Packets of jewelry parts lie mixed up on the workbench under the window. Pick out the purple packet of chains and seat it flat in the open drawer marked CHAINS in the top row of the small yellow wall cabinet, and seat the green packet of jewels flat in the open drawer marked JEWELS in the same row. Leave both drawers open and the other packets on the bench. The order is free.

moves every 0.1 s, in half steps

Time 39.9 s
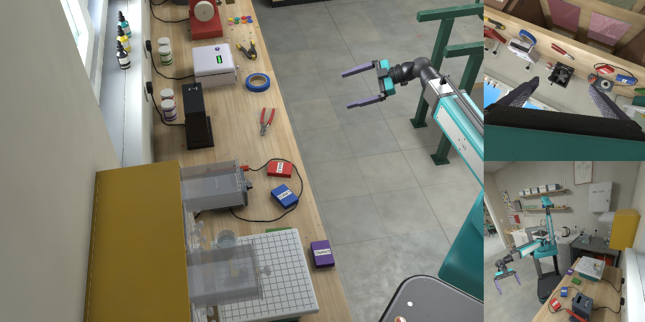C547 R582793607410541511502530405128e651765575

R500500500500500500460
R490504489508494497460
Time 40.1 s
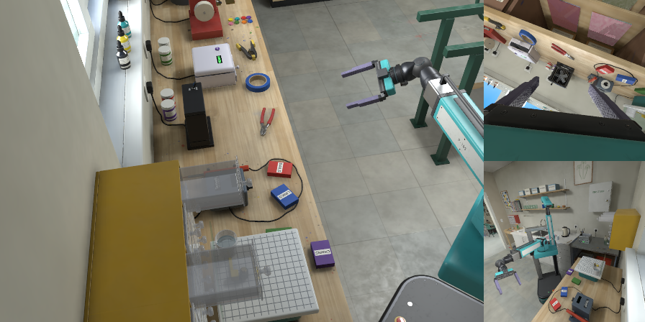C547 R581793607410541511503531405128e651765575

R478508471517486493460
R460514449529478490500
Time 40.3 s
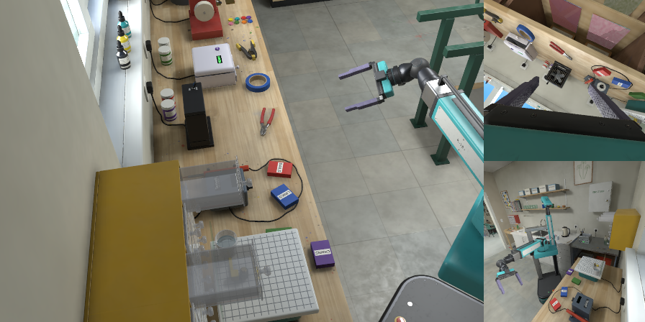C547 R578794603410543509509538408120e649765574

R448522433540470486500
R440524422546462485471
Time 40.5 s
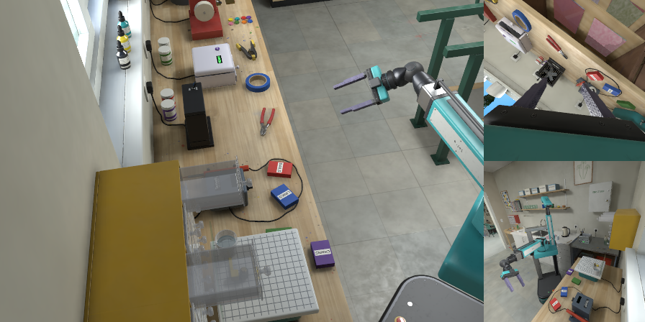C547 R572796595412547505522551417080e644765569

R437526418549458487500
R435526417551456488500
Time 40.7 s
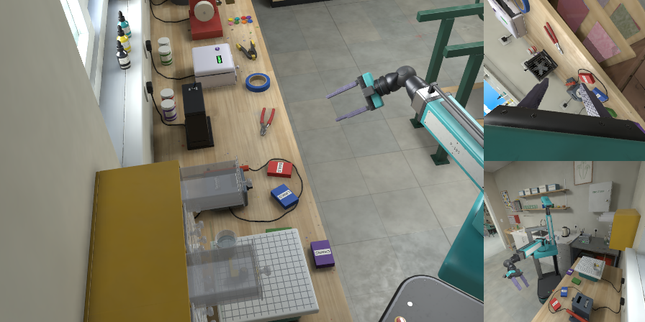C547 R566799587413550501537564432080e638766565

R435526417549456489500
R435526419549456491500
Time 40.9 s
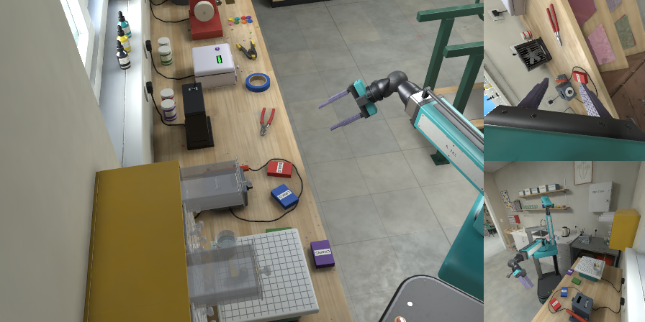C547 R559802578416554496549573452080e631766559

R435524419547454493500
R437524418548454495500
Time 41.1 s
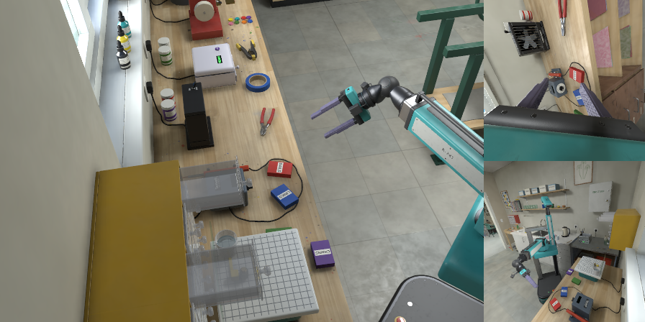C547 R552804569418557492557578474080e624766554

R437524418548454497500
R437526418546452499500
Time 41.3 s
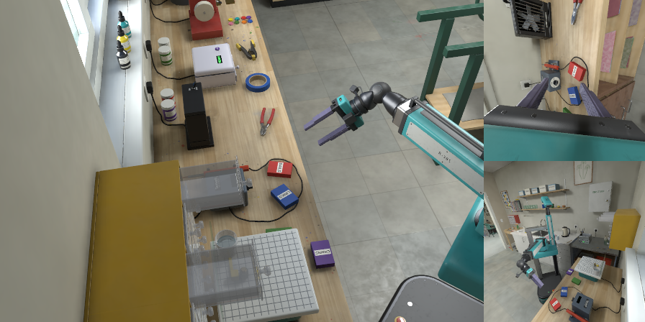C547 R546807560420559489559580499080e618767549

R437524416547452501500
R437524416547452503500
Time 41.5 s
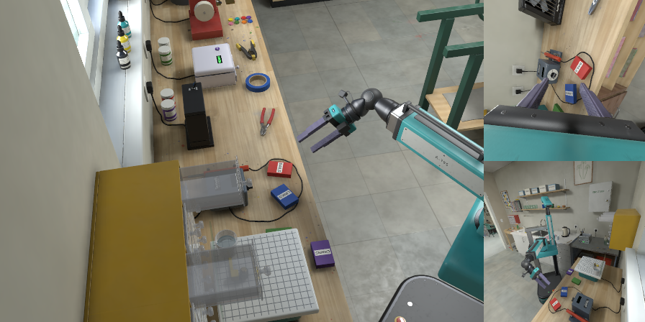C547 R539810552422561485557579523080e611768544

R439524414545452503500
R441524414545452505500
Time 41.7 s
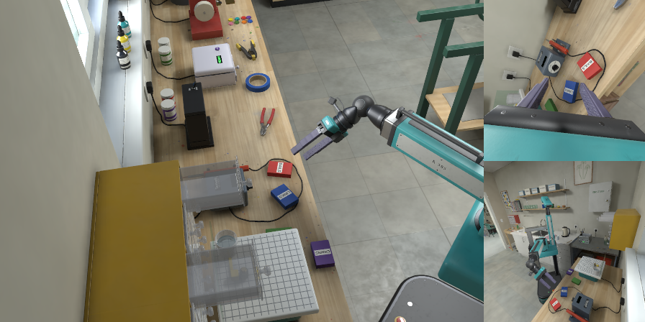C547 R532812542424562482550574545080e605769539

R441522414544452510500
R442524411544450512500
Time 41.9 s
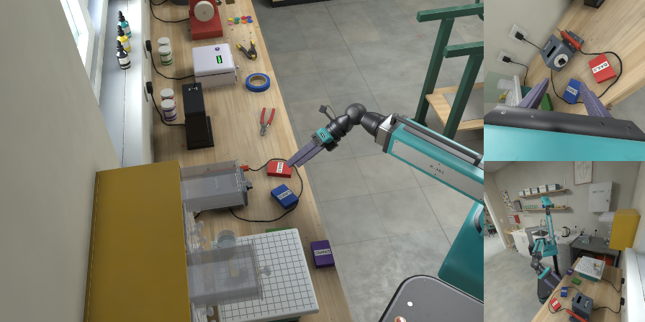C547 R526815533425563479537567565080e599771533

R442524409544452514500
R444524405545452516500
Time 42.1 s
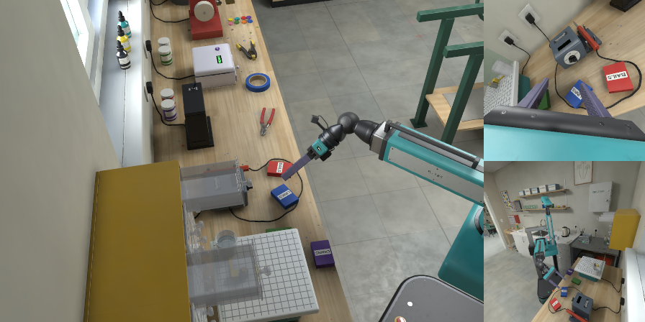C547 R520818523426563476521556580080e593773527

R445522403545454516500
R445524401545454518500
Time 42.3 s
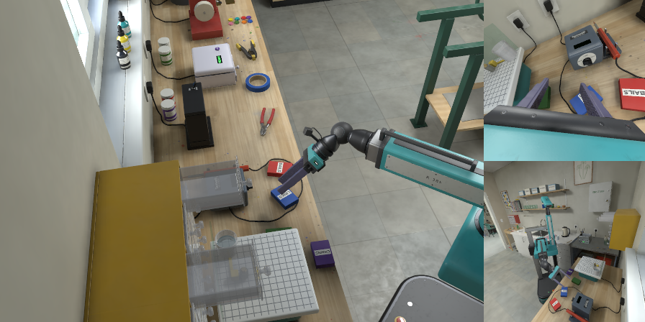C547 R514820513426563474504542591080e588775520

R447524401543454520500
R449526400544456522500
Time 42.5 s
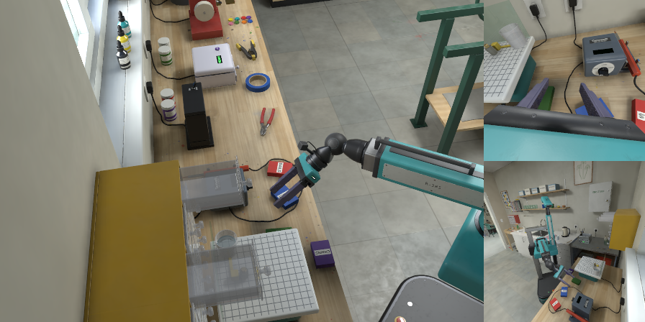C547 R509823502426561471486527595080e583778512

R453530400541458520500
R464536406535464517500
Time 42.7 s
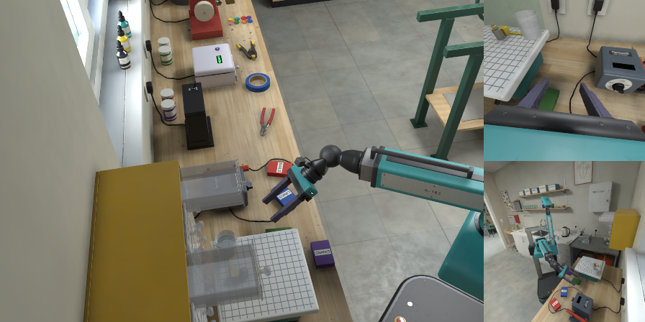C547 R504826492426561470470511595080e579781505

R478544420526474512500
R492544445515484508500
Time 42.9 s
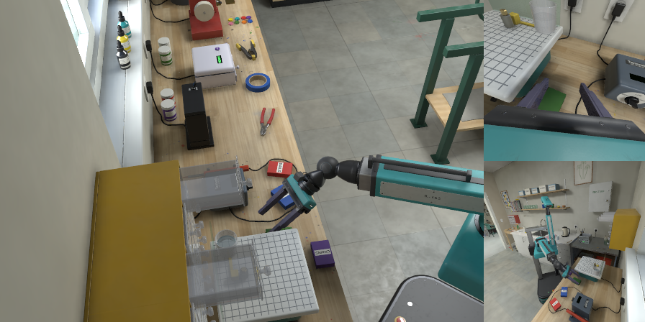C547 R502831484426560469462501592080e577785498

R503536467
R506522485
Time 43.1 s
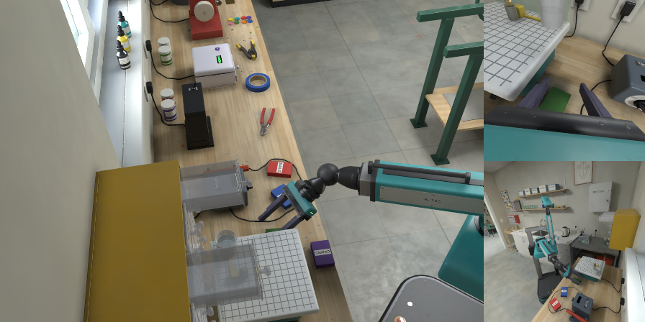C547 R503835481426560468460500592080e577789495

R503510495
R500502500500500500500
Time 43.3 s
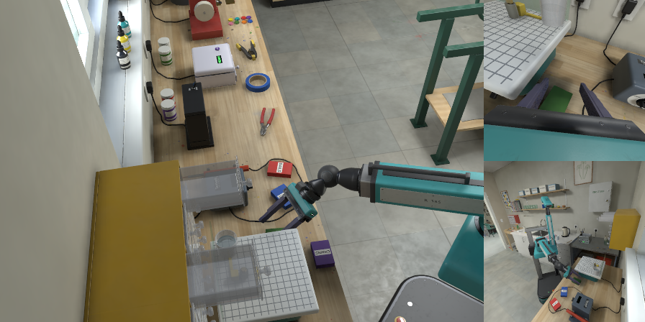C547 R503835481426560468461500592080e578790495

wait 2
R500502500
R500508498
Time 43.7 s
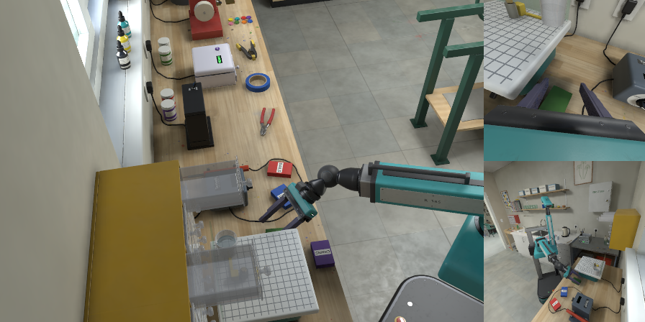C547 R503835481426560468461500592080e578790495

R502510498
R502512498
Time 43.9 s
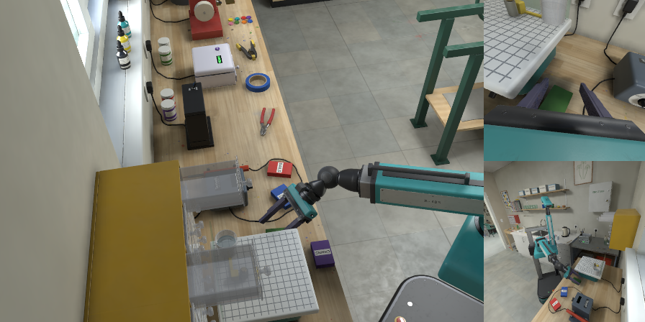C547 R503837481426560468461500592080e578791495

R502512498
R502512498
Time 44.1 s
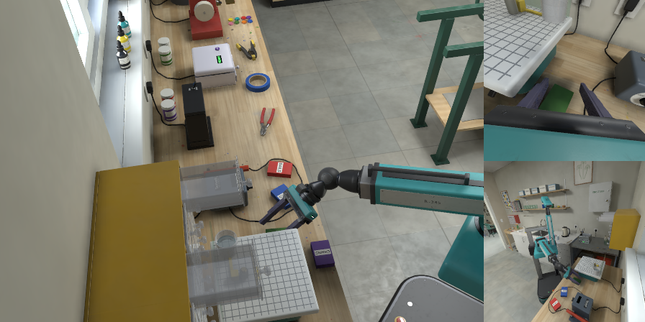C547 R503838480426560468460500592080e578792494

R502512498
R500510500
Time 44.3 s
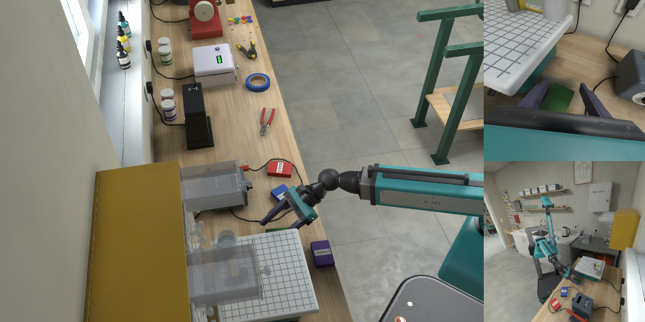C547 R503839480426560468461500592080e578793494

R500510500
R500512500
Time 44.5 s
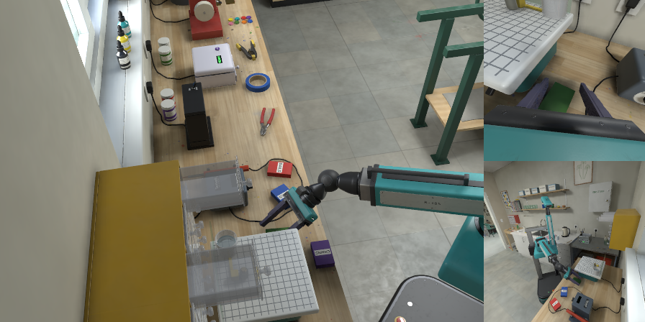C547 R503840480426560468461500592080e578794494

R500512500
R500510500
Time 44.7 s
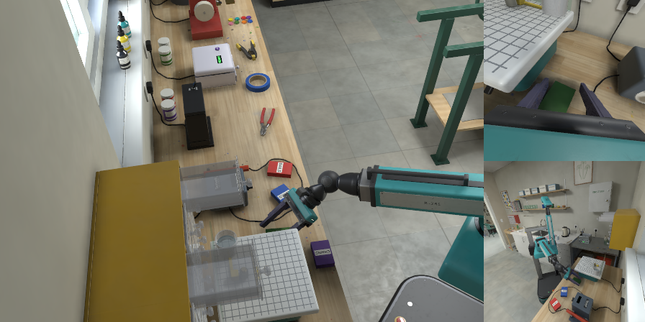C547 R503841480426560468461500592080e578795494

R500508500
hold
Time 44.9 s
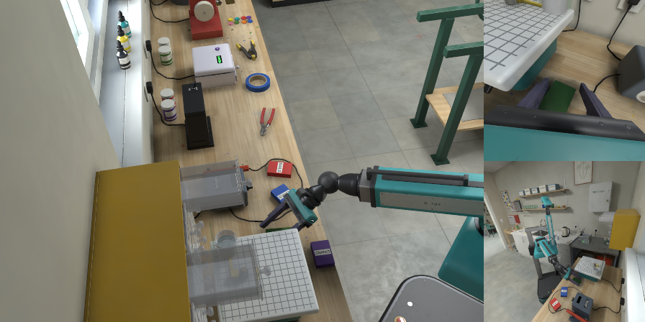C547 R503842480426560468461500592080e578796494

hold
R500500500500500500460
R500500500500500500460
R500500500500500500460
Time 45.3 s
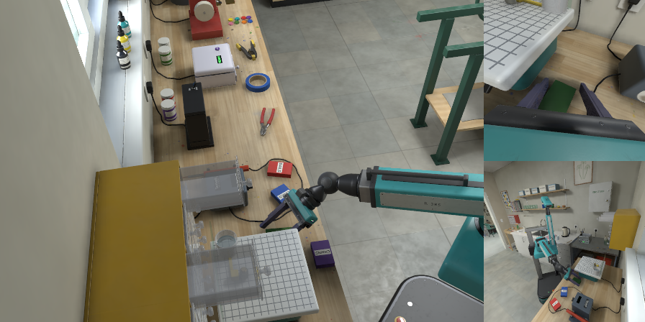C547 R503843480426560468461500592080e578796494

hold
hold
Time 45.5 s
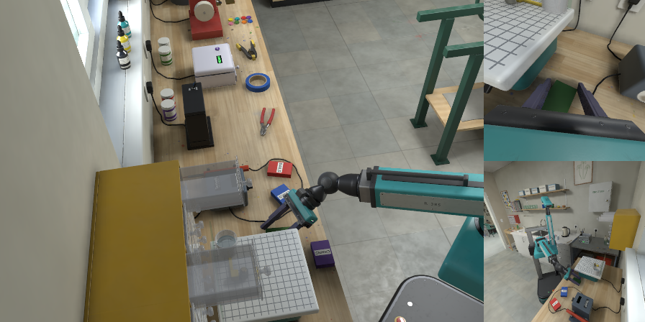C547 R503842480426560468461500592066e578796494

R500500500500500500460
R500502500500500500490
R500502500500500500490
R500502500500500500490
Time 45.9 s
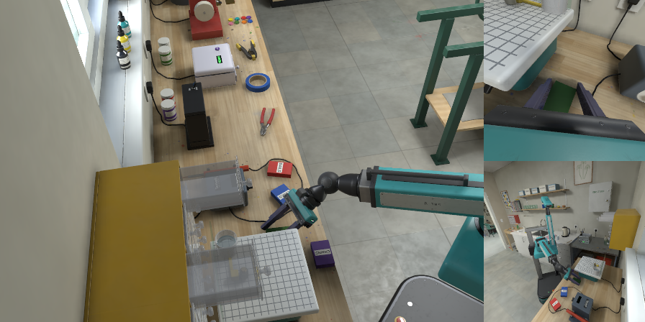C547 R503842480426560468461500592064e578796494

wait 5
R500500500
R500490500e502490502
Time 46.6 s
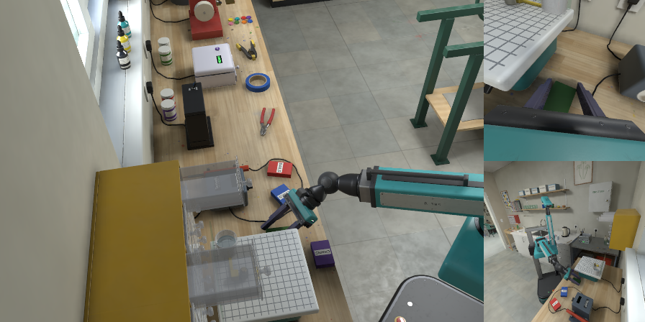C547 R503842480426560468461500592064e578796494

R500472500e500472500
R500456500e500458500
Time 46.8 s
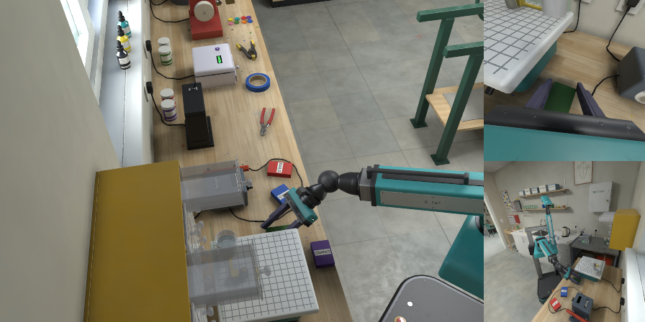C547 R503840480426560468461500592063e578793494

R500454500e500456500
R500456500e500456500
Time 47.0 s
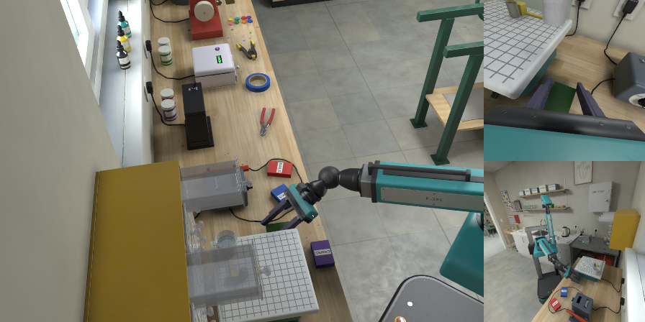C547 R503835480426560468461500592063e578788494

R500458500e500458502
R500464500e500464502
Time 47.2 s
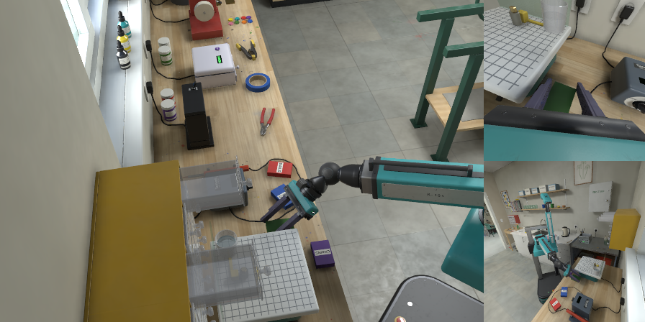C547 R503830480426560468461500592063e578784494

R500478500e500476502
hold
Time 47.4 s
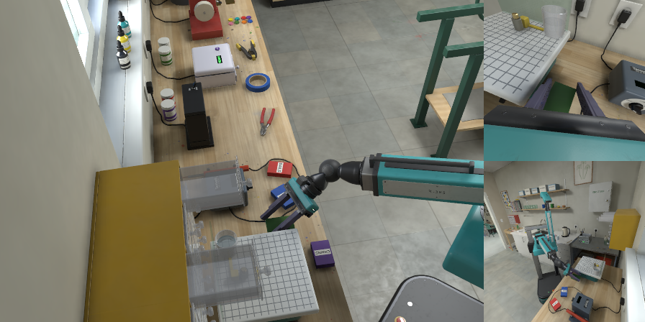C547 R503827480426560468461500592063e578781494

hold
hold
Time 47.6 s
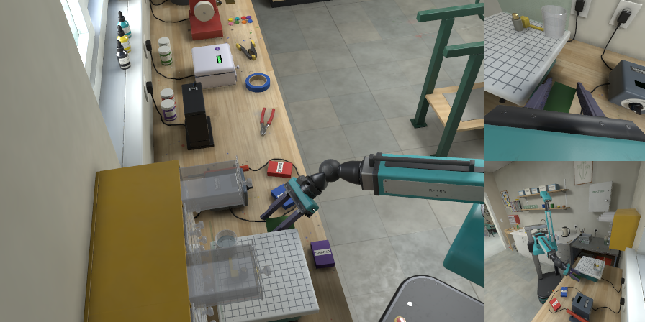C547 R503828480426560468461500592063e578781494

hold
R500496500
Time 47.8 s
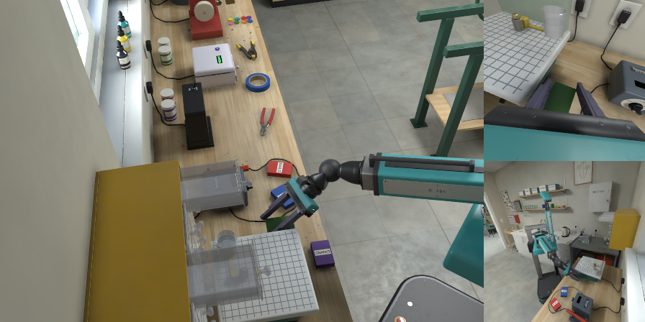C547 R503827480426560468461500592063e578781494

R498482502
R497464507
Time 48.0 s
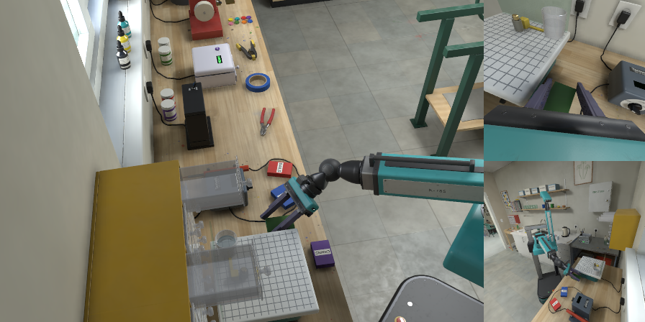C547 R503826480426560468461500592063e578780494

R494444515
R489428520
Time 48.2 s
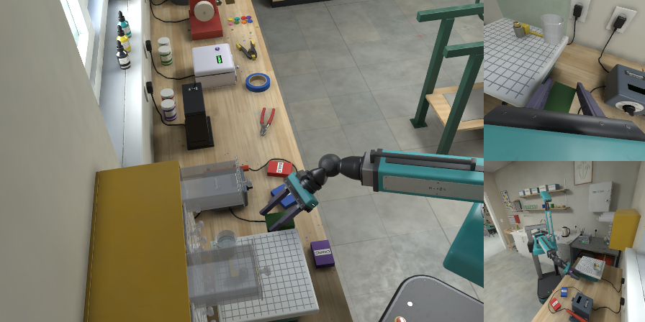C547 R503821482426560469461500592063e577775495

R487410518
R486396514502500500500
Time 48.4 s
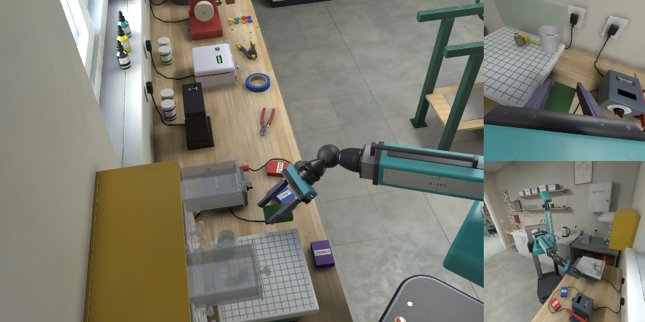C547 R501812484427560468461500592063e576767497

R485388508
R486388502
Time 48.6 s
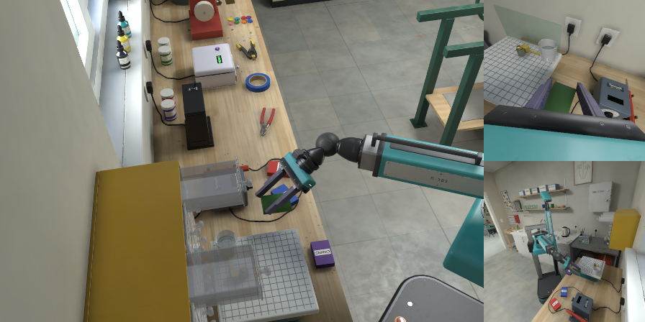C547 R500800485427561469461499592063e574757498

R487388496502498500500
R486388490
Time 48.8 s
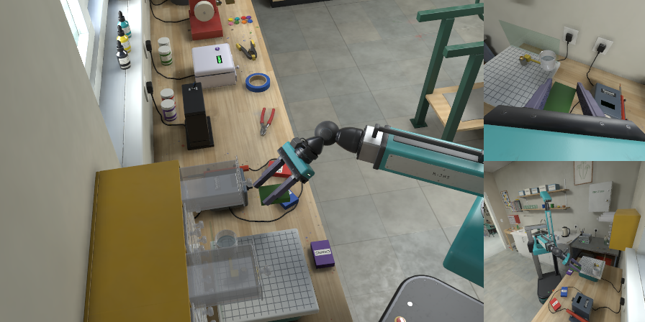C547 R499788484427561469460499592063e573748497

R487388484
R487388482500500500500
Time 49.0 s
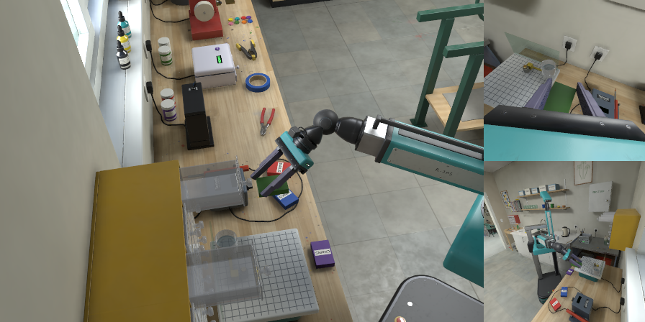C547 R497776483427562469460498592063e571738496

R489388477
R488390475502498502500
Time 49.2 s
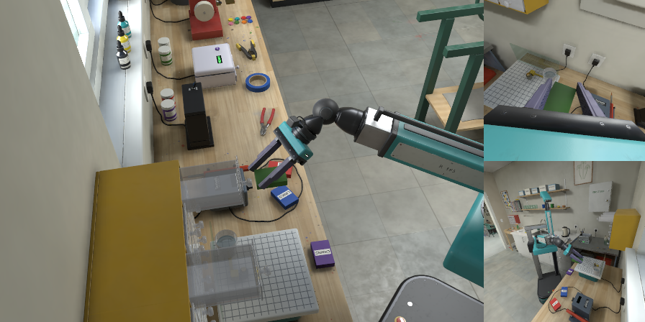C547 R496764481428562470460498592063e570727494

R488390473
R488390471
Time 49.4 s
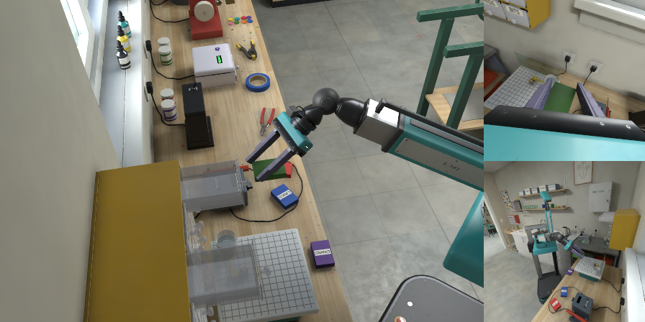C547 R495753478428562470460497591063e568718492

R487390470
R489392469500498502500
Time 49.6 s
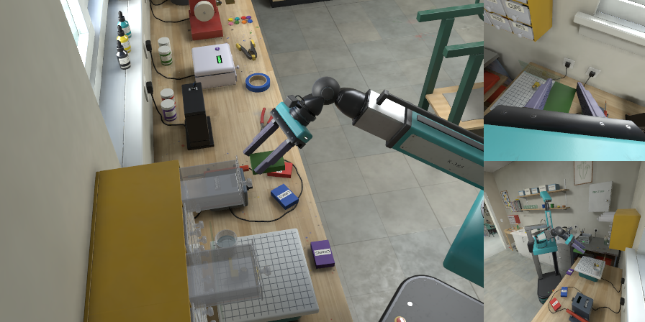C547 R494741475427562470460497591063e567708490

R489392465
R489392465
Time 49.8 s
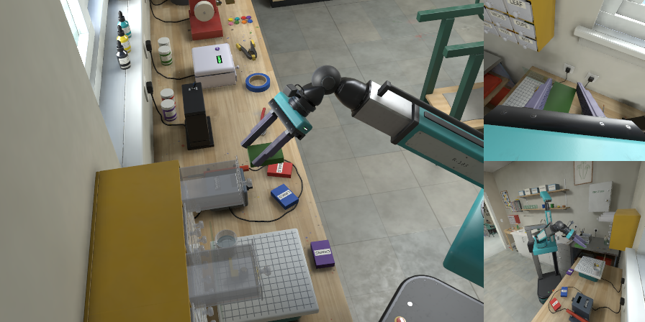C547 R493730471427562470459496591063e565698487

R489392465500498502500
R489392463
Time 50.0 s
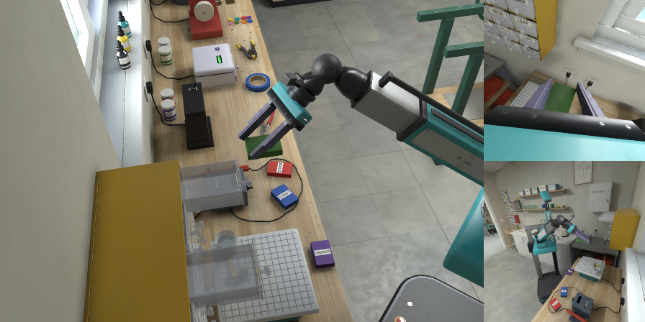C547 R492718467427562470459496591063e563688484

R489392463501498504500
R488392461
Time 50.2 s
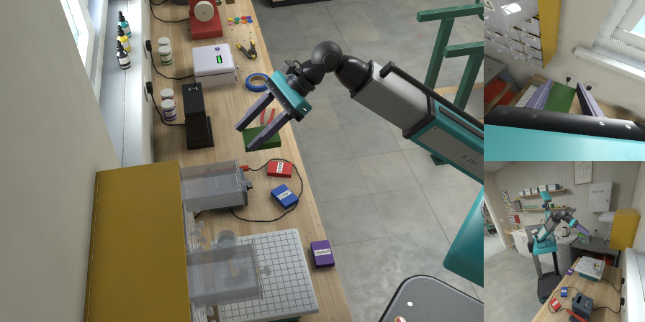C547 R490707464427561469458495591063e562678481

R488392459499498506500
R486392458499498506500
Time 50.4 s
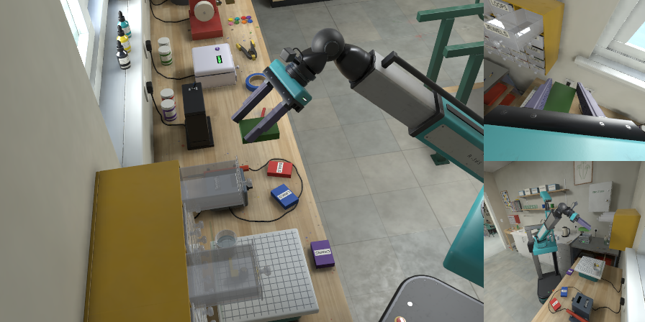C547 R489695459426560469458495590063e561668478

R485394456499500506500
R485396454499500508500
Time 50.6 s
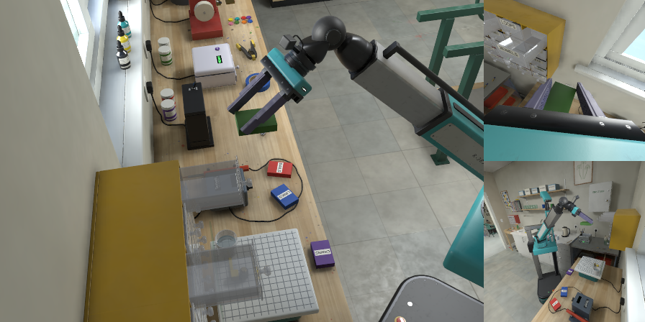C547 R488684455425559469458494590063e559659474

R483398450497498508500
R482398446498498510500
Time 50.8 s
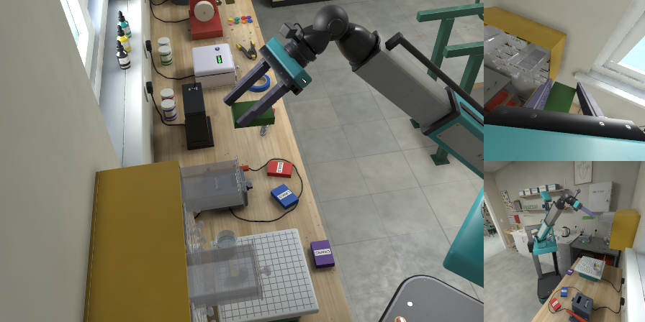C547 R486673449424556468457493590063e558651470

R477402441496498513500
R474408433496498515500
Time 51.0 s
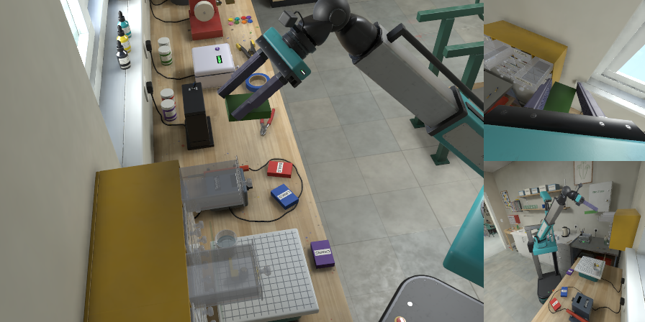C547 R484663443422553467457492590063e557643465

R467418424494500517500
R461430415495500519500
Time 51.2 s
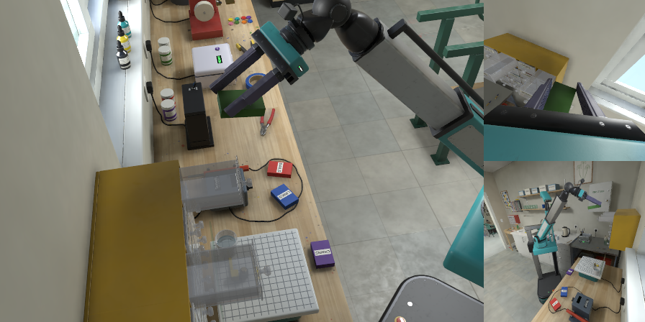C547 R481654435419548466458492590063e555638459

R456450405493500523500
R451470404492500525500
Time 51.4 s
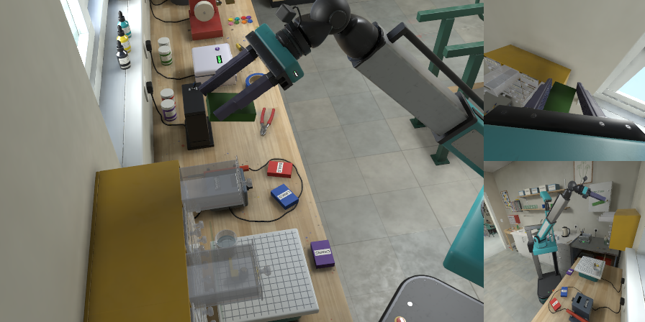C547 R476648426416541466458490590063e553637451

R453490412492500525500
R459504425493500521500
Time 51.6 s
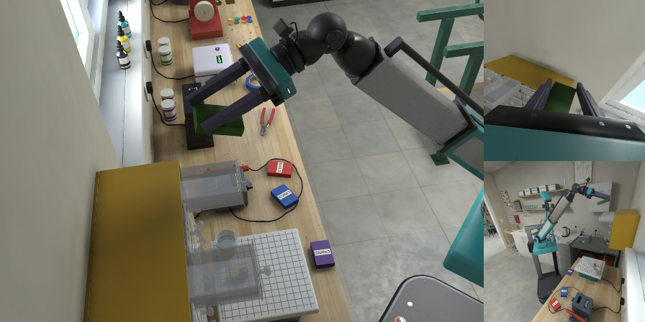C547 R471647416412532465460489591063e551641443

R470510446494500517500
R481508464498500510500
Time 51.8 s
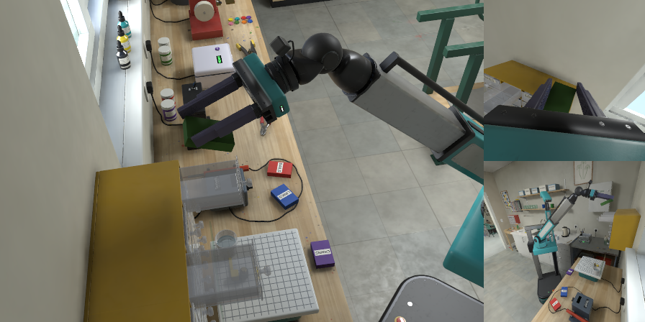C547 R467648409410526464460488591063e549646438

R489504483
hold
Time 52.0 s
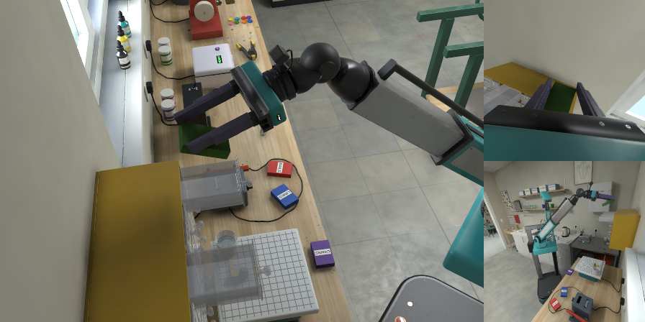C547 R466648407410524464461488591063e548648436

hold
hold
hold
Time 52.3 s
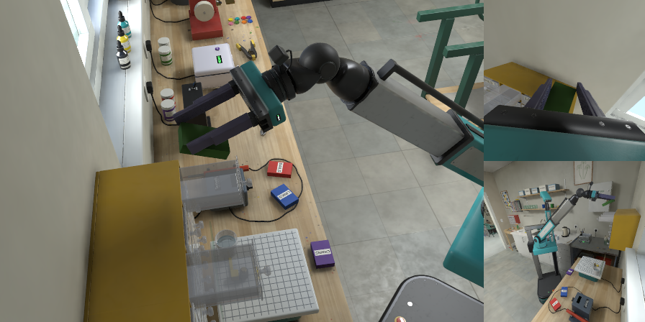C547 R466648407410524464460488591063e548648436

R502522500
R502548500
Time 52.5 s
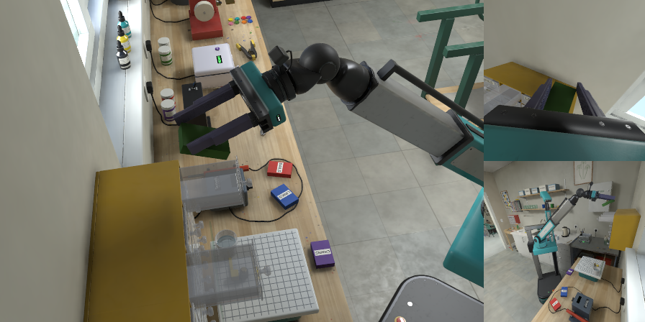C547 R466650407410524464460488591063e548649436

R500572502
R500584502
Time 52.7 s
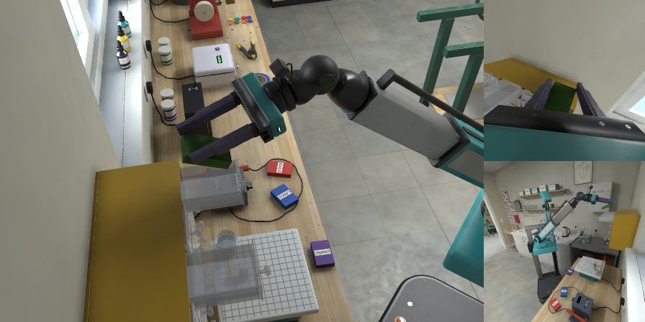C547 R466657407410524464461488591063e549656436

R502584502
R502578500500502498500
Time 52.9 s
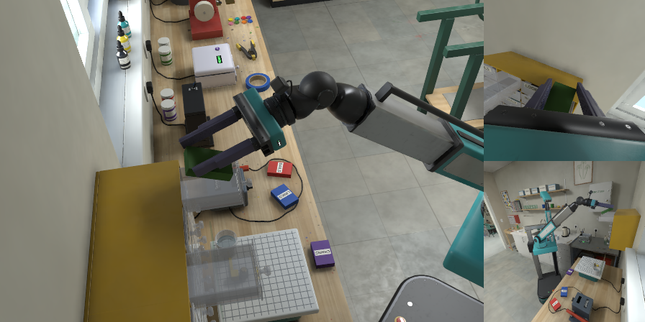C547 R467666407410524464461488591063e550664436

R500562500
R500544500
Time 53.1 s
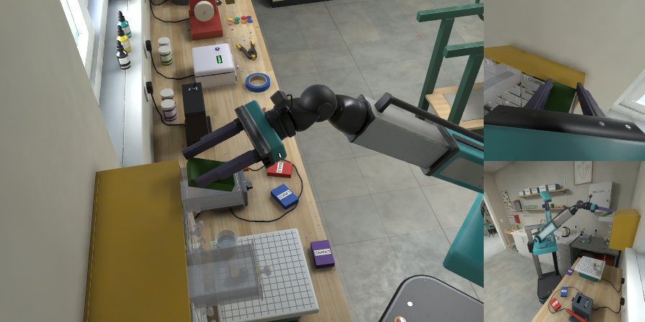C547 R467673407410524465461488591063e550670436

R500530502
R500520502
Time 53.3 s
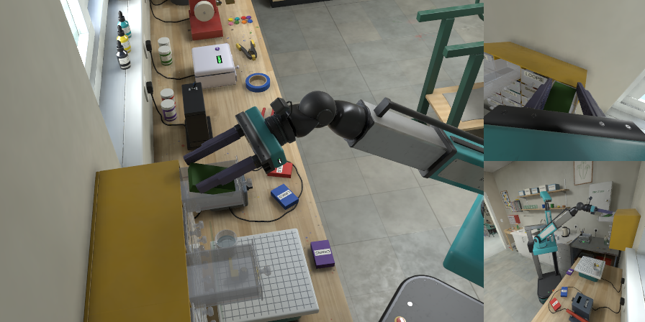C547 R467677407410524465461488591063e551673436

R500510500
hold
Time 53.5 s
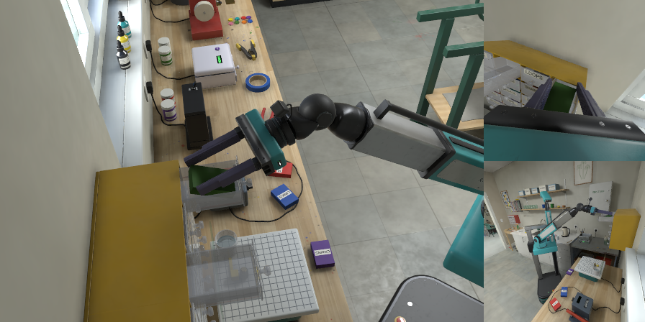C547 R467678407410524465461489591063e551674436

hold
R500500500500500502510
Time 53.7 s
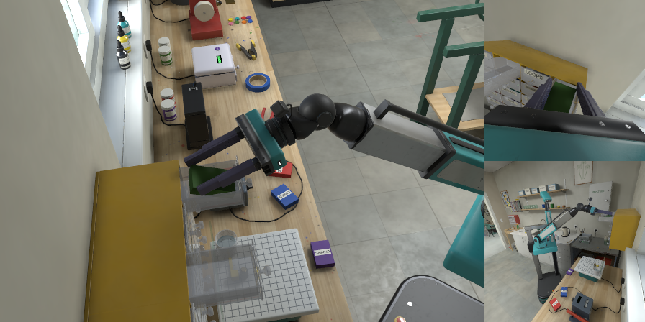C547 R467678407410525465461489591063e550674436

hold
hold
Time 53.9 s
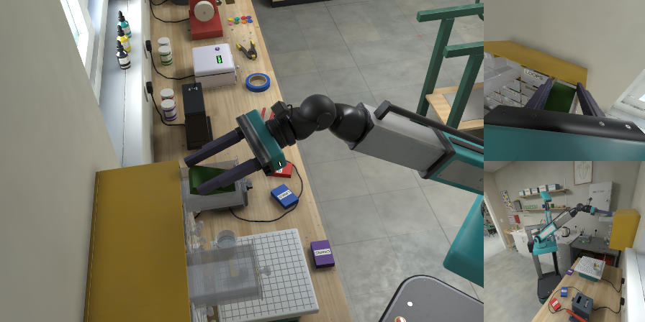C547 R467678407409524465461488591063e551675436

hold
hold
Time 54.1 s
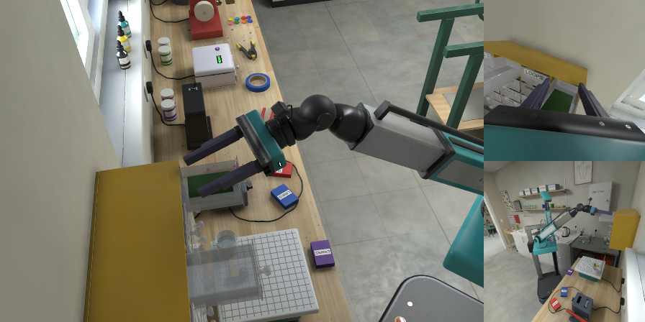C547 R467678407409524465461488591073e551675436

hold
R510492502
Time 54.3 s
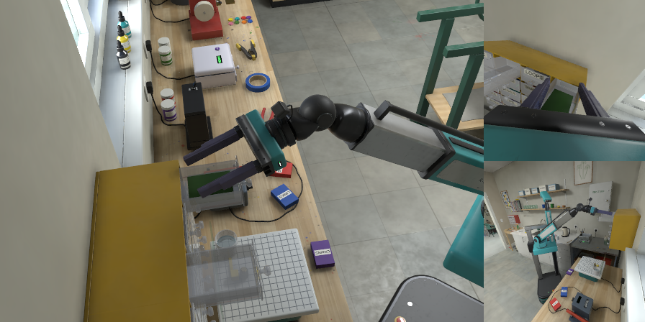C547 R467678407409524465461488591073e551675436

R527478504500500498500
R552468509497500492511
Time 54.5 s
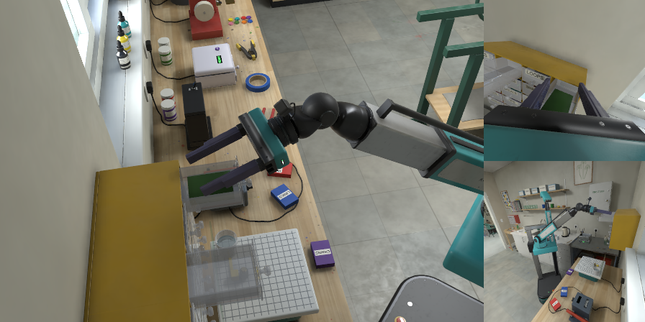C547 R469676408410524465461488591073e553673436

R575466515493502483500
R586482532492498475500
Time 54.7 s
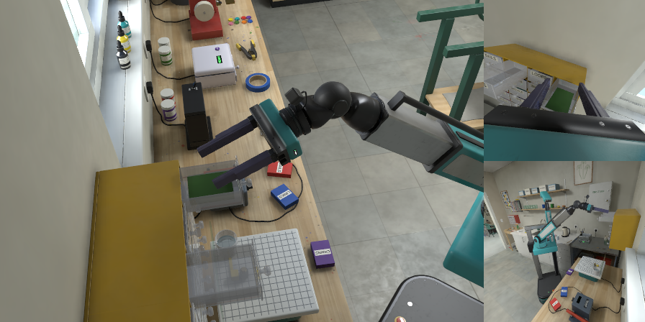C547 R477672409411528465461493592073e559668438

R588508550496488474500
R584532564501478478500
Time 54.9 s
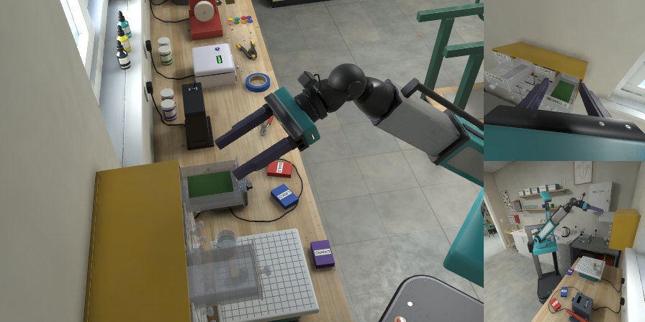C547 R486673414415536461458498591084e565663444

R577546571506472483500
R573558568506470485500
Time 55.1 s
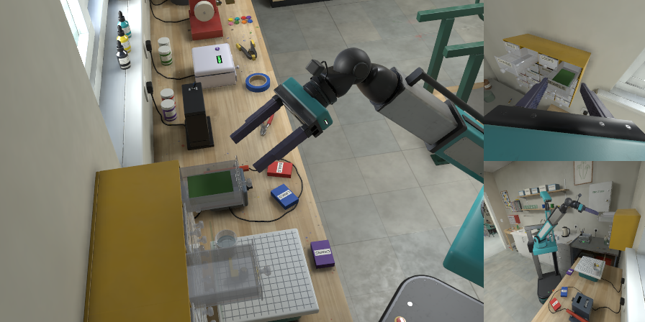C547 R494677421421541454449499586084e568664454

R567572557508470487500
R564586547508470489500
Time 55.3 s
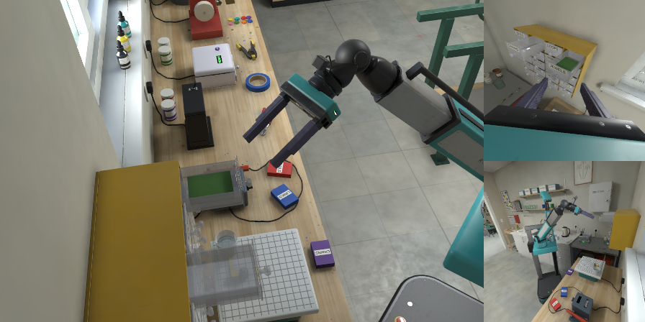C547 R502684428429546447440500580084e571668464

R560596540509472491500
R558600536507472491500
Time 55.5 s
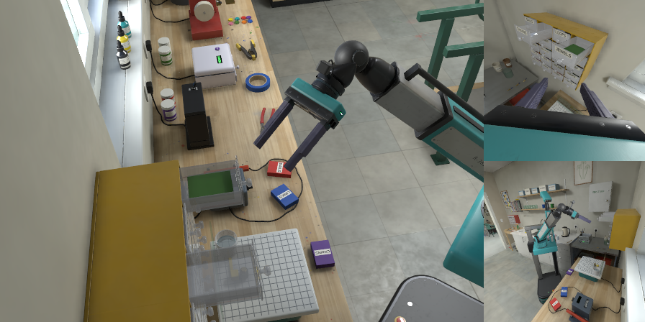C547 R508694432436550441432500574084e572675471

R555598530507472491500
R555600528507474493500
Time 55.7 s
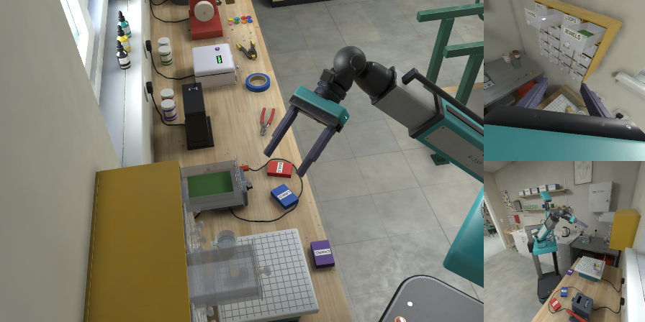C547 R514705435444553436425500566084e574682477

R552602527507476493500
R552604523507476495500
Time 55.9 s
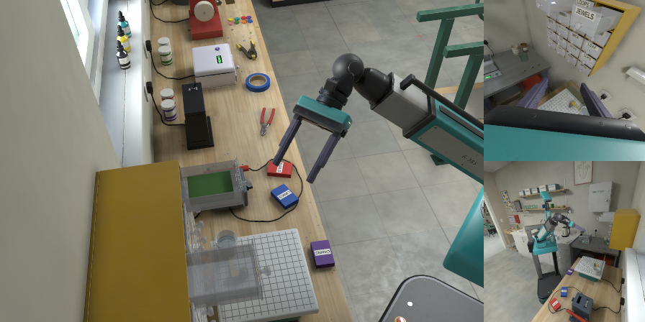C547 R520715438451555433420500559084e575690481

R550604521507474495500
R548604521506474497500
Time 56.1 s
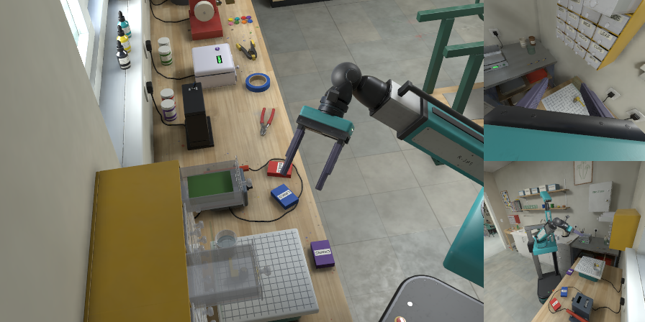C547 R525726440458557430414500552084e576699484

R548604521506476497500
R547604519506478497500
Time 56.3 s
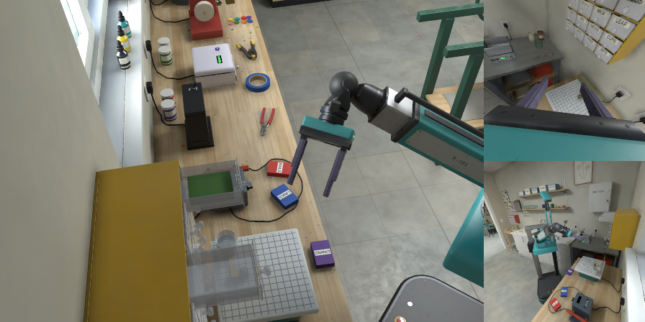C547 R530737443464558427410499544084e577707487

R545604520504476497500
R543606520504476497500
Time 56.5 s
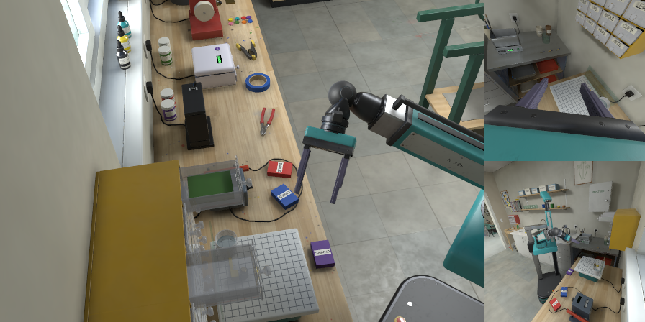C547 R535748444471559425407500536084e577716490

R541606518502478498500
R541606516502478500500
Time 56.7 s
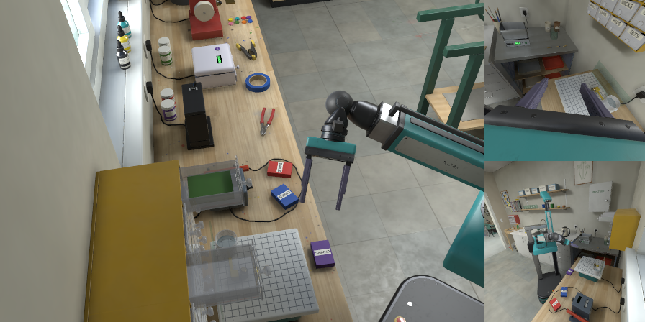C547 R539760446477560423404500528084e578725493

R539608517502478500500
R537608517502478500500
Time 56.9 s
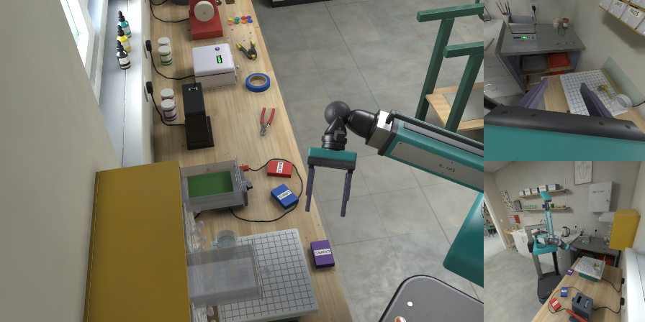C547 R544771448484560421402499520084e578735495

R533608515502480498500
R528610514502480498500
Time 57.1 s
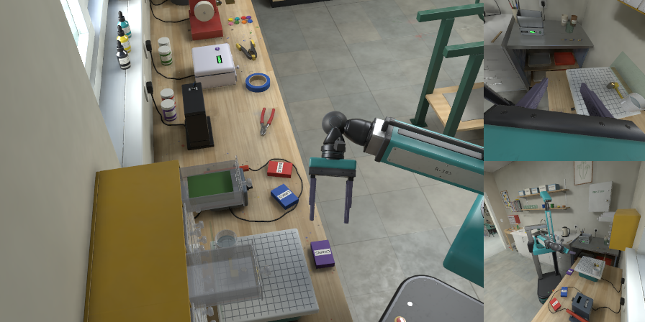C547 R547783450490560420401500513084e578744497

R524610513502480500500
R516610510500482500500
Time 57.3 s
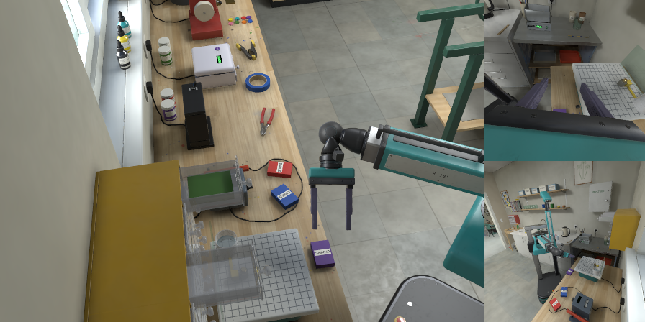C547 R550794451496559420400500505084e576754498

R507612509500482500500
R499612506500482500500
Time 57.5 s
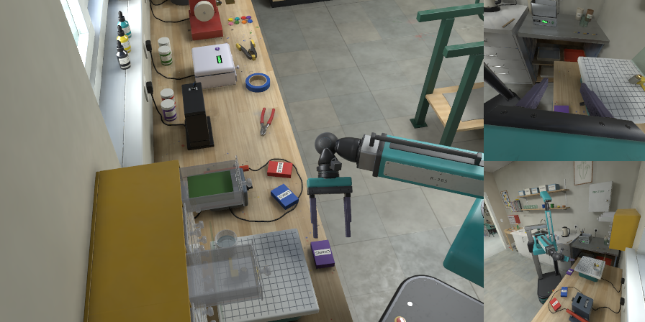C547 R551806452501559419400500499084e573764499

R493612505502484500500
R491606505502488500500
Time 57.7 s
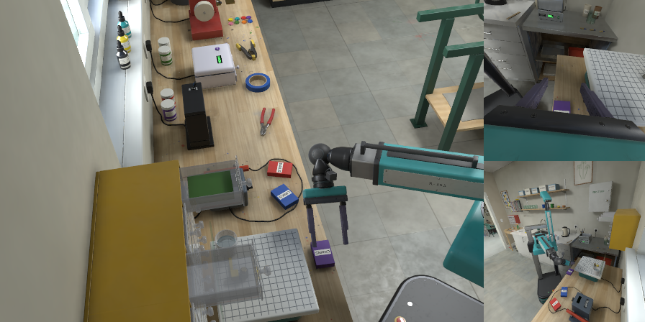C547 R550818452506558419400500492084e569774500

R493594505502492500500
R494576503502496500500
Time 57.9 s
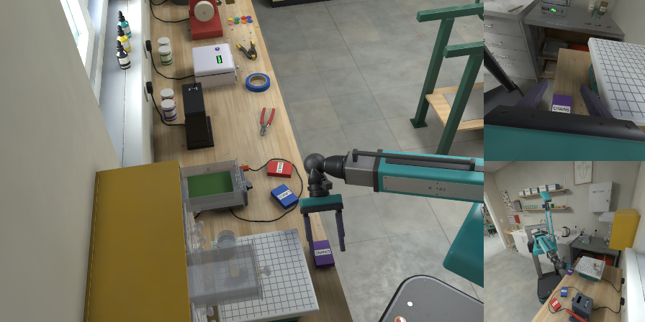C547 R549828453509558419401500489084e566783501

R498552500502498500500
R500530500
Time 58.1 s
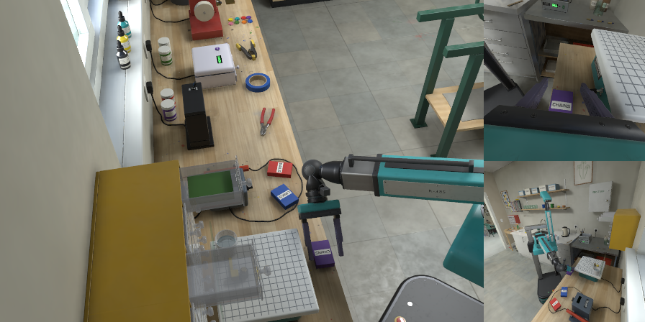C547 R549835453510558419401500488084e565788501

R500512502
hold
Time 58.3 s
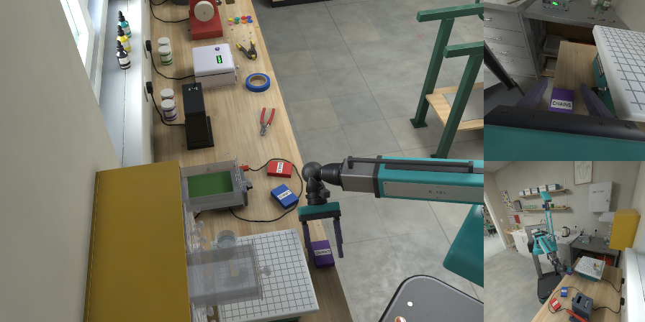C547 R549836453510559420401500488084e565789501

hold
R500500500
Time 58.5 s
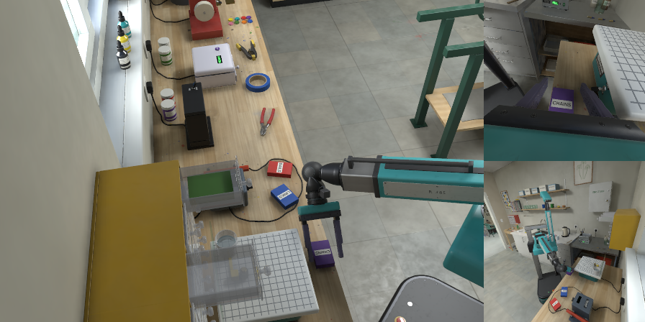C547 R549836453510559420401500488084e565789501

R500502500
R500506500
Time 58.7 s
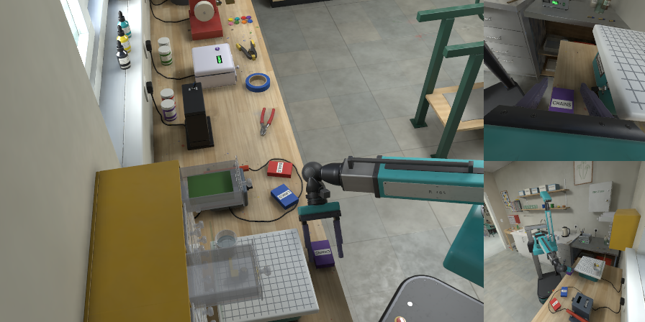C547 R549836453510559420401500488084e565789501

R498508502
R498510502
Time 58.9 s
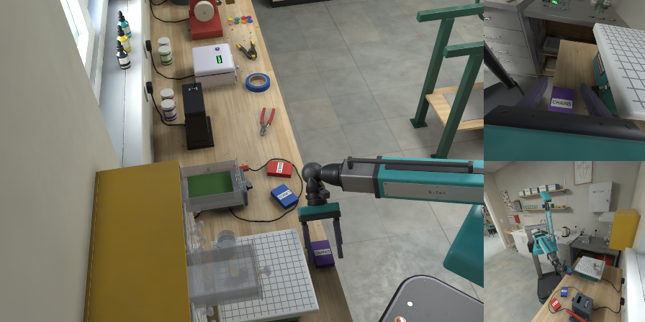C547 R549837453510559420401500488084e565790501

R500510502500502500500
R500510502
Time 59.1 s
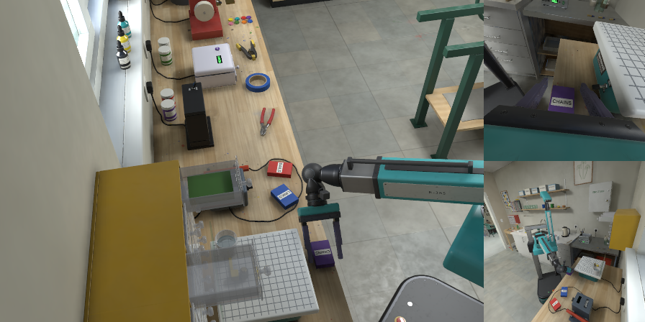C547 R549839453509559420401500489084e565791501

R500510502
R500510500
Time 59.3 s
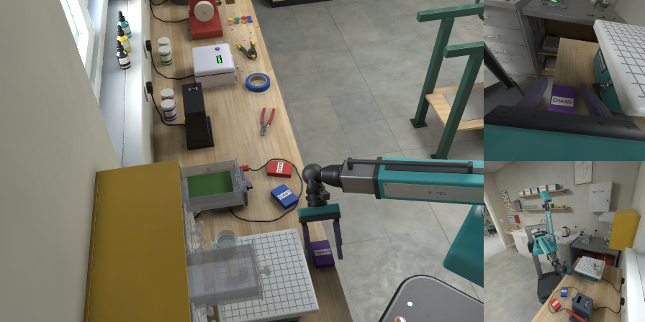C547 R549840453509559420401500489084e565792501

R500510500
R500508500
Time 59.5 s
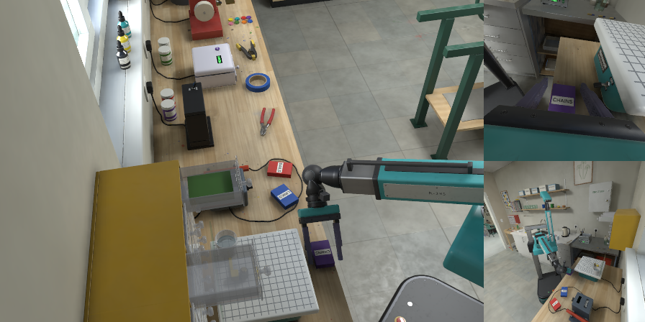C547 R549841453509559420401500489084e565793501

R498508500
R498510500
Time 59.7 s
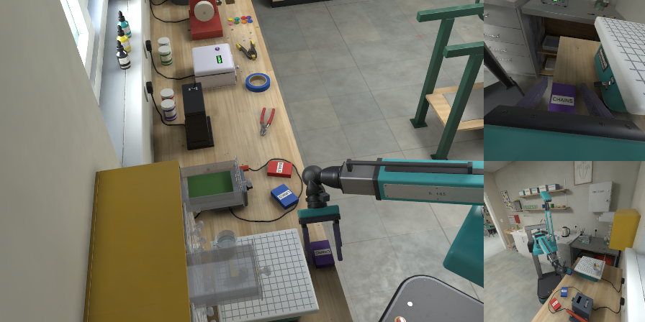C547 R549842453509559420401500489084e565793501

R500508500
hold
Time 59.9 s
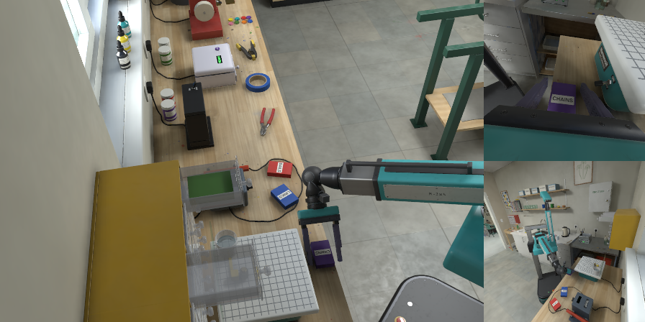C547 R549842453509559420401500489084e565794501

hold
R500500500500500500460
R500500500500500500460
R500500500500500500460
hold
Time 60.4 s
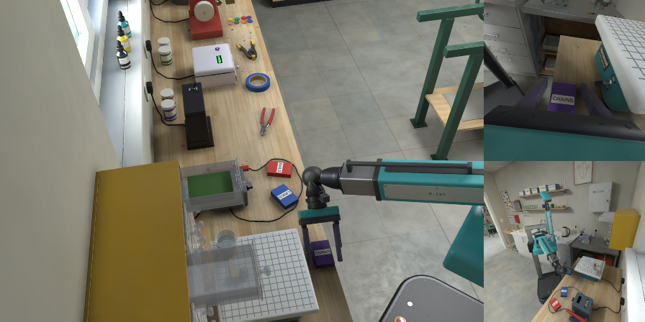C547 R549842453509559420401500489084e565794501

hold
R500500500500500500460
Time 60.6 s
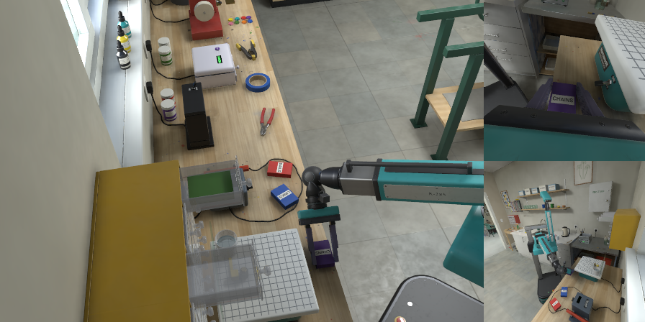C547 R549842453509559420401500489059e565794501

R500500500500500500490
R500500500500500500490
R500500500500500500490
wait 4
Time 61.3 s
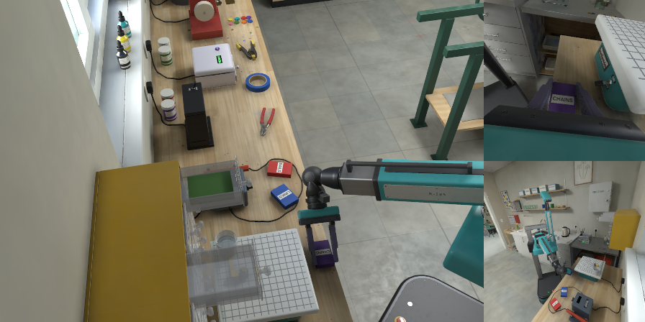C547 R549842453509559420401500489057e565794501

R500482500
R500462500
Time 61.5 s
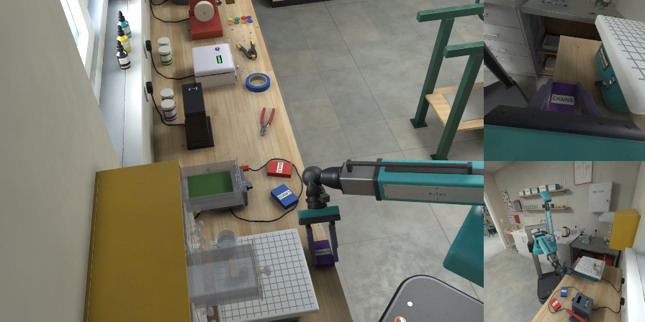C547 R549841453509559420401500489057e565793501

R500440498500502500500
R499426492500504500500
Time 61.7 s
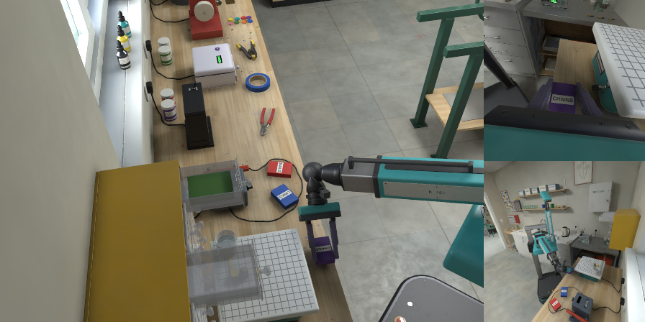C547 R549835453509559420401500489057e566788501

R497408482500506500500
R496396474500510500500
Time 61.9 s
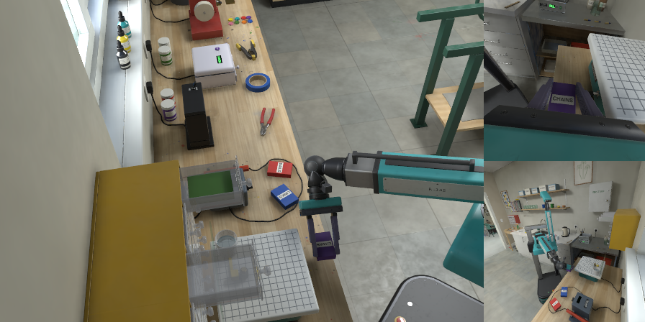C547 R549826452507560420400500492057e567780499

R494390471500512500500
R493390467500514500500
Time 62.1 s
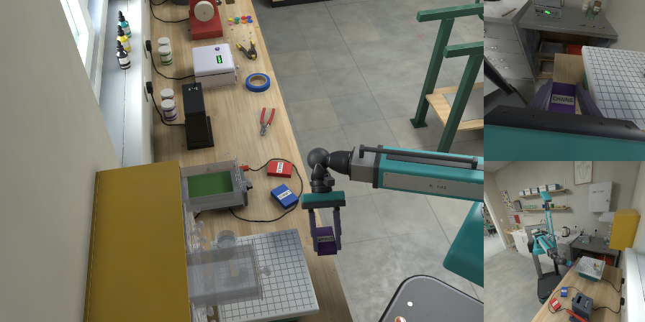C547 R548815449503561420400500496057e569770496

R489390463500514500500
R484392460498514500500
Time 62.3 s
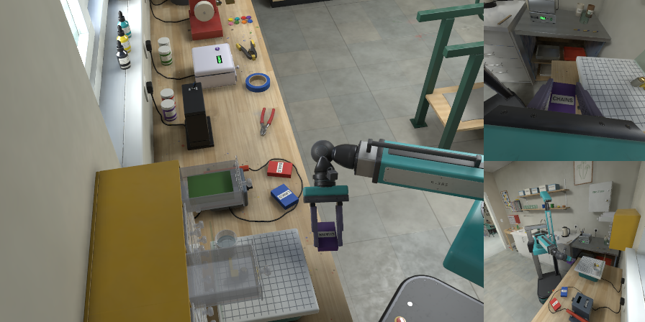C547 R547803445499561421400500501057e572760493

R482392460498516500500
R480394460500516500500
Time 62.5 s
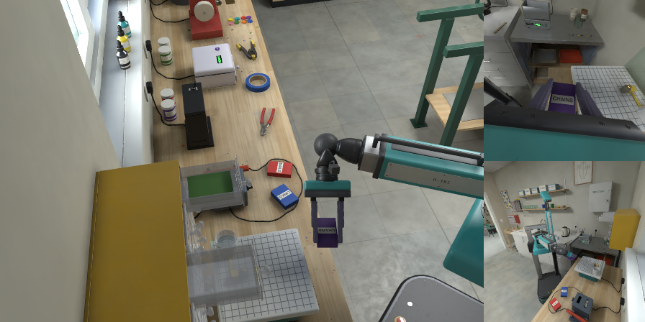C547 R545792441495561421400500507057e573751489

R478394459500518500500
R473394457498518500500
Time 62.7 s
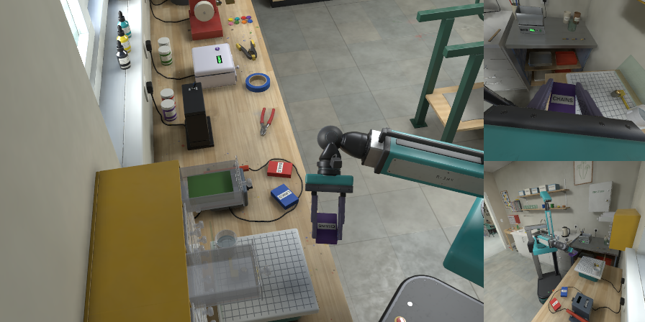C547 R543781436490562422401500513057e574741485

R473394455498518500500
R473396455498518500500
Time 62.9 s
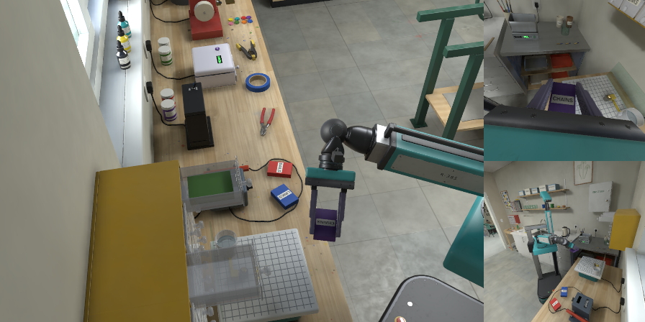C547 R541769432485562423402500520057e575732481

R471396456498520500500
R471396456498520500500
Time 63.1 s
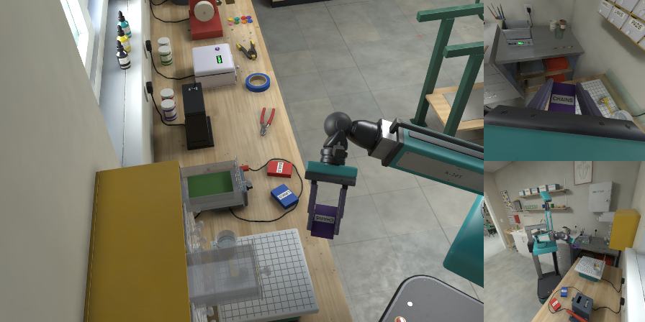C547 R538758427479562424404500527057e575723476

R471396454498520502500
R471398454496522503500
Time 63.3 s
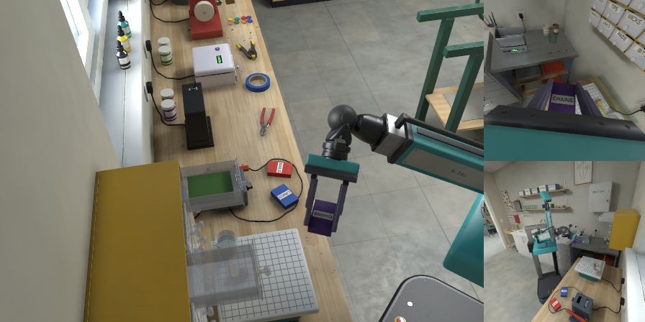C547 R535747422474562426406500534057e576714471

R471398454496522501500
R469398454496522501500
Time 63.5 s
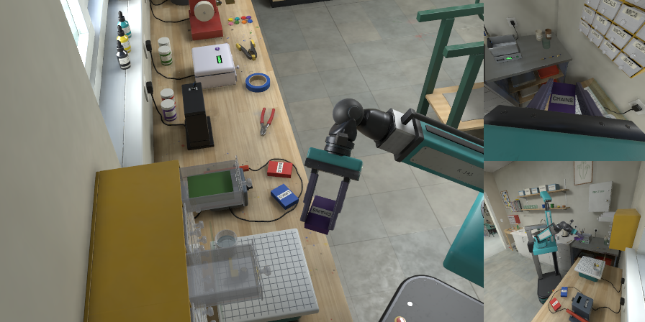C547 R532737417467561428409500541057e577705466

R469398452496522503500
R469400452494524503500
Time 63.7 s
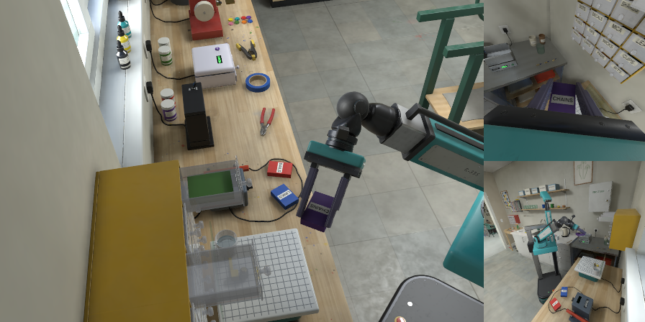C547 R528726412461561430413500549057e577697461

R468400450495524505500
R466398450495524505500
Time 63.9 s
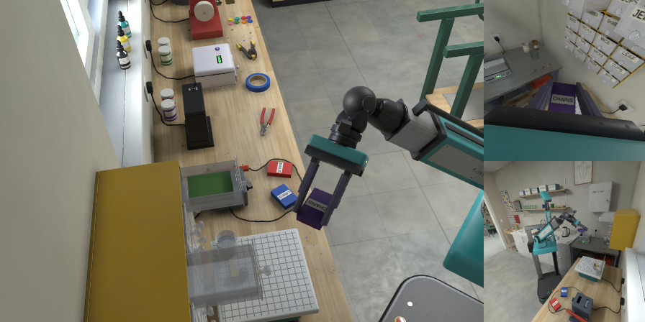C547 R525715407455559433417500556057e577688455

R464400451495524505500
R464402449495526505500
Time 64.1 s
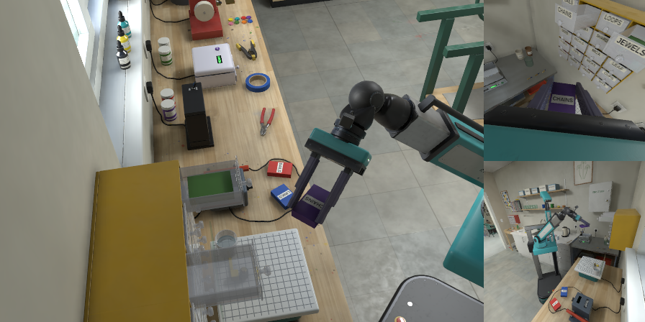C547 R521705402448557437423500563057e578680448

R462404447493526507500
R458404446491526507500
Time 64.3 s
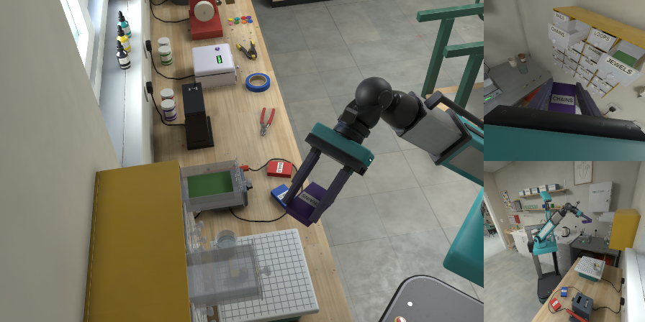C547 R518695396441555441429500571057e578672441

R453408444491526509500
R449412443493528509500
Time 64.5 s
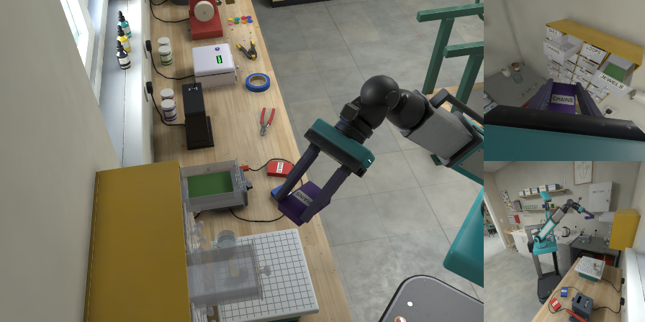C547 R513685390434552446436500577057e577665433

R443418440492530511500
R436424437492532513500
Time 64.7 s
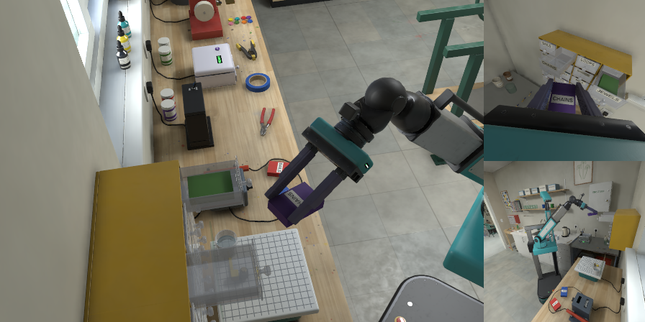C547 R507676384427548452445500584057e576659423

R430436434492532517500
R423448431493532519500
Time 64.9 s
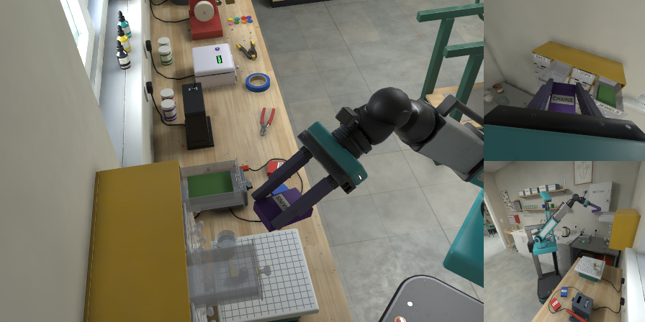C547 R500669377419543460456500590057e573656412

R417464431493532519500
R413478434493530519500
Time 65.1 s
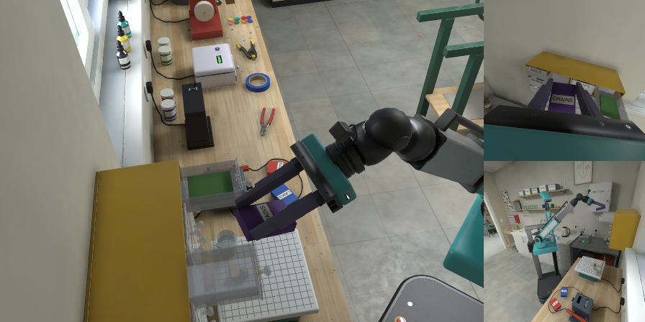C547 R491665369412536469467499594057e569655400

R420492439495528519500
R430502448496524517500
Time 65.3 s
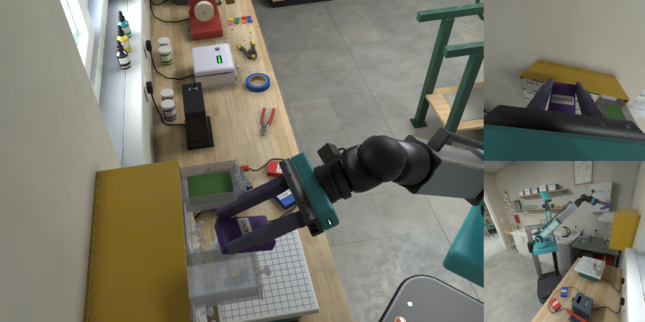C547 R482663363407530478477500597057e564657389

R448508463498516512500
R466508477497510508500
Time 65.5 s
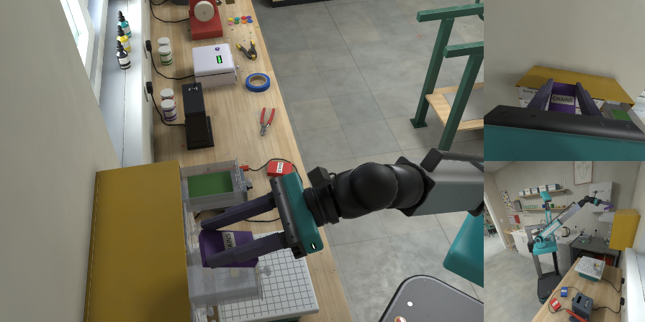C547 R476664358405525484483500599057e560660381

R484504490
hold
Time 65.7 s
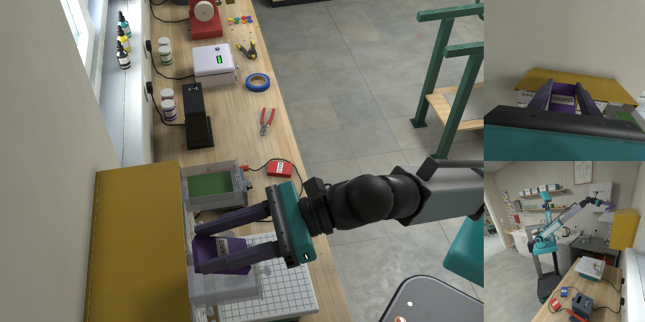C547 R474664356404523486485500599057e559662378

hold
hold
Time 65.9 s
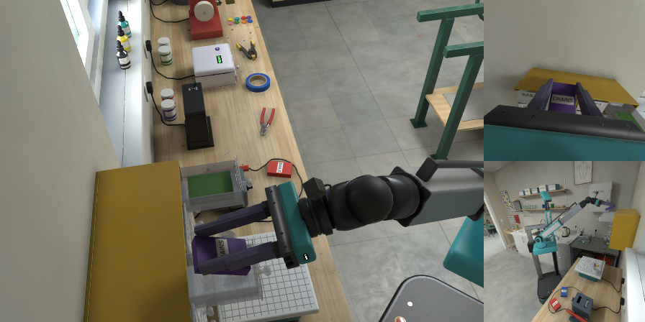C547 R474664357404523485485500599057e559662378

hold
R500518502
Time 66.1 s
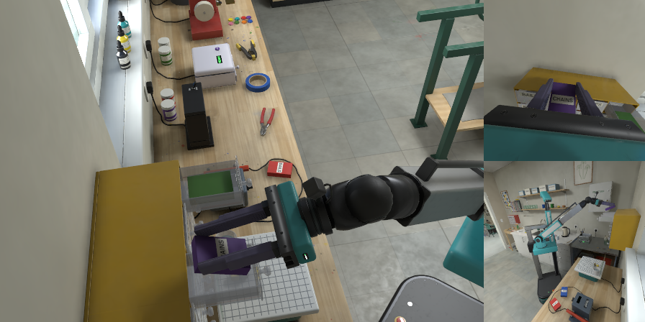C547 R474665357404523485485500599057e559662378

R498538502
R498550502500502500500
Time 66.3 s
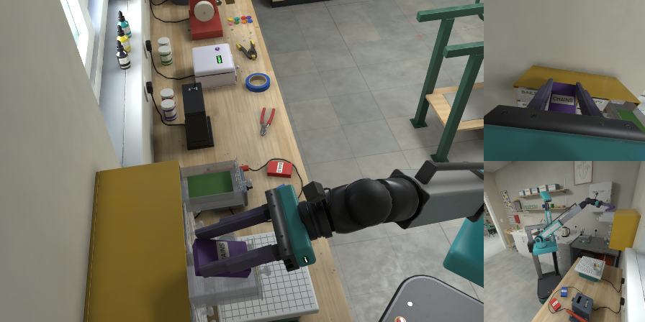C547 R474668357404523485485500599057e559666379

R498550502
R500540500
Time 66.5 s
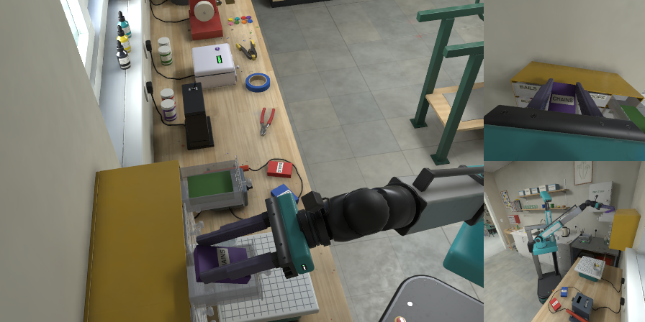C547 R474674357404523486486500599057e559671379

R500528500
R500520500
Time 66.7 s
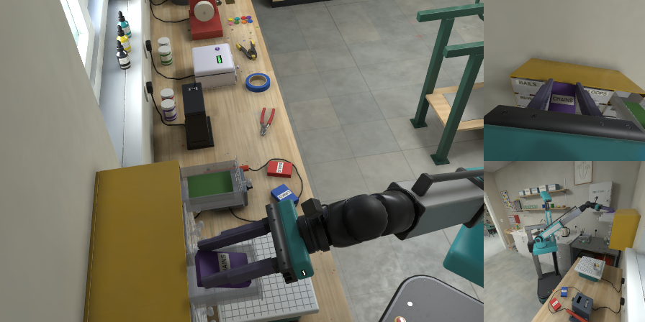C547 R474677357404523486486500599057e559673379

R500516500
R498510500
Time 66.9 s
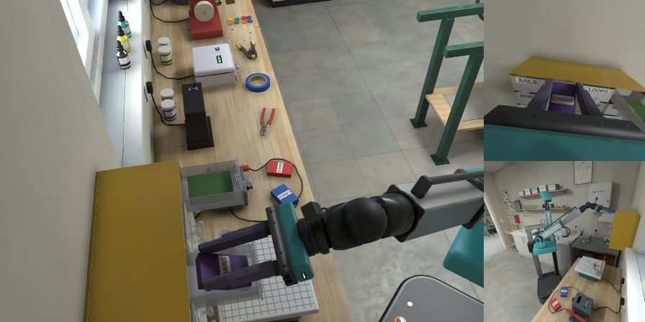C547 R474679357404523486486500599057e560675379

hold
hold
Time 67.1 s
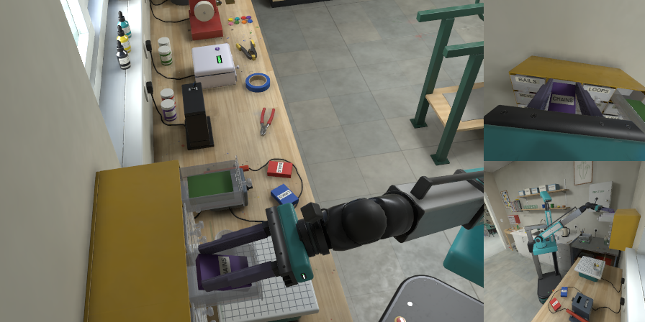C547 R474679357404524486486500599057e559675379

R500502502500500500510
hold
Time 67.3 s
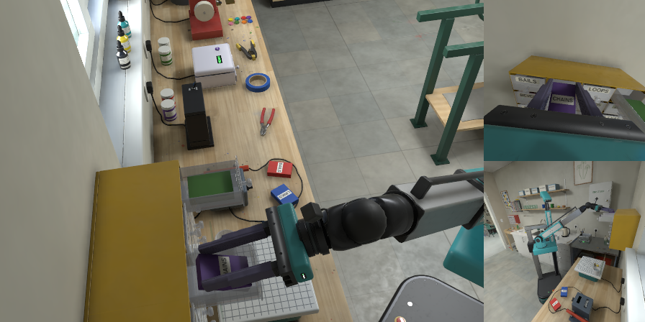C547 R474679357404524486486500599057e559675379

hold
R498502500
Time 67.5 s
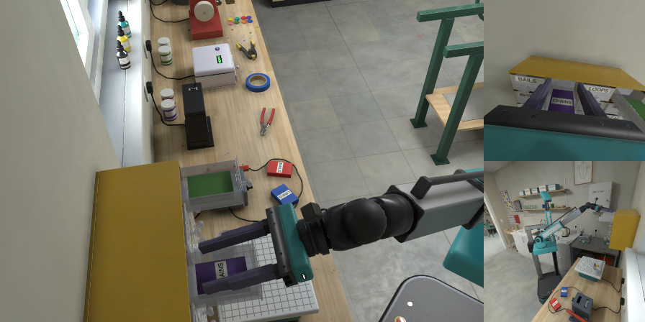C547 R474679357404524486486500599067e559675379

hold
hold
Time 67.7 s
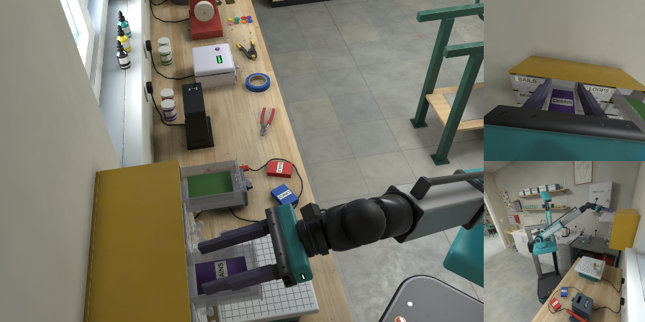C547 R474679357404523486486500599067e559675379

R510492502
R527478504
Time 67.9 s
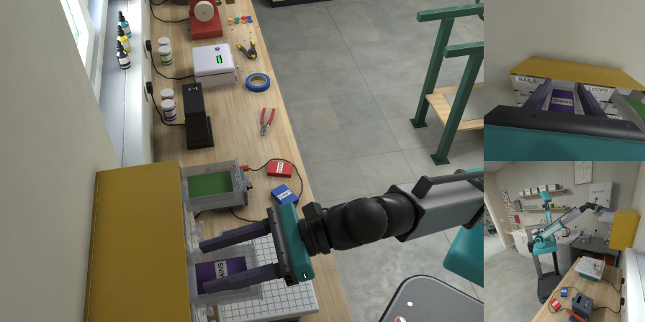C547 R475678357404523486486500599067e560675379

R552468509501500496516
R578470511502500488500
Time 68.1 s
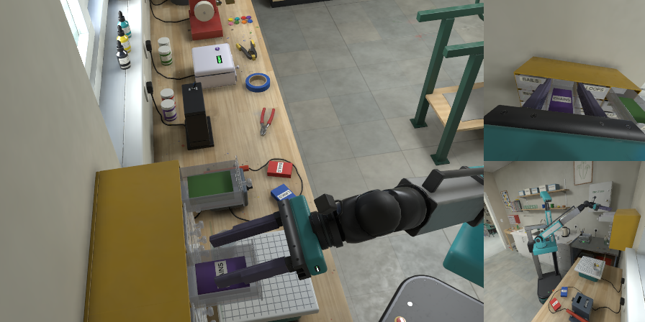C547 R482675358404526486486500599067e564672380

R597478514503500481500
R607486514502500475500
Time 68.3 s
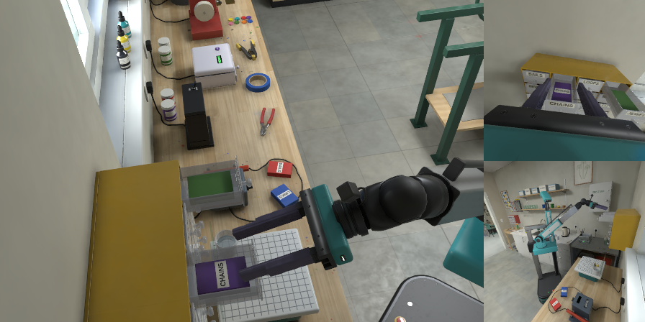C547 R493673360406533487486500599080e572666381

R608492516502500473500
R605494515504500473500
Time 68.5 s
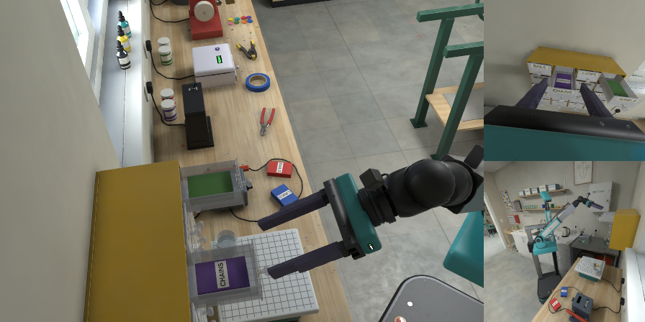C547 R504672361410541487486500599083e580660382

R593494513505500477500
R574496509503500481500
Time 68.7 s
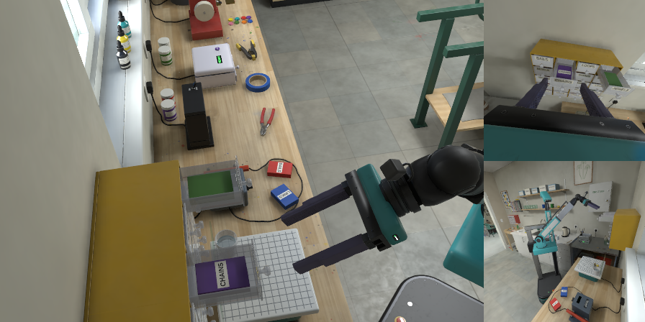C547 R514671363413548487485500599083e587655383

R548498507502500486500
R521498503
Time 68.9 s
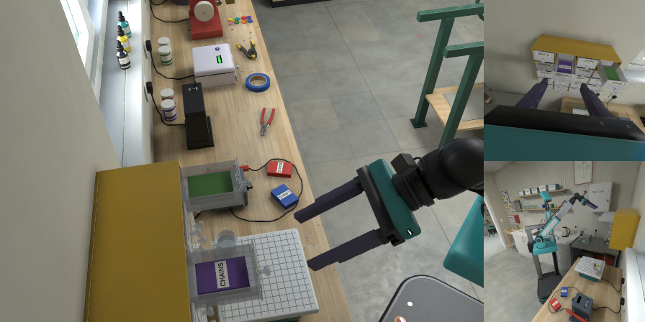C547 R518671363415552488485500599083e591652384

hold
hold
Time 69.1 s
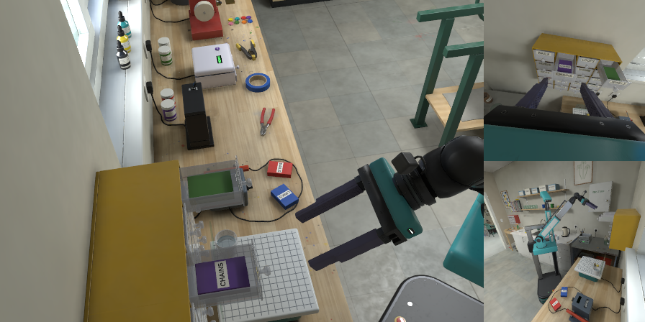C547 R518671363416552488485500599083e591651384

hold
hold
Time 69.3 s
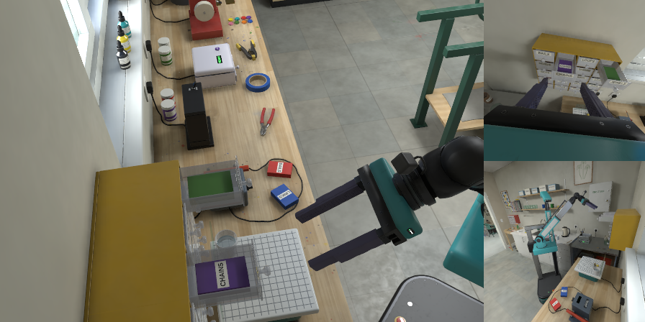C547 R518671363416552488486500599083e591651384

hold
hold
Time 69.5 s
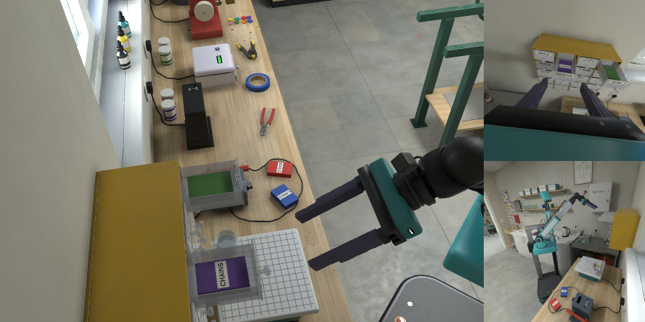C547 R518671363416552488486500599083e591651384

hold
hold
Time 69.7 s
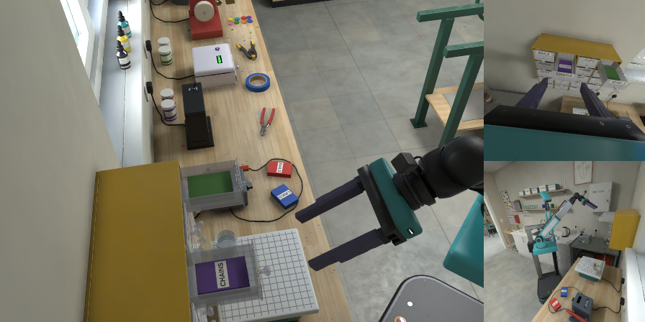C547 R518671363416552488486500599083e591651384

done
